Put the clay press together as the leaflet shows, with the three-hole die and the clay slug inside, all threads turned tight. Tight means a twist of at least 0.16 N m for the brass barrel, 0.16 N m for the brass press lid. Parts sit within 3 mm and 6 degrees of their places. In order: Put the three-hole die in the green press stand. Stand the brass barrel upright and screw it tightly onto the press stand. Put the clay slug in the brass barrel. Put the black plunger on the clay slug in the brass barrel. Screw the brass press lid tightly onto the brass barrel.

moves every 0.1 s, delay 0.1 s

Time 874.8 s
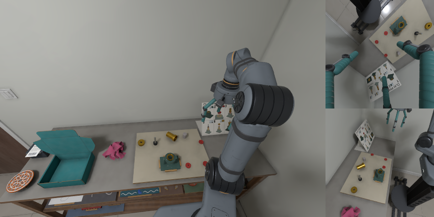C540 R565615365501600501400501491128e552545308

hold
R500502500
R500508500e500509500
R500517500e500518500
R500524500e500523500
R500527501e500522500
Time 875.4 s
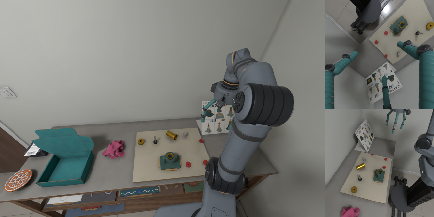C540 R565615365501600501400501491128e552544308

R500525500e500521500
R500522500e500520500
R500520500e500520499
R500519500e500520500
R500518500e500521500
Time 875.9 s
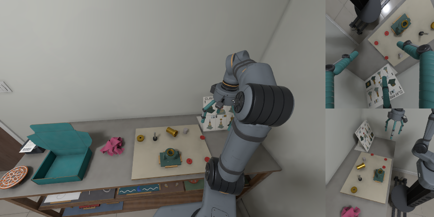C540 R565617365501600501400501491128e552545308

R500514500e500521500
Re500513500
hold
hold
hold
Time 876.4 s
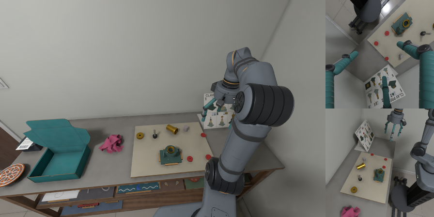C540 R565614365501600501400501491128e552545308

hold
R502512507500498500460
R504524514500495500460
R506536522500492500460
R508543527500491500460
R508547528500490500460
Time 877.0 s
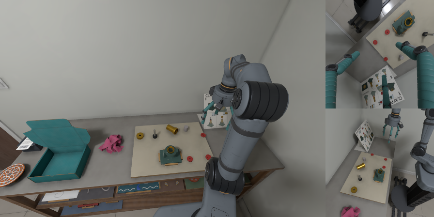C540 R567623371501600500401501484118e553546314

R509547529501490500460
R509547529501490500460
R509547529501490500466
R508548529502490500500
R508547529502490500500
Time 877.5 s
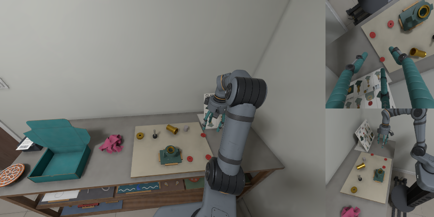C540 R571648386500600499406500466073e558554334

R509547529501490500500
R509548529501490500500
R509549529502490500500
R509548528502490500500
R509547527501490500500
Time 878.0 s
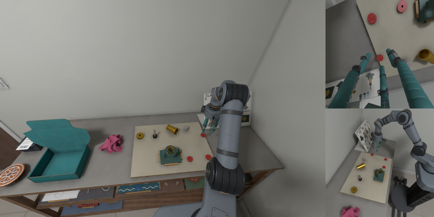C540 R576674401500600499414499450058e563570353

R508545525501490500500
R506538519502492500500
R504527513502494500500
R502514506
hold
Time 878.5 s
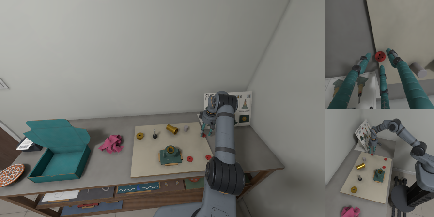C540 R579695412499600499423499437058e567590365

hold
hold
R500501501
R499503501
R497504501
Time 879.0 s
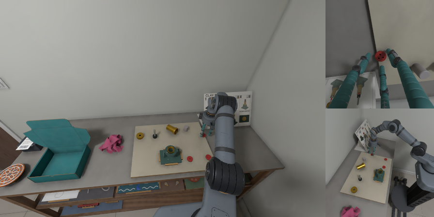C540 R579696413500600500423500436058e567591365

R498505501
R499506501
R500506501
R500506500
R500505500
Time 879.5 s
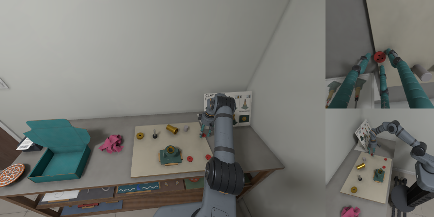C540 R578699413500600500423500436058e566593366

R500504499
R500503500
R500500500
hold
hold
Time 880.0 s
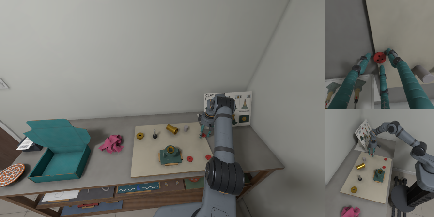C540 R578700413500600500423500436058e567594366

hold
hold
hold
hold
hold
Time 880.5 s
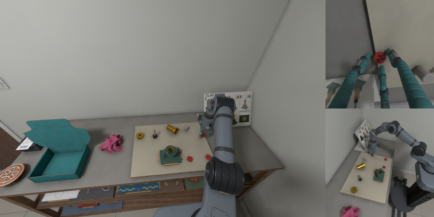C540 R578700413500600500423500436058e566594366

R500500500500500500477
hold
hold
hold
hold
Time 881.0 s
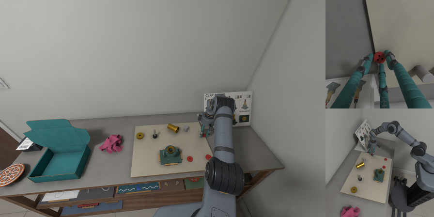C540 R578700413500600500423500436039e566594366

hold
hold
R499494499500501500495
R497483497500503499500
R488472492500506499500
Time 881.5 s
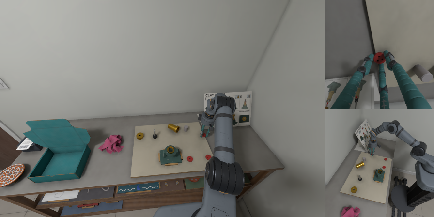C540 R578699413500600500422500437039e566593366

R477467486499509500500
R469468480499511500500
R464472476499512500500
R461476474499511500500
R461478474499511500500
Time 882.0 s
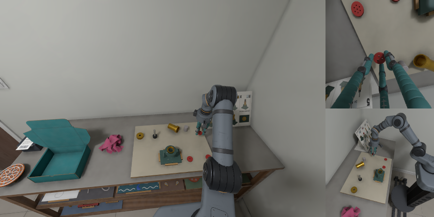C540 R566684405500600501413501450039e557575358

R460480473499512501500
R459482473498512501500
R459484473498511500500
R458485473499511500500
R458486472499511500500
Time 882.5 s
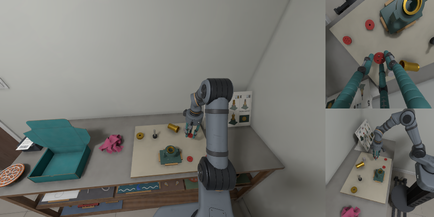C540 R542673389500600500404500472039e544561347

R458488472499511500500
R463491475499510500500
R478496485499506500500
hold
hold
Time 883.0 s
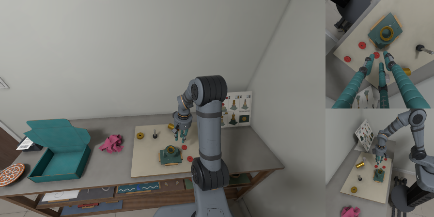C540 R525668378501600500401501487034e532554337

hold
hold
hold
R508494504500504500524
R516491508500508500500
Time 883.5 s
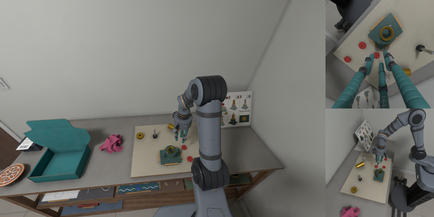C540 R526668378500600500401500488034e532554337

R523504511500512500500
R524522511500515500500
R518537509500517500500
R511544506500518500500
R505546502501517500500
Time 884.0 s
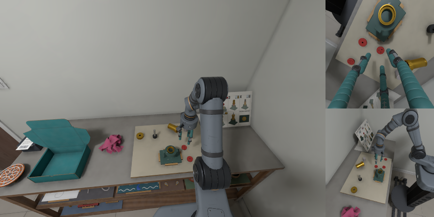C540 R535675383500600499401500510058e537558344

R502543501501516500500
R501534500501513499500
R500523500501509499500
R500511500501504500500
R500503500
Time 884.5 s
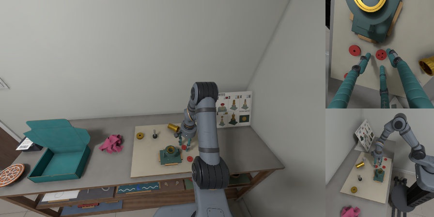C540 R537696384500600500407500536058e537569357

hold
hold
R499501500
R498503501
R498504501
R497505502
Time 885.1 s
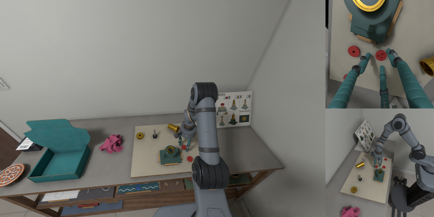C540 R537696384500600500407500536058e537570358

R498505502
R499505501
R500505500
R500505500
R500504500
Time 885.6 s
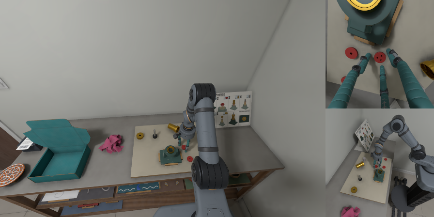C540 R536699385500600500407500536058e536573359

R500504500
R500504500
hold
R500500500
hold
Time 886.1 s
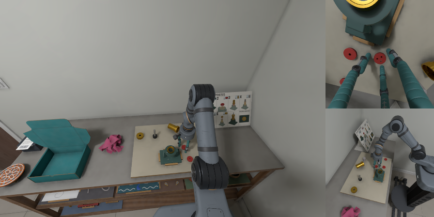C540 R536701385500600500407500536058e536574361

hold
hold
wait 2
R500500500500500500476
hold
hold
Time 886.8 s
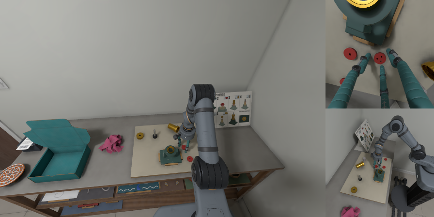C540 R536701385500600500407500536058e536574360

hold
hold
hold
R500496500500501500500
R500485500500504500500
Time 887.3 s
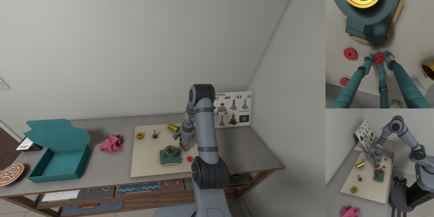C540 R536701385500600500407500536039e536574360

R499471500500508500500
R498457499500513500500
R498449498499517500500
R497446496499518500500
R494446494499519500500
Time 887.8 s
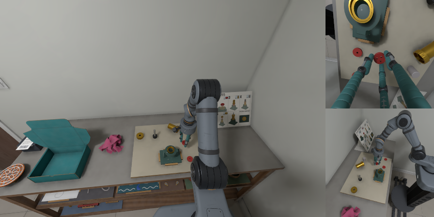C540 R536683384500600501415499553039e536562349

R490447490499519500500
R485453484499519499500
R477468475499519499500
R470487468499519500500
R470511467499518500500
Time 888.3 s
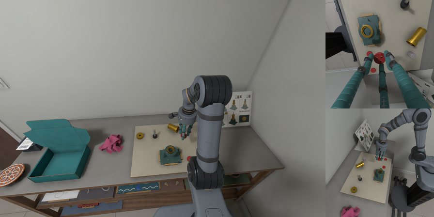C540 R529658377500600501438499578039e531550329

R474527472499517500500
R482529481499513500500
R491521490500509500500
R497511495
hold
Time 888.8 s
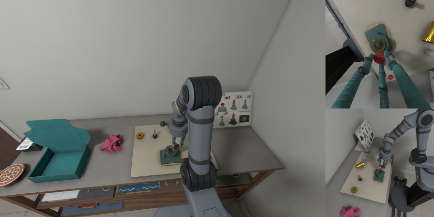C540 R517668364500600500461500592039e523550327

hold
hold
R493503504
R486506506
R482511507
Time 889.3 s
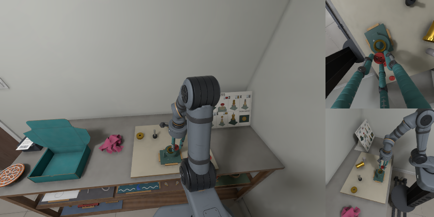C540 R516670365500600500462500592039e522550328

R484514506500500500500
R490515503
R496512502
hold
R500502500
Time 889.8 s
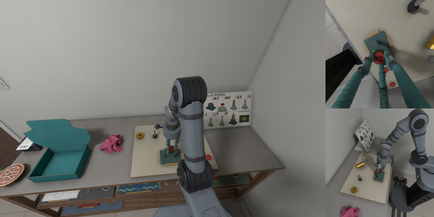C540 R509676367500600500462500592039e517554335

hold
hold
hold
R500501499
R501503499
R500505500
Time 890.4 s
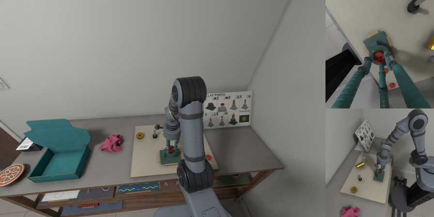C540 R509677367500600500462500592039e517554336

R500506500
R500505500
R500500500
hold
hold
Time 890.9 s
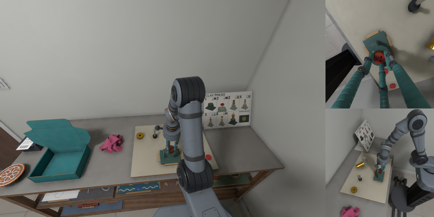C540 R509678367500600500462500592039e516555337

hold
hold
hold
R500500500500500500511
hold
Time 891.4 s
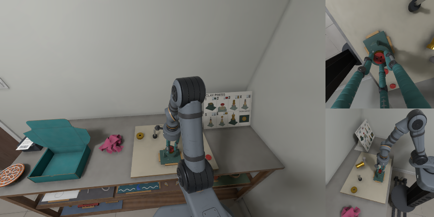C540 R510678367500600500462500592039e516555337

hold
hold
hold
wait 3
R500489502500493500500
R500479507500484500520
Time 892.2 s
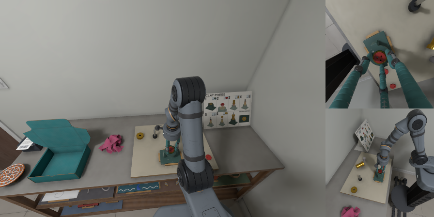C540 R510678367500600500462500592050e516555337

R500477520501472501500
R501483532501461501500
R501491541501456501500
R501497544501455501500
R501501544501454501500
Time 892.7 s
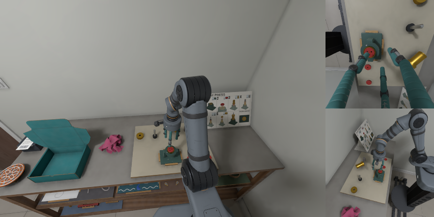C540 R510669379499600501419499559070e520555337

R501504543502454501500
R501506543503454501500
R501508544503454501500
R500509544503455501500
R500510544504455501500
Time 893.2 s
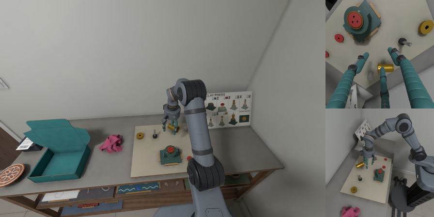C540 R510670400498600502401498486070e523566353

R501511543504454501500
R501512542504454501500
R501514541504456500500
R500515539505458500500
R499515530504466500500
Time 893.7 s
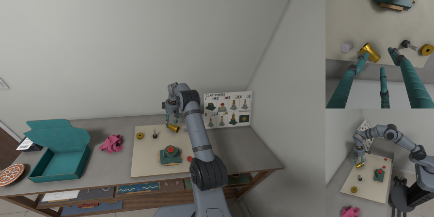C540 R511677424495600503451500413070e524587367

R500513521504475500500
R500508512503485500500
hold
hold
hold
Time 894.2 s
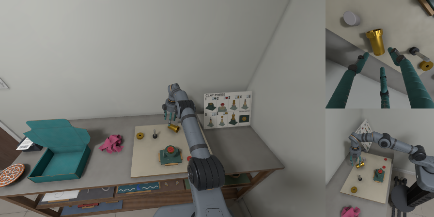C540 R511683434494600504489504401070e524603373

R499500501
hold
R500504500
R501511501
R501518501
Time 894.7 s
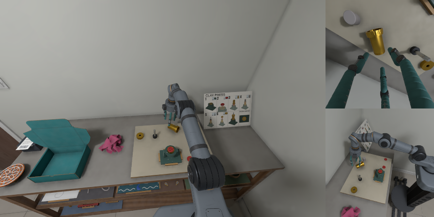C540 R511683434494600505488504401070e524603373

R500523501
R500523500
R500518500
R500511501
R500505500
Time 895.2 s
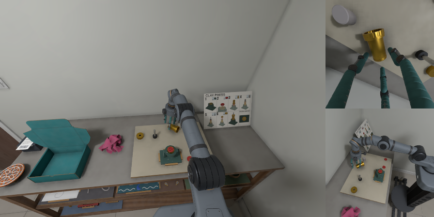C540 R511694434494600505488504401070e524609374

hold
hold
hold
R500500501500500500482
hold
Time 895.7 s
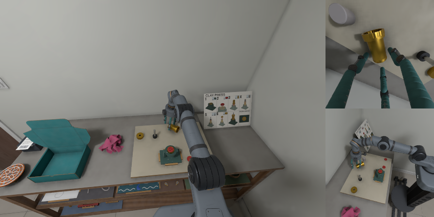C540 R511695434494600505488504401070e524609374

hold
R500500500
hold
hold
R500496500
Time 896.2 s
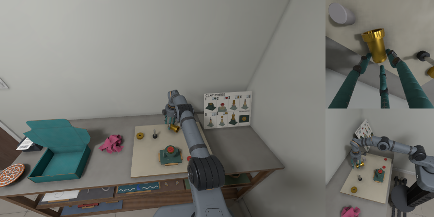C540 R511695434494600505488504401055e524610374

R498487501
R500478500
R506475495499500499500
R513478490498500498500
R517486487498500497500
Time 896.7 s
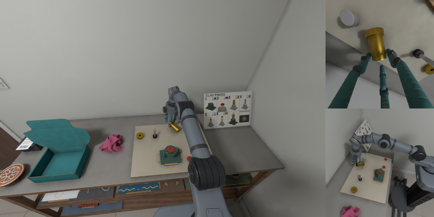C540 R513687433495600504489504401055e524604373

R518492486498500497500
R517497487497500498500
R516502488497500498500
R514506489
R513508489498500499500
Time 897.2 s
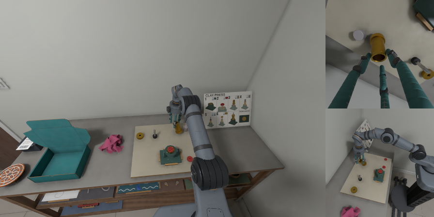C540 R522684427500600501489501401055e528594371

R511507489
R508506492
hold
R500503499
hold
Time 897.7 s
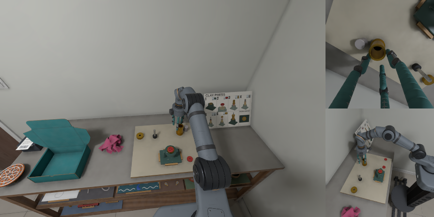C540 R526686423500600500489500401052e532591369

R500501499
hold
hold
R500500500500500500512
hold
hold
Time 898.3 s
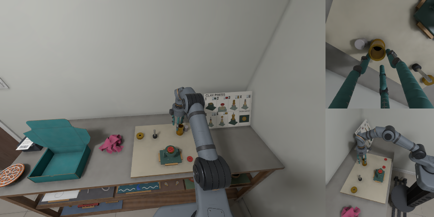C540 R526686423500600500489500401057e532591369

hold
R501500499
R507502496
R512505493
R514505492
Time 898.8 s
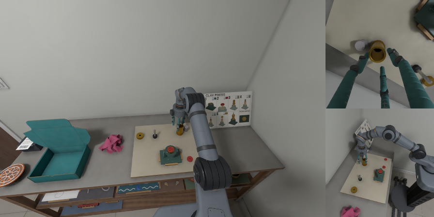C540 R528687422500600500489500401064e533590369

R511504493
R506502496
hold
hold
R500500500
R500500500500500500473
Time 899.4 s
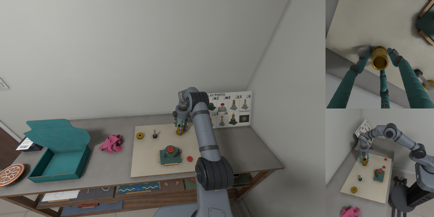C540 R532688420500600500489500401064e536588368

hold
hold
hold
R500501500
hold
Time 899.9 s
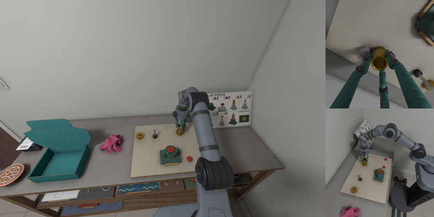C540 R532688420500600500489500401045e536588368

R499498500500499500500
R498487497500493500500
R496474491500486500500
R492464478500478500500
R487460466500472500500
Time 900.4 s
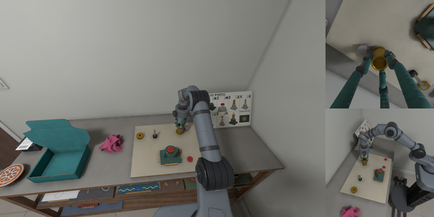C540 R531685418500600500496500400045e536583365

R483463459500470500500
R482468455499469500500
R481473453498469500500
R480476452498469500500
R480479450499469500500
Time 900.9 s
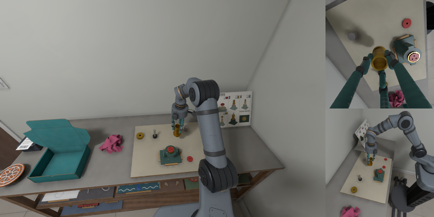C540 R522666397500600501552501414045e533563347

R480483449499469500500
R480489449499470500500
R481496453498472500500
R487507468498479500500
R493514483499487500500
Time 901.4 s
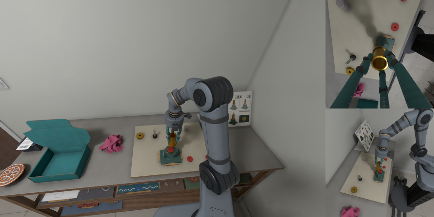C540 R512660373500600501587500451045e532551328

R497511494499494501500
hold
hold
hold
R500499500
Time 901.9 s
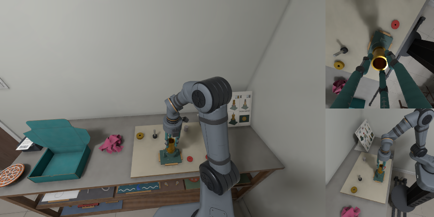C540 R509664367500600500594500466045e531552328

R501501500
R501503499
R501504499
R500504500
R500503500
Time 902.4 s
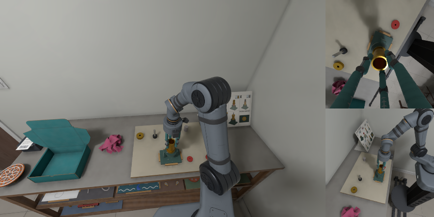C540 R510666367500600500594500466045e530552329

R500501499
R500501500
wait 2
R500501500500524499500
R500501500500548499500
R500501500500558499500
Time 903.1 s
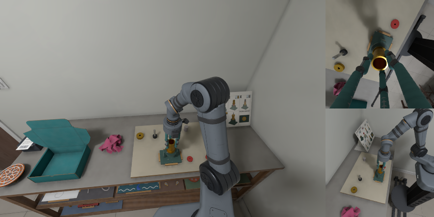C540 R510667367500600500589500454045e530553330

R500501500500558499500
R500501500500559499500
R500501500500558499500
R500501500500559499500
R500501500500558499500
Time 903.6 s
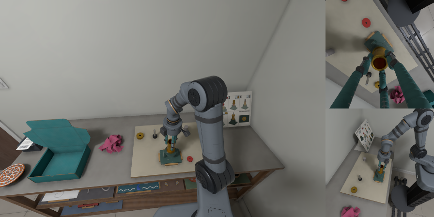C540 R510667367500600500512500401045e528552330

R500501500500558500500
R500501500500558500500
R500501500500559499500
R500501500500559499500
R500501500500558500500
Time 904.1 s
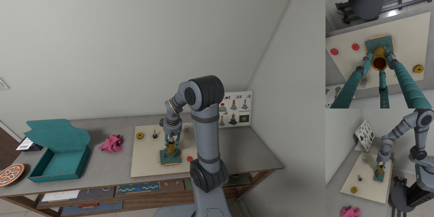C540 R510667367500600500412500452045e525551329

R500500500499558500500
R500500500499558500500
R500500500500559499500
R500500500500559499500
R500500500500558499500
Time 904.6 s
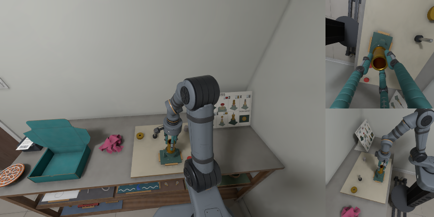C540 R510667367500600500417500555045e522550328

R500500500500558500500
R500500500500558499500
R500500500500558499500
R500500500500558499500
R500500500500559500500
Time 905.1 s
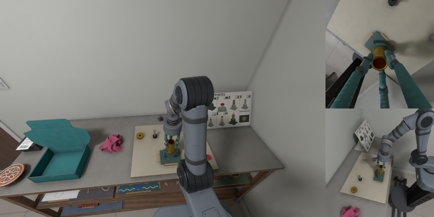C540 R510667367500600500509500600045e518550328

R500500500500557500500
R500500500500546499500
R499502500500529499510
R500502500500494500508
R500502500500461500500
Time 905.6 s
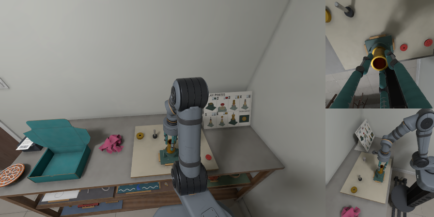C540 R510667367500600500583500556045e515551327

R500500501500444500500
R500499500500441501500
R500500499500442501500
R500500500500441501500
R500500500500442500500
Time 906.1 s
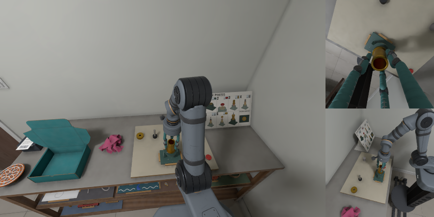C540 R510667367500600500506500600053e518550328

R500500500500442500500
R500500500499442501500
R500500500499442501500
R500500500500441501500
R500500500500441501500
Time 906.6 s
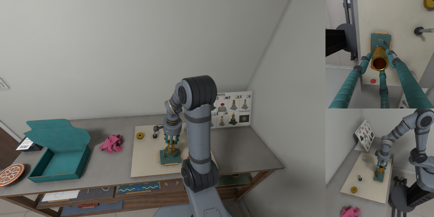C540 R510667367500600500415500552053e521551329

R500500500500442501500
R501500500500442500500
R501500500500442500500
R500500500499441501500
R500500500499442501500
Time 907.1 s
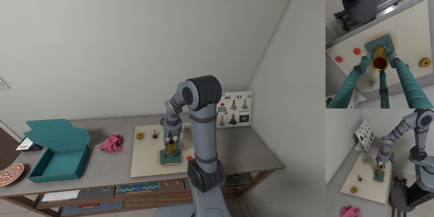C540 R510667367500600500414501449053e524551329

R500501500500442501500
R500500500500442501500
R500500500500442500500
R500500500500442500500
R500500500500441500500
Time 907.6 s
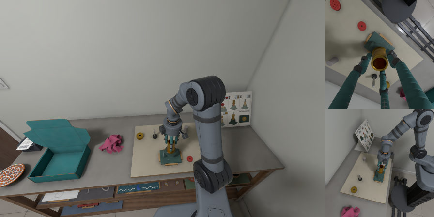C540 R510667367500600500504500400053e527552330

R500500500500442501500
R500500500499442501500
R500500500499442500500
R500500500500444500485
R500500500500453501500
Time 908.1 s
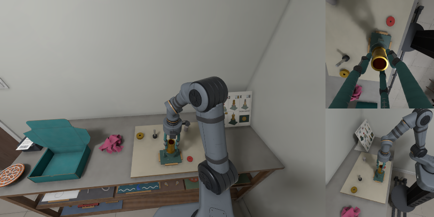C540 R510667367500600500590499456053e529553330

R500500500500466501500
R500500500500482500500
R500500499500494500500
hold
R500500499500500500492
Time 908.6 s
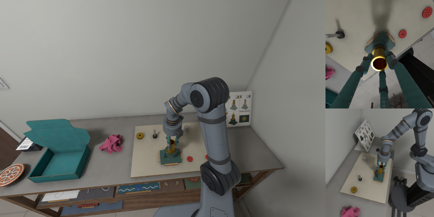C540 R510667367500600500600500508045e530553330

hold
hold
R500500499500524500500
R500500499500549500500
R500500499500559499500
R500500499500559499500
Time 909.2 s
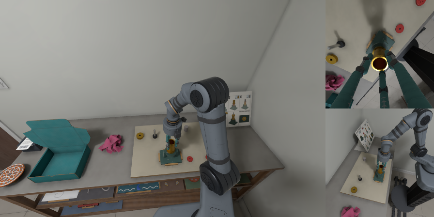C540 R510667367500600500597500474045e530553330

R500500499500559499500
R500500499500559499500
R500500500500559499500
R500500500500558499500
R500500500500558499500
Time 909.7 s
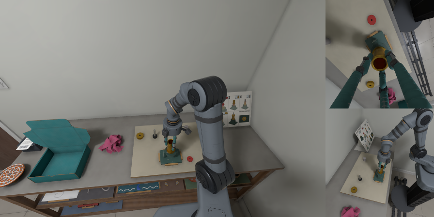C540 R510667367500600500523500403045e528552330

R500500500500558499500
R500500500500558499500
R500500500500558499500
R500500500500558499500
R500500500499558499500
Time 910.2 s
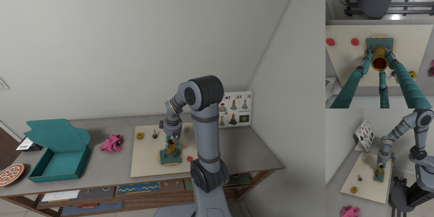C540 R510668367500600500425500434045e525551330

R500500500499558500500
R500500500500559500500
R500500500500558499500
R500500500500558499500
R500500500500558499500
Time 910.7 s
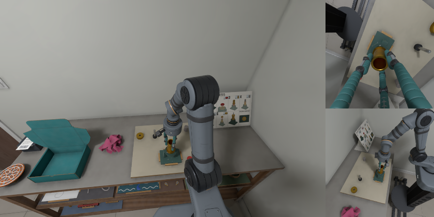C540 R510668367500600500406500535045e522551329

R500500500500559499500
R500500500500559499500
R500500500500558499500
R500500500500558499500
R500500500500558499500
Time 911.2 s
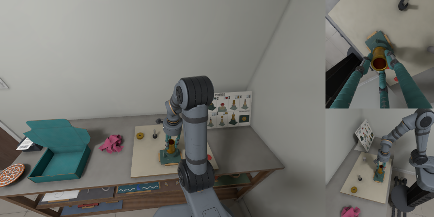C540 R510668367500600500487500599045e519551329

R500500500500558499500
R500500500500556499500
R500500500499546499500
R500500500499529499510
R500500500500494499508
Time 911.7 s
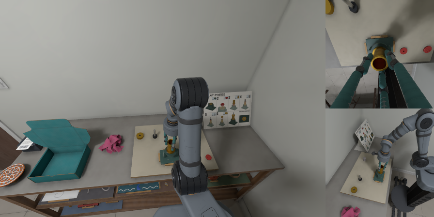C540 R510668367499600500577500564045e515551327

R500500500500461499500
R500500500500445500500e509499504
R500500500499441500500
R501500500499441501500
R500500500500442501500
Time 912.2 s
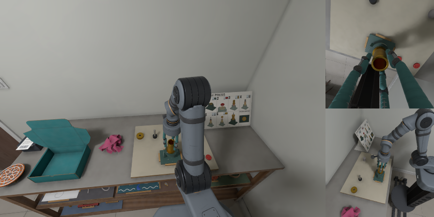C540 R510668367501600500526500597053e517551328

R500500500500442501500
R500500500500441501500
R500500501500442501500
R500500500500442501500
R500500500500442501500
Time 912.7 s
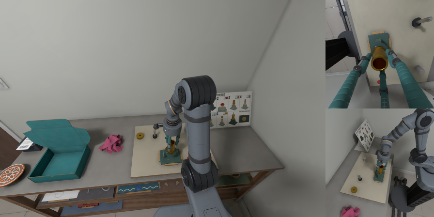C540 R510668367500600500435500576053e521551329

R500500500500442500500
R500500500500442500500
R500500500499442500500
R500500500499442501500
R500500500500442501500
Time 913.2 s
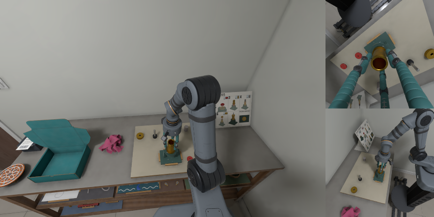C540 R510668367500600501402500478053e524551330

R501500500500441501500
R500500500500442500500
R500500500500442500500
R500500500499442501500
R500500500499442501500
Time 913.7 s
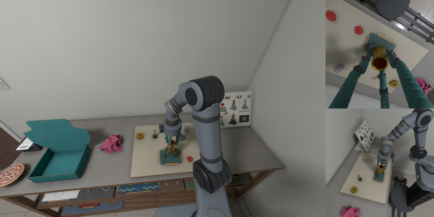C540 R510668367500600501484501401053e527552330

R500500500500442500500
R500500500500441500500
R500500499500441501500
R500500500500442501500
R500500500500444501485
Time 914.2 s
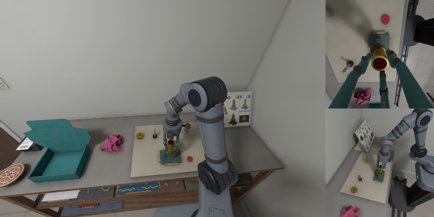C540 R510668367500600500573500431053e529553330

R500500500500454500500
R500500500500466500500
R500500500500482500500
R500500500500494500500
hold
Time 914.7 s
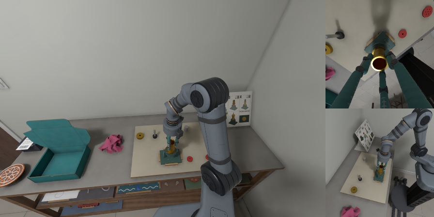C540 R510668367500600500600500508045e530553330

R500500500500500500492
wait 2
R500500500500524500500
R500500500500548500500
R500500500500558500500
R500500500500558499500
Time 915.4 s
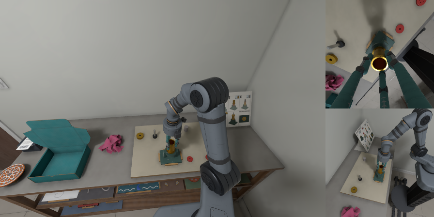C540 R510668367500600500597500475045e530553330

R500500500500558499500
R500500500500558499500
R500500500500559500500
R500500500500559500500
R500500501500559499500
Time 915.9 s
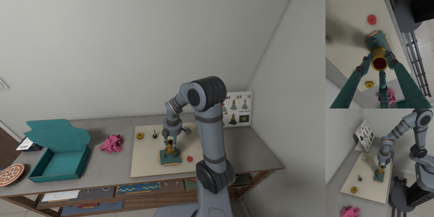C540 R510668367500600500535500406045e528552330

R500500501500558499500
R500500501500558499500
R500500501500559500500
R500500501500558500500
R500500501500558500500
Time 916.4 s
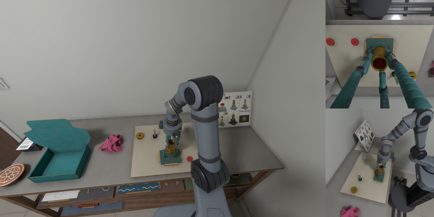C540 R510668367500600500433500426045e525551330

R500500501500558499500
R500500501500558499500
R500500501500558499500
R500500501500558499500
R500500501500558499500
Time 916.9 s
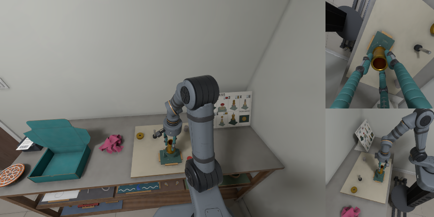C540 R510668367500600500406500534045e522551330

R500500500500559499500
R500500500500558499500
R500500500500558499500
R500500501500559499500
R500500501500559499500
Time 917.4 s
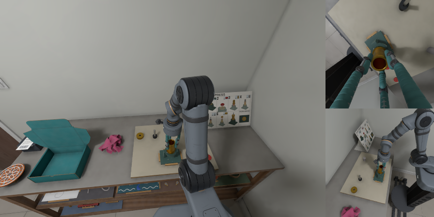C540 R510668367499600500485500599045e519551329

R500500501500558499500
R500500501500556499500
R500499501499546499500
R499499501499529499510
R500499501500496500508
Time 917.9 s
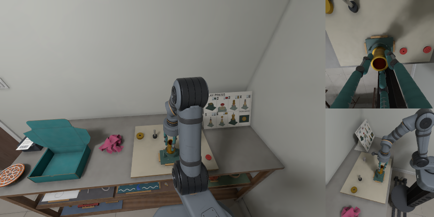C540 R510668367500600500576500565045e515551328

R500500500500464500500
R500501499500448500500
R500500499500445501500
R500500499500445501500
R501500500500446500500e510500503
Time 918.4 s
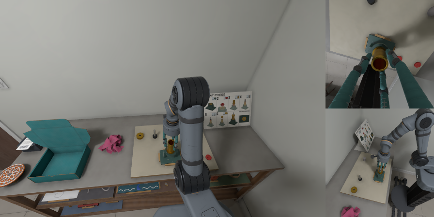C540 R510668367500600500530500595053e517551328

R500500500500446500500
R500500500499445501500
R500500500499446501500
R500500500500446501500
R500500500500446501500
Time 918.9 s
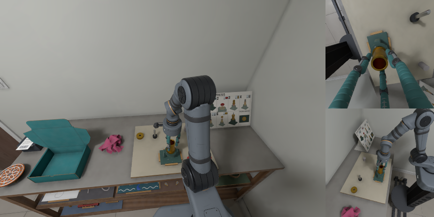C540 R510668367500600500443500582053e521551330

R500500500500446501500
R500500500500446501500
R500500500500446500500
R500500500499446500500
R500500500499446500500
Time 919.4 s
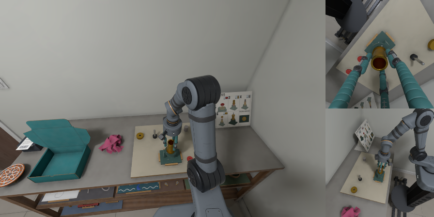C540 R510668367500600501401500486053e524551330

R500500500500446501500
R501500500500448501485
R500500500500456501500
R500500500500469500500
R500500500500483500500
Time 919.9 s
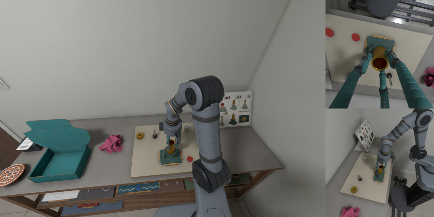C540 R510668367500600500453500412048e526552330

hold
hold
R500500500500500500492
hold
hold
R500500500500523500500
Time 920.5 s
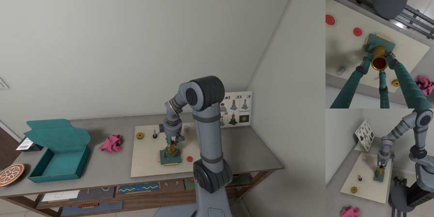C540 R510668367500600500467500406045e527552330

R500500500500546500500
R500500500500554500500
R500500500500554499500
R500500500500555499500
R500500500500555500500
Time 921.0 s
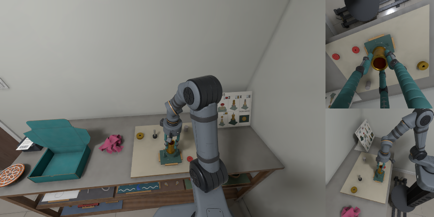C540 R510668367500600500408500461045e525551330

R500500500500554500500
R500500500500555499500
R500500500500555499500
R500500500500553499500
R500500501500548499500
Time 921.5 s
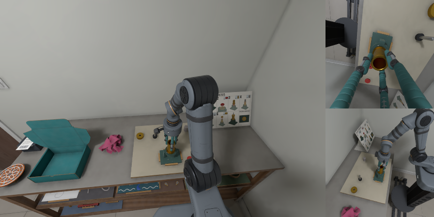C540 R510668367500600500418500557045e522551330

R500500501500542499500
R500500501500540499500
R500500501500540500500
R500500501500541500500
R499500501500539500500
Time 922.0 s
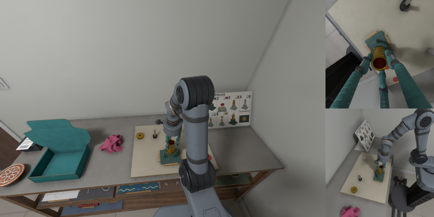C540 R510668367500600500473500596046e519551329

R499500501500532499500
R500500500500524500500
R500500501500513500500
R500500501500506500500
hold
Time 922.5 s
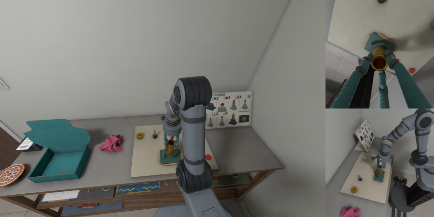C540 R510668367500600500522500598045e517551329

hold
R500500501500501500512
hold
hold
hold
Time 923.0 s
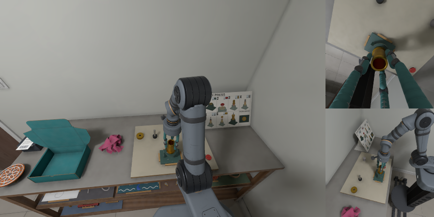C540 R510668367500600500523500597054e518551329

hold
hold
hold
R499487500
R500472500500499500500
R501458502500495500500
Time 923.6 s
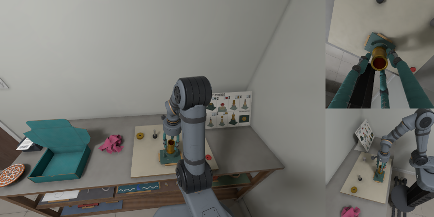C540 R510667367500600500524500597057e518550327

R505455507500489500495
R514471524500478500500
R523494540499468500500
R527512548499463500500
R528520548500461501500
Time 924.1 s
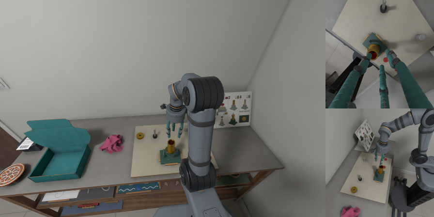C540 R515650376500600500493500600052e524549326

R526523544501461501500
R526525543501462501500
R526528544501462501500
R525529544501462501500
R525530543502462500500
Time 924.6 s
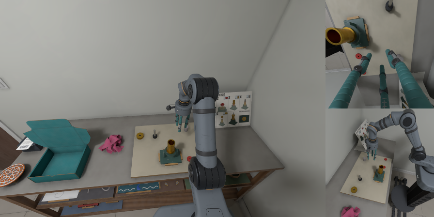C540 R528661398500600499435501576052e532562349

R524531541502462500500
R523533540502462501500
R522533538502464501500
R517529529502471500500
R511522518501479500500
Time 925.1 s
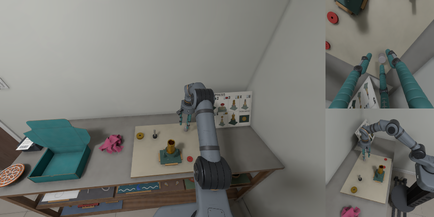C540 R540678419500600499401500517052e541585367

R504512509501489500500
R502505504
hold
R500500500501500500500
hold
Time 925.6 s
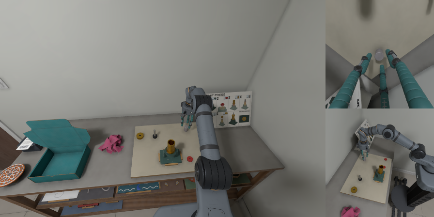C540 R544686426500600499400500491052e542594371

hold
R502508501
R504516501
R503518501
R501513501
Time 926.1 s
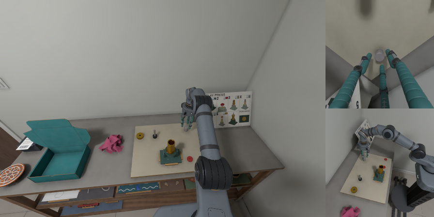C540 R545689426500600500400500491052e543595371

R500507500
hold
hold
hold
R500500500500500500479
hold
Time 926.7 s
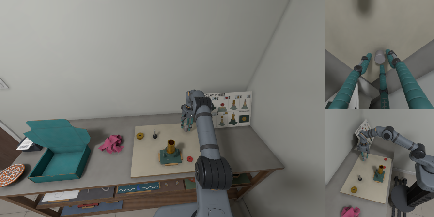C540 R545692426500600500400500491052e543597372

hold
hold
hold
hold
R499494499
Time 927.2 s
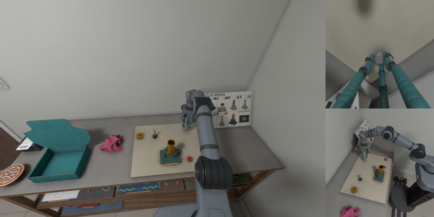C540 R545692426500600500400500491034e543597372

R498482497
R494470490
R489462480
R483460472
R480461467
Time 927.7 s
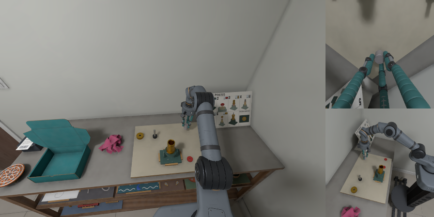C540 R543681422500600501400500491034e542586367

R478465464
R478467463
R477468462
R477470461
R476472460
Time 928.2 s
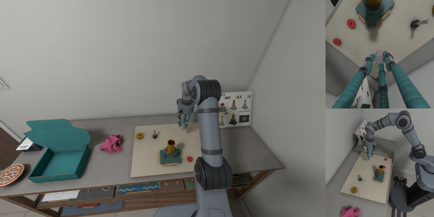C540 R533664405500600502400500491034e536563350

R475473459
R474474458e494481464
R474476458
R475480457
R474486456
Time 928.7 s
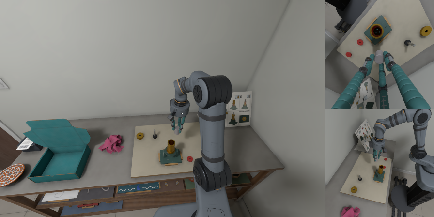C540 R519649382500600502400500491034e532551329

R478497464
R487510479
R495514492
R498508498
R499501499499500500500
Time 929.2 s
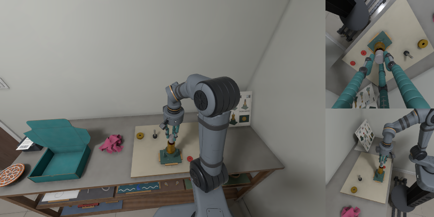C540 R510649367500600501400500491034e530547319

R499499499
hold
R500501501
R501502501
R501503501
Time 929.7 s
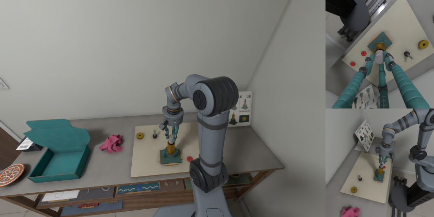C540 R510649367500600500400500491034e529547320

R500504500
R500504500
R500505500
R500505500
R500505500
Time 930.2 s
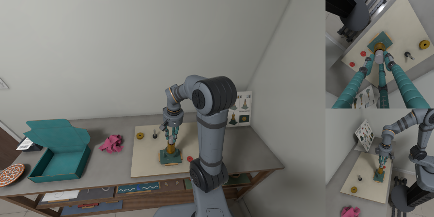C540 R510651367500600500400500491034e529548321

R500505500
R500505500
R500505499
R500505499
R500505500
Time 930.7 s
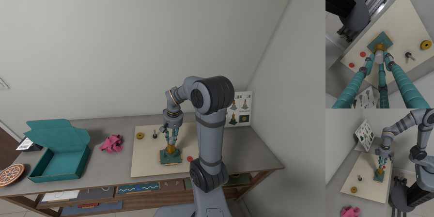C540 R510654367500600500400500491034e528548322

R500505500
R500505500
R500505500
R500505500
R500504500
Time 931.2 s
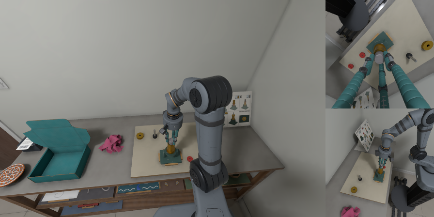C540 R510657367500600500400500491034e528549324

R500503500
hold
hold
hold
R500500500500500500511
hold
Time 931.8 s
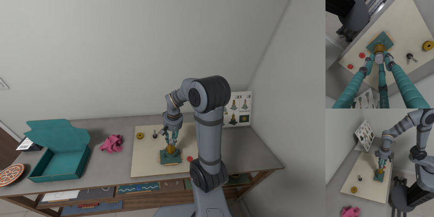C540 R510659367500600500400500491034e527549325

hold
hold
hold
hold
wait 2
R499489501
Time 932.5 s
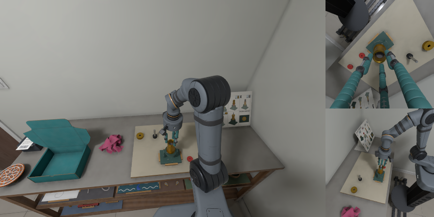C540 R510659367500600500400500491045e527549325

R496481505500500500491
R487485518
R479496532
R474507540
R473515540
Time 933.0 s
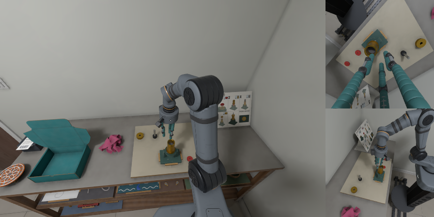C540 R505653375500600500400500491036e524550328

R475520538
R476522537
R476524537
R475526537
R477527534
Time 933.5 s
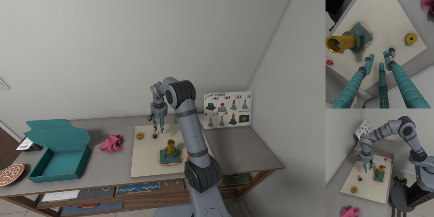C540 R490664397500600499400500491036e512564347

R480527531
R485524523
R491519515
R496510507
hold
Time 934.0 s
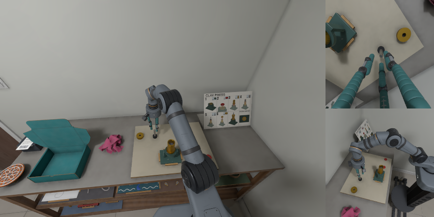C540 R483676408500600499400500491036e504581359

hold
hold
hold
R498511501
R498522502
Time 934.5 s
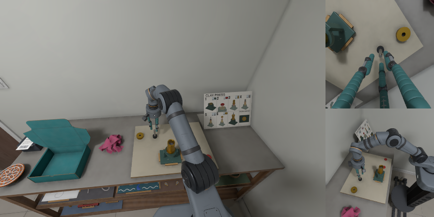C540 R482676409500600500400500491036e504581359

R498524502
R499519501
R500510500
R500503500
R500500500
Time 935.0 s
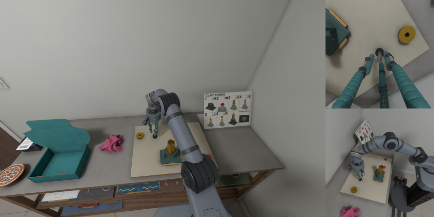C540 R482686410500600500400500491036e502586362

hold
R500500500500500500472
hold
hold
hold
hold
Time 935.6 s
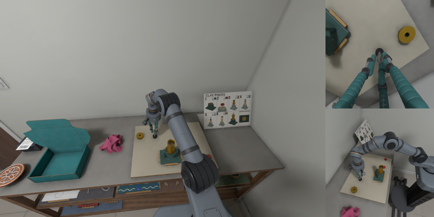C540 R482686410500600500400500491020e502586362

hold
hold
hold
R500498500
R501488499
R502475497
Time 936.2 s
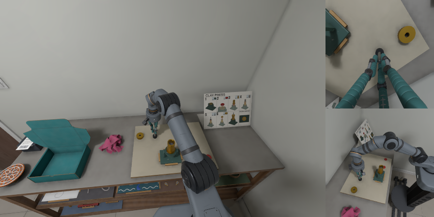C540 R482686410500600500400500491013e502586362

R505463492
R509456485
R514454479
R517456474
R520460471
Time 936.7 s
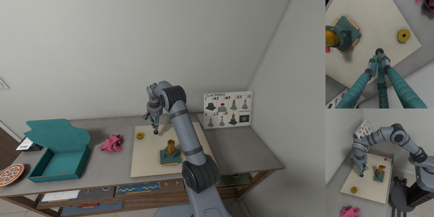C540 R485667404500600501400500491013e507572353

R521463468
R522466466
R524468464
R524471462
R525474461
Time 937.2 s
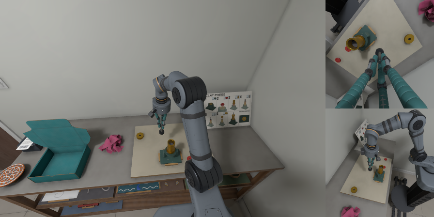C540 R497648387500600501400500491013e518554335

R526481460
R525489462
R518502474
R509512486
R502512496
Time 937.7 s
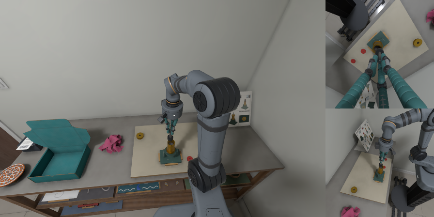C540 R508639369499600501400500491013e529546317

hold
hold
hold
R501500500
R501501500
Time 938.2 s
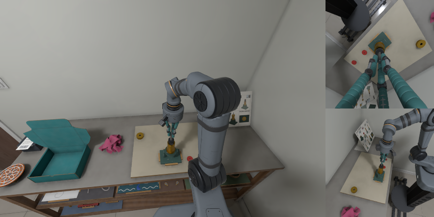C540 R509643367500600500400500491013e529547317

R502502500
R501503500
R500504500
R500504500
R500504500
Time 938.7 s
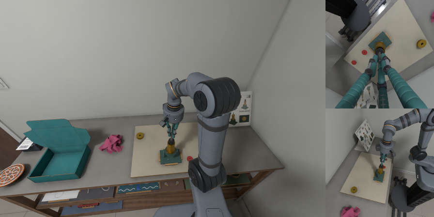C540 R510644367500600500400500491013e529547318

R500504500
R500505500
R500505500
R500504500
R501504500
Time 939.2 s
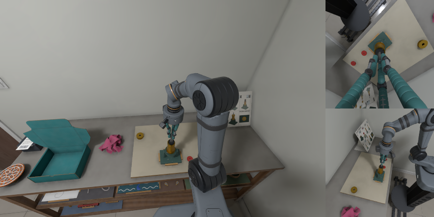C540 R510647367500600500400500491013e529547319

R501504500
R500504500
R500504500
R500505500
R500505500
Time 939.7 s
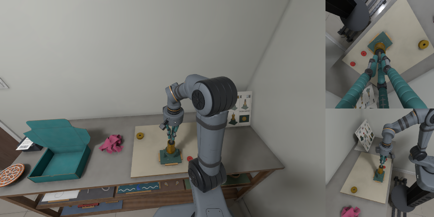C540 R510649367500600500400500491013e529547320

R500504500
R500503500
hold
hold
R501500500500500500517
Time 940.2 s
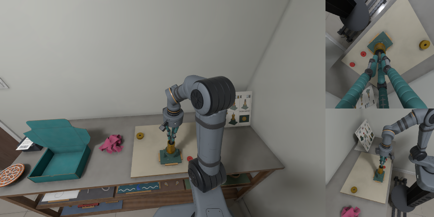C540 R510651367500600500400500491013e528547320

hold
hold
hold
hold
hold
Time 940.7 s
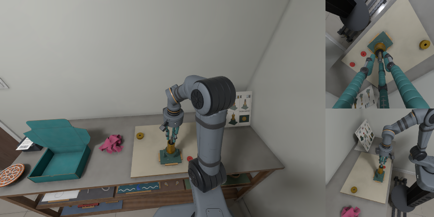C540 R510651367500600500400500491030e528547320

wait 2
R499488500
R499475501
R496463502500497500500
R491460506500494500540
R478476517500490500540
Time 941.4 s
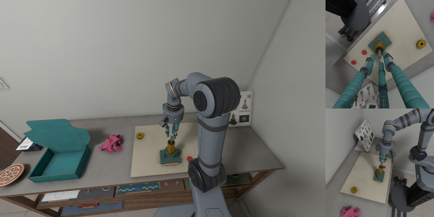C540 R509642367500600500401500489030e529547317

R466499526499487500540
R460516530499485500539
R460522530500485500500
R463525528501485500500
R464528527501484501500
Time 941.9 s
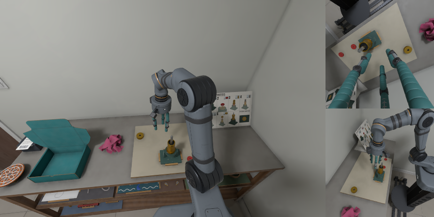C540 R493641379500600499406500467060e518552330

R464530527501484501500
R465532527501484501500
R466533526501485501500
R467534525502485501500
R468536524502484501500
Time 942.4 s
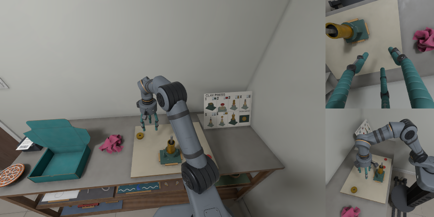C540 R475656394501600498419500442074e502566346

R469538523501484501500
R471540523501485501500
R473542521501485501500
R477544518501485501500
R481544515501485501500
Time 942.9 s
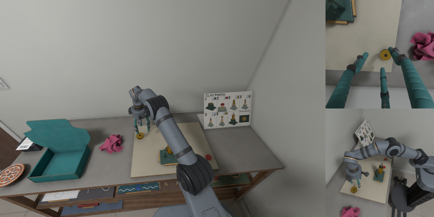C540 R459676405501600499438499421074e488590357

R488537511502488501500
R494527506502492501500
R498514503501496501500
hold
hold
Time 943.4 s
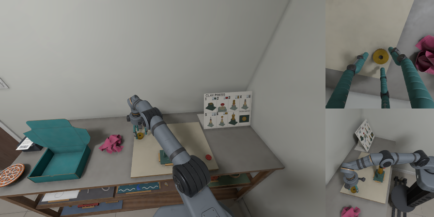C540 R453693410500600500454500411074e483607361

hold
R497508502
R495516504
R496518503
R498514502
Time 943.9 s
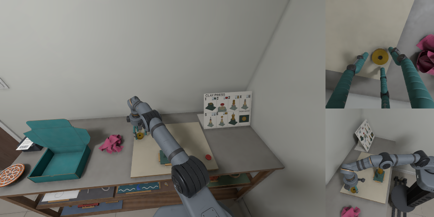C540 R452696411500600500454500411074e482613361

R500508501
hold
hold
hold
R500500500500500500477
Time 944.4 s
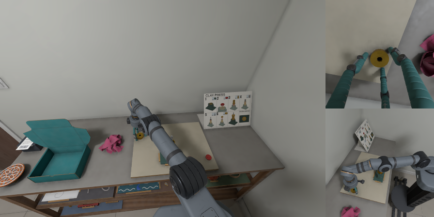C540 R452700411500600500454500411074e481618361

hold
hold
hold
hold
hold
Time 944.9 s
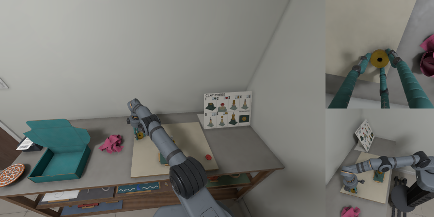C540 R452700411500600500454500411056e481618361

R500498500500499500500
R501487500500495500500
R503473498500490500500
R510460493500483500500
R517453487500478500500
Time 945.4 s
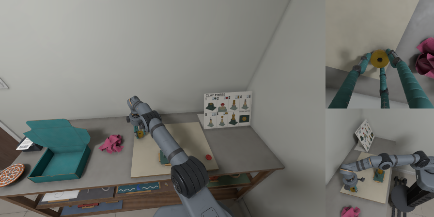C540 R453693410500600500464500407056e482612361

R524451482500475500500
R527453478499475500500
R530458477498475500500
R532460476498475500500e532458481
R533462475499475499500e533464479
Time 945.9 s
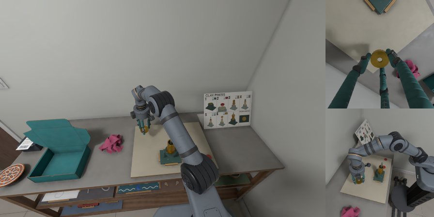C540 R466669400499600501509501400056e495580354

R534463473499475499500e532465476
R536465472499474499500
R536467473499474500500
R537469472498475499500
R538471471498475499500
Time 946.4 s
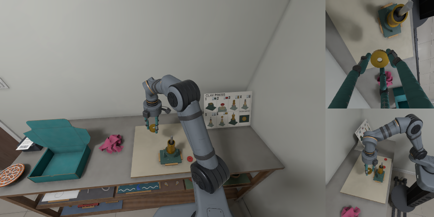C540 R485650386499600501553502415056e514560340

R539473471499475499500
R540476470499475500500
R540484470499475500500
R537494472499477499500
R524508482499485499500
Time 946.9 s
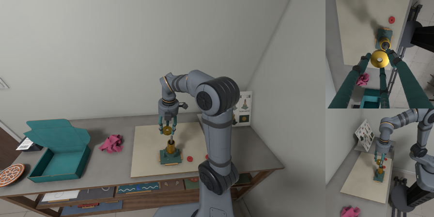C540 R503640372499600501583502444056e532549323

R509518493498493499500
R500515500
hold
hold
hold
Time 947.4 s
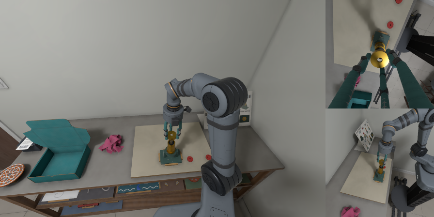C540 R510645367500600499590499457056e536549320

hold
hold
R500500500
R500500500
hold
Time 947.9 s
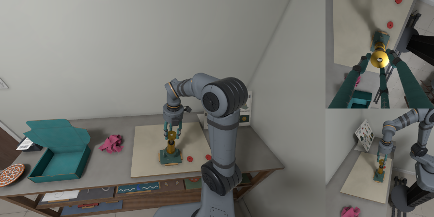C540 R510645367500600500590500457056e536549320

hold
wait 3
R500501499
R500502499
R501504499
R501505500
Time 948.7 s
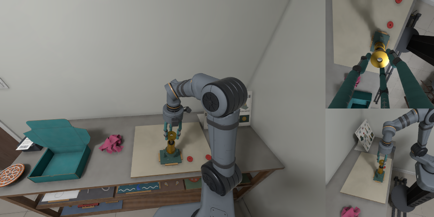C540 R510646367500600500590500457056e536549321

R500505500
R499504500
R500504500
R500504499
R500505499
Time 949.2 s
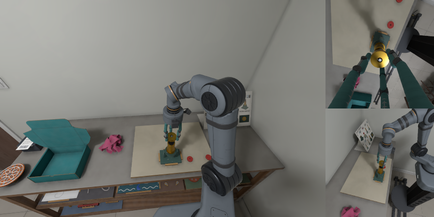C540 R510648367500600500590500457056e536549322

R500505500
R500505500
R500504500
R500504500
R500505500
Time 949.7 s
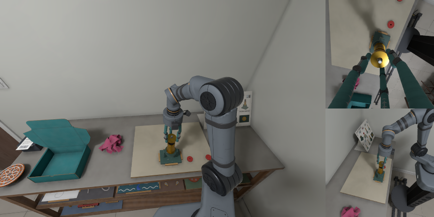C540 R510651367500600500590500457056e535549323

R500505500
R500504500
R500504499
R500505499
R500505500
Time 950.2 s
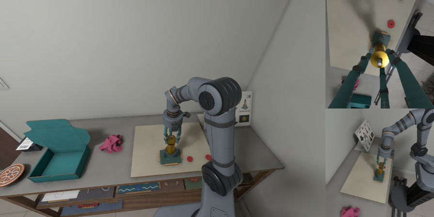C540 R510654367500600499590500457056e534550324

R500505500
R500505500
R500504500
R500504500
R500505500
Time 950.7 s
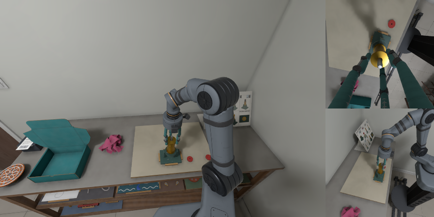C540 R510657367500600499590500457056e534551325

R500505500
R500504500
R500503500
R501502500
R500501500501500501500
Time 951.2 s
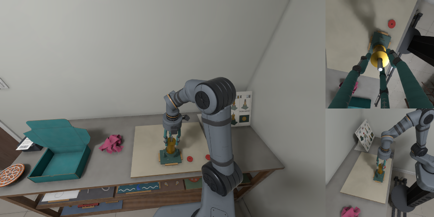C540 R509659367501600499590499457056e533551326

hold
hold
R500500500500524500500
R500500500500547500500
R500500500500556500500
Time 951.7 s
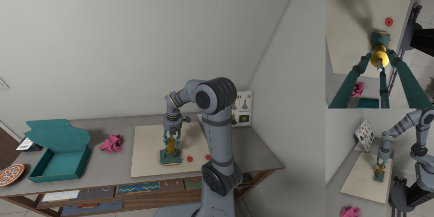C540 R510660367500600500578500437056e533551326

R500500500500558500500
R500500500500558499500
R500500500500558499500
R500500500500558499500
R500500500500558499500
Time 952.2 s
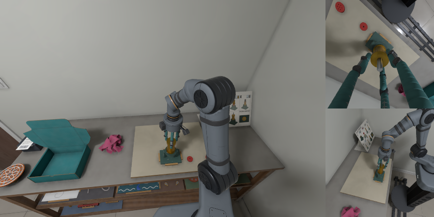C540 R510660367500600500483500402056e531550326

R500500500500557499500
R500500501500557499500
R500500501500558499500
R500500501500558499500
R500500501500558499500
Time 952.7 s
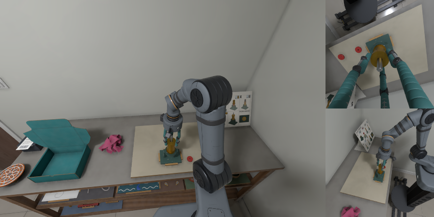C540 R510660367500600500405500468056e529549326

R500500501500557499500
R500500501500557499500
R500500501500557499500
R500500501500558499500
R500499501500558499500
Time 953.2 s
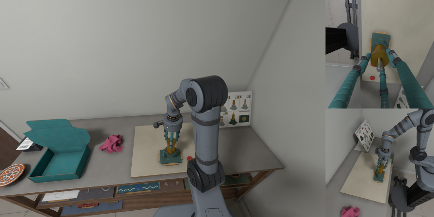C540 R510660367500600500426500567056e526549325

R500499501500558499500
R500499501500557500500
R500499501500557500500
R500499501500557499500
R500499501500558499500
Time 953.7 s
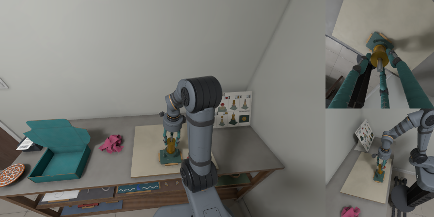C540 R510660367500600500523500597056e522549324

R500499501500556499500
R500499501500546499500
R500500501500529499510
R500500501500494500508
R500500500500461500500
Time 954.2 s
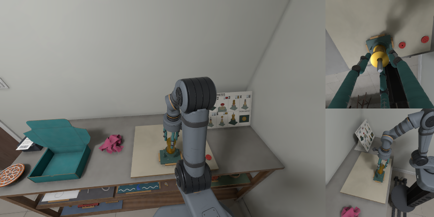C540 R510660367500600500583500555061e518549323

R500500499500444500500
R500500499500441500500e511500503
R500500499500441501500
R501500500500442501500
R500500500499442501500
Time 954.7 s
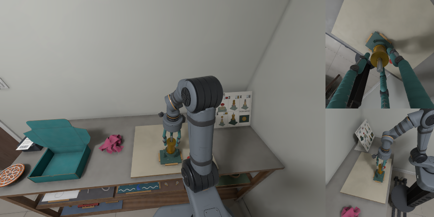C540 R510660367500600500497500600064e522549324

R499500500499442500500
R500501500500442501500
R501500500500442501500
R501500500500442501500
R500500500500442501500
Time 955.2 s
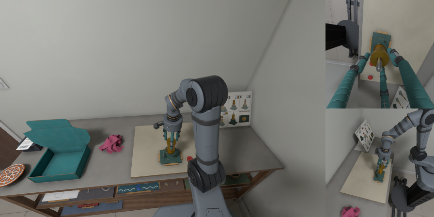C540 R510660367500600500410500544064e526549325

R499500500500442501500
R500500500500442500500
R500500500500441500500
R500500500499442501500
R500500500499442501500
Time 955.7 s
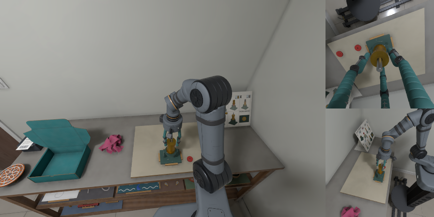C540 R510660367500600501413501451064e529550325

R500500500500441501500
R500500500500441500500
R500500500500442500500
R500500500500442500500
R500500500500442501500
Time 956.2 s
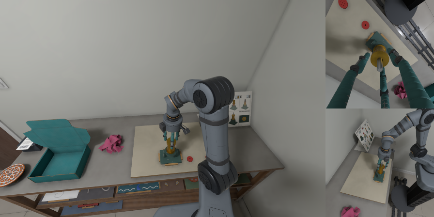C540 R510660367500600500513500401064e531550326

R501500500500442501500
R500500500500441500500
R500500500500442500500
R500500500499444500485
R500500500500454500500
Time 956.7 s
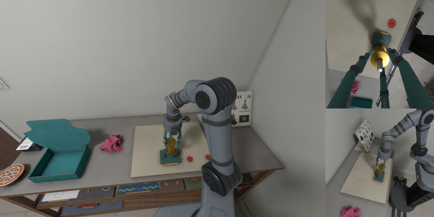C540 R510660367500600500593500464064e533551326

R500500500500466501500
R500500499500481501500
R500500500
hold
hold
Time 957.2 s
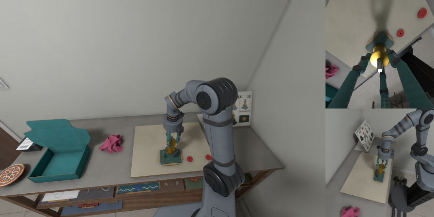C540 R510660367500600500600500506056e533552326

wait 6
R500500500500524500500
R500500500500548499500
R500500500500558499500
R500500500500558499500
R500500500500558499500
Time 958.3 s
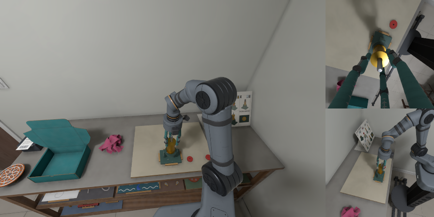C540 R510660367500600500588500452056e533551326

R500500500500558499500
R500500500500559499500
R500500500500558499500
R500500500499558499500
R501500500499559499500
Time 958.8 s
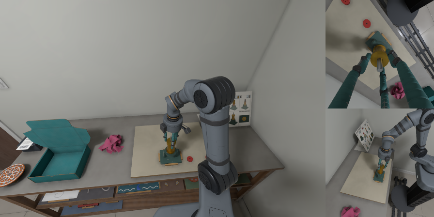C540 R510660367499600500510501401056e531550326

R501500500499559499500
R501500500500559499500
R500500500500558499500
R500500500499558499500
R500500500500558499500
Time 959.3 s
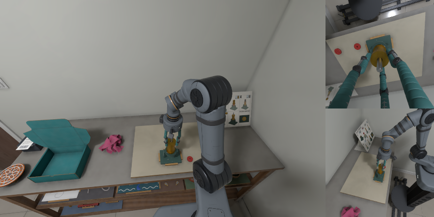C540 R510660367500600500411500454056e529549325

R500500500500558500500
R500499500500558500500
R500499500500558499500e497500499
R500499500500558499500
R500499500500559499500
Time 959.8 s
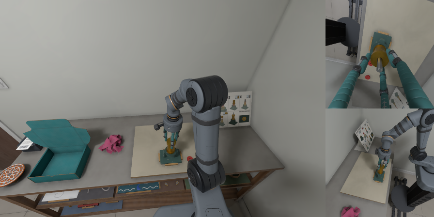C540 R510660367500600500417500556056e526549325

R500499500500559499500
R500499500500558499500
R500499500500558499500
R500499500499558499500
R500499500499559499500
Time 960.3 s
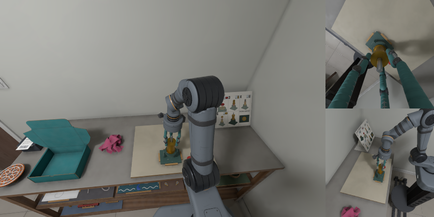C540 R510660367499600501510500599056e523548324

R500499500499556499500
R500499500499546499500
R500499500499529499510
R500499500500494499508
R500499500500461500500
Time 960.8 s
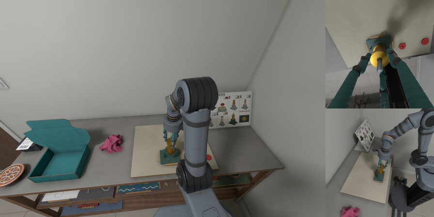C540 R510661367500600500582500558056e519549323

R500500500499444500500
R500501500499441500500
R500501499500441501500
R500500499500442501500
R501499500500442501500
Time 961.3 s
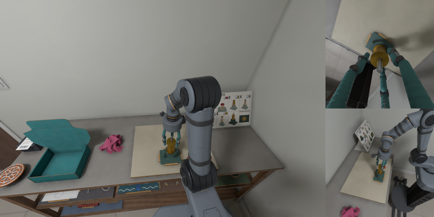C540 R510660367500600500507500600066e522549324

R500500500500442501500
R500500500500441501500
R500500500500442500500
R500500500500442500500
R500500500499442501500
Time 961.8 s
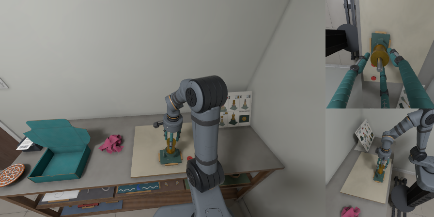C540 R510660367500600501421500562064e526549324

R500500500499442501500
R500500500500442501500
R500500500500442501500
R500500500500442500500
R500500500500441500500
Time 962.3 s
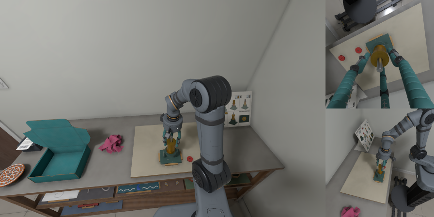C540 R510660367500600500413500450064e529549326

R500500500500441501500
R500500500500442501500
R501500500500442500500
R500500500500442500500
R500500500499442500500
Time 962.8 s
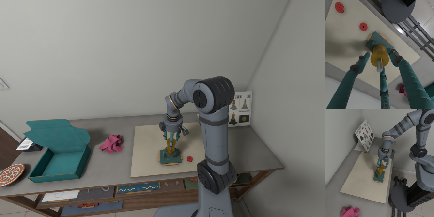C540 R510660367500600500503500400064e531550326

R500500500499442500500
R500500500500441501500
R500501500500441501500
R500500500500444501485
R500500500500454500500
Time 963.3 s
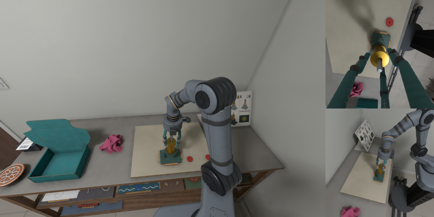C540 R510660367500600500590500456064e533551326

R500500500500467500500
R500500500500482500500
hold
hold
R500500499500500500500
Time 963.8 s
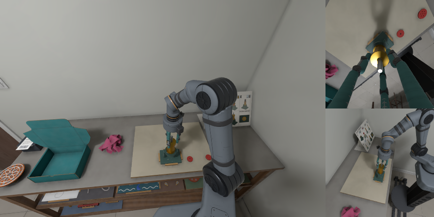C540 R510660367500600500600500507056e533552326

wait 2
R501500499500524500500
R501500499500548500500
R500500499500559500500
R500500499500559499500
R500500499500559499500
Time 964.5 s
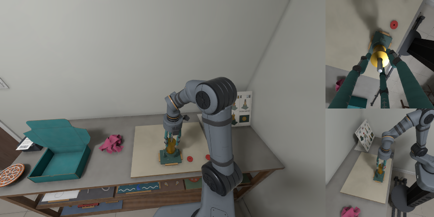C540 R510660367500600500589500454056e533551326

R500500499500559500500
R500500499500559500500
R500500499500559499500
R500500500499559499500
R500500500499558499500
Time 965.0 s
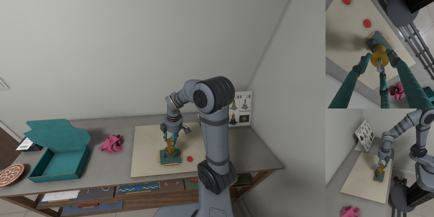C540 R510660367500600500500500400056e531550326

R500500500500559499500e499500500
R500500500500558499500
R500500500500558500500
R500500500500558500500
R500500500500559499500
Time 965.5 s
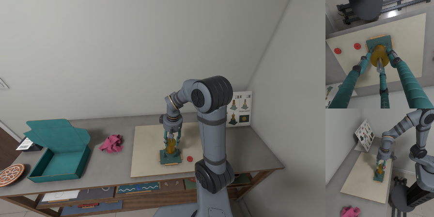C540 R510661367500600500412500453056e529550326

R500500500500559499500
R500499500500558499500
R500499500500558499500
R500499500500558499500
R500499500500558499500
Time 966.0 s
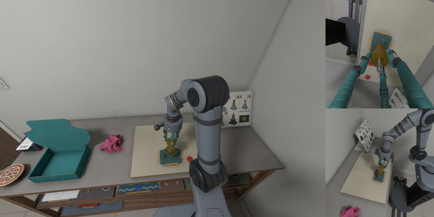C540 R510661367500600500417500556056e526549325

R500499500500558499500
R500499500500555499500
R500499500500543499500
R500499500500528499500
R501499500500521500500
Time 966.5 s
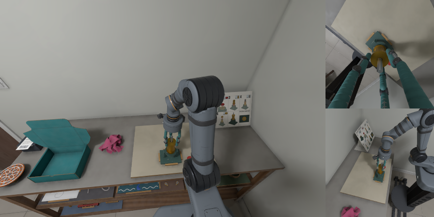C540 R510661367500600500500500600056e523549324

R501499500500519500500
R500499500499519499500
R500499500499522499500
R500499500500535499500
R500499500500547500500
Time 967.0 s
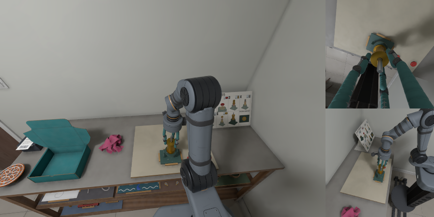C540 R510661367500600500534500594056e521549324

R500499500500544499500
R500499500500529499510
R500499500500496500508
R501499500500463500500
R501500500499447500500
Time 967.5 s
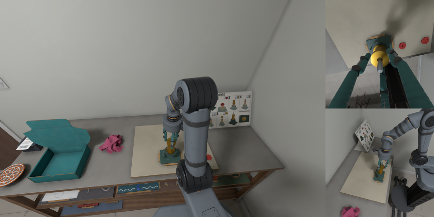C540 R510661367500600501579500561062e519549323

R500501500499444500500
R499501500500444501500
R500500500500444501500
R500499500500445501500
R500500500500445501500
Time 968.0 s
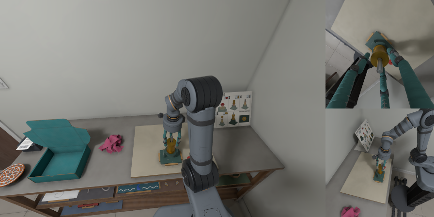C540 R510661367500600500490500599064e523549324

R500500500500444501500
R500500500500445500500
R500500500500445500500
R500500500500445501500
R500500500499445501500
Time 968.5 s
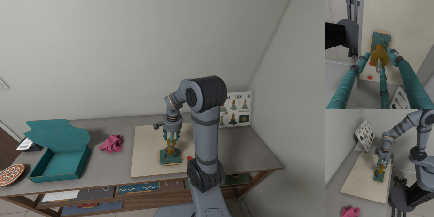C540 R510661367500600500415500552064e526549325

R501500500499444501500
R500500500500444501500
R500500500500445501500
R500500500500445500500
R500500500500447500485
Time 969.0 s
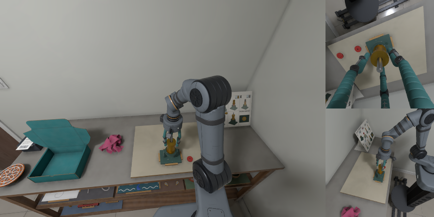C540 R510661367500600500416500445064e529550326

R500500500500456500500
R500500500500468501500
R500500500500483500500
R500500500500494500500
hold
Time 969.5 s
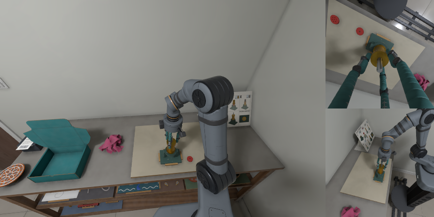C540 R510661367500600500471500404056e530550326

hold
R500500500500524500500
R500500500500547500500
R500500500500556500500
R500500500500557499500
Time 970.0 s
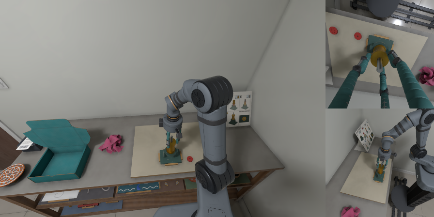C540 R510661367500600500451500413056e530550326

R500500501500557499500
R500500500500556499500e498500501
R500500500500557499500
R501500500500557500500
R500500500500557500500
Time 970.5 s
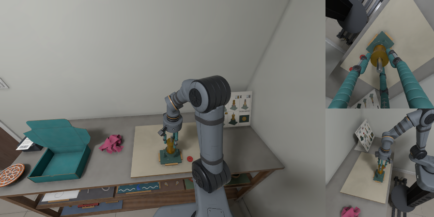C540 R509661367500600500400500510056e528549326

R500500500500556499500
R500500500500550499500
R500500500500543500500
R500500500500539500500
R500500500500539499500
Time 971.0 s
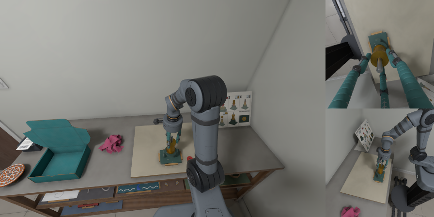C540 R510661367500600500444499583056e525549325

R500500500499539499500
R500500501500538500500
R500500500500532500500
R500500500501524500500
R500500501500514500500
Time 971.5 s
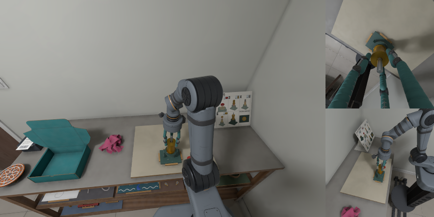C540 R510661367500600500513500599056e522549325

hold
hold
R500500501500502500512
hold
hold
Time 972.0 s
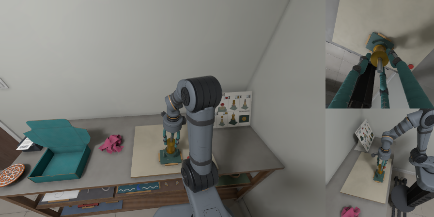C540 R510661367500600500525500597057e522549325

hold
R500499499500500500540
R500490500500500500540
R500480500500500500540
R500468500500500500540
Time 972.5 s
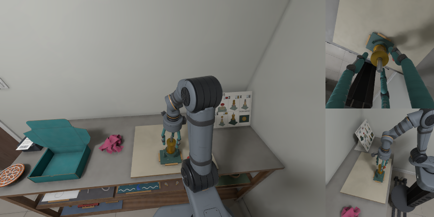C540 R510659367500600500526500597079e522548323

R501460500500500500540
R503456501500500500532
R508457501
R518464502
R526472503
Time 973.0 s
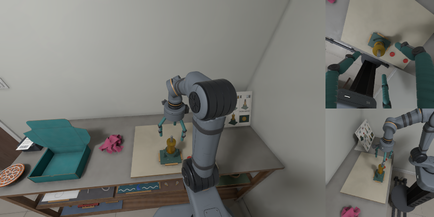C540 R511641367500600501526499597118e526546313

R526482503
R520489502
R510495501
hold
hold
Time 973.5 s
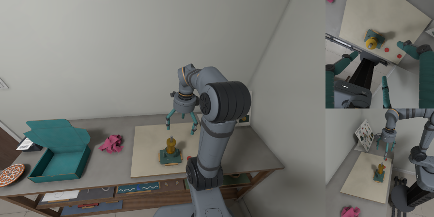C540 R522629368500600500526500597128e532545311

hold
hold
hold
hold
hold
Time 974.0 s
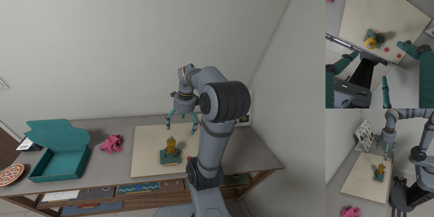C540 R522629368500600500526500597128e532545311

hold
hold
hold
hold
hold
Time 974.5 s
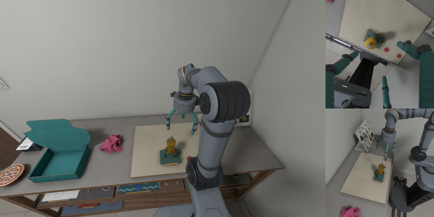C540 R522629368500600500526500597128e532545311

done
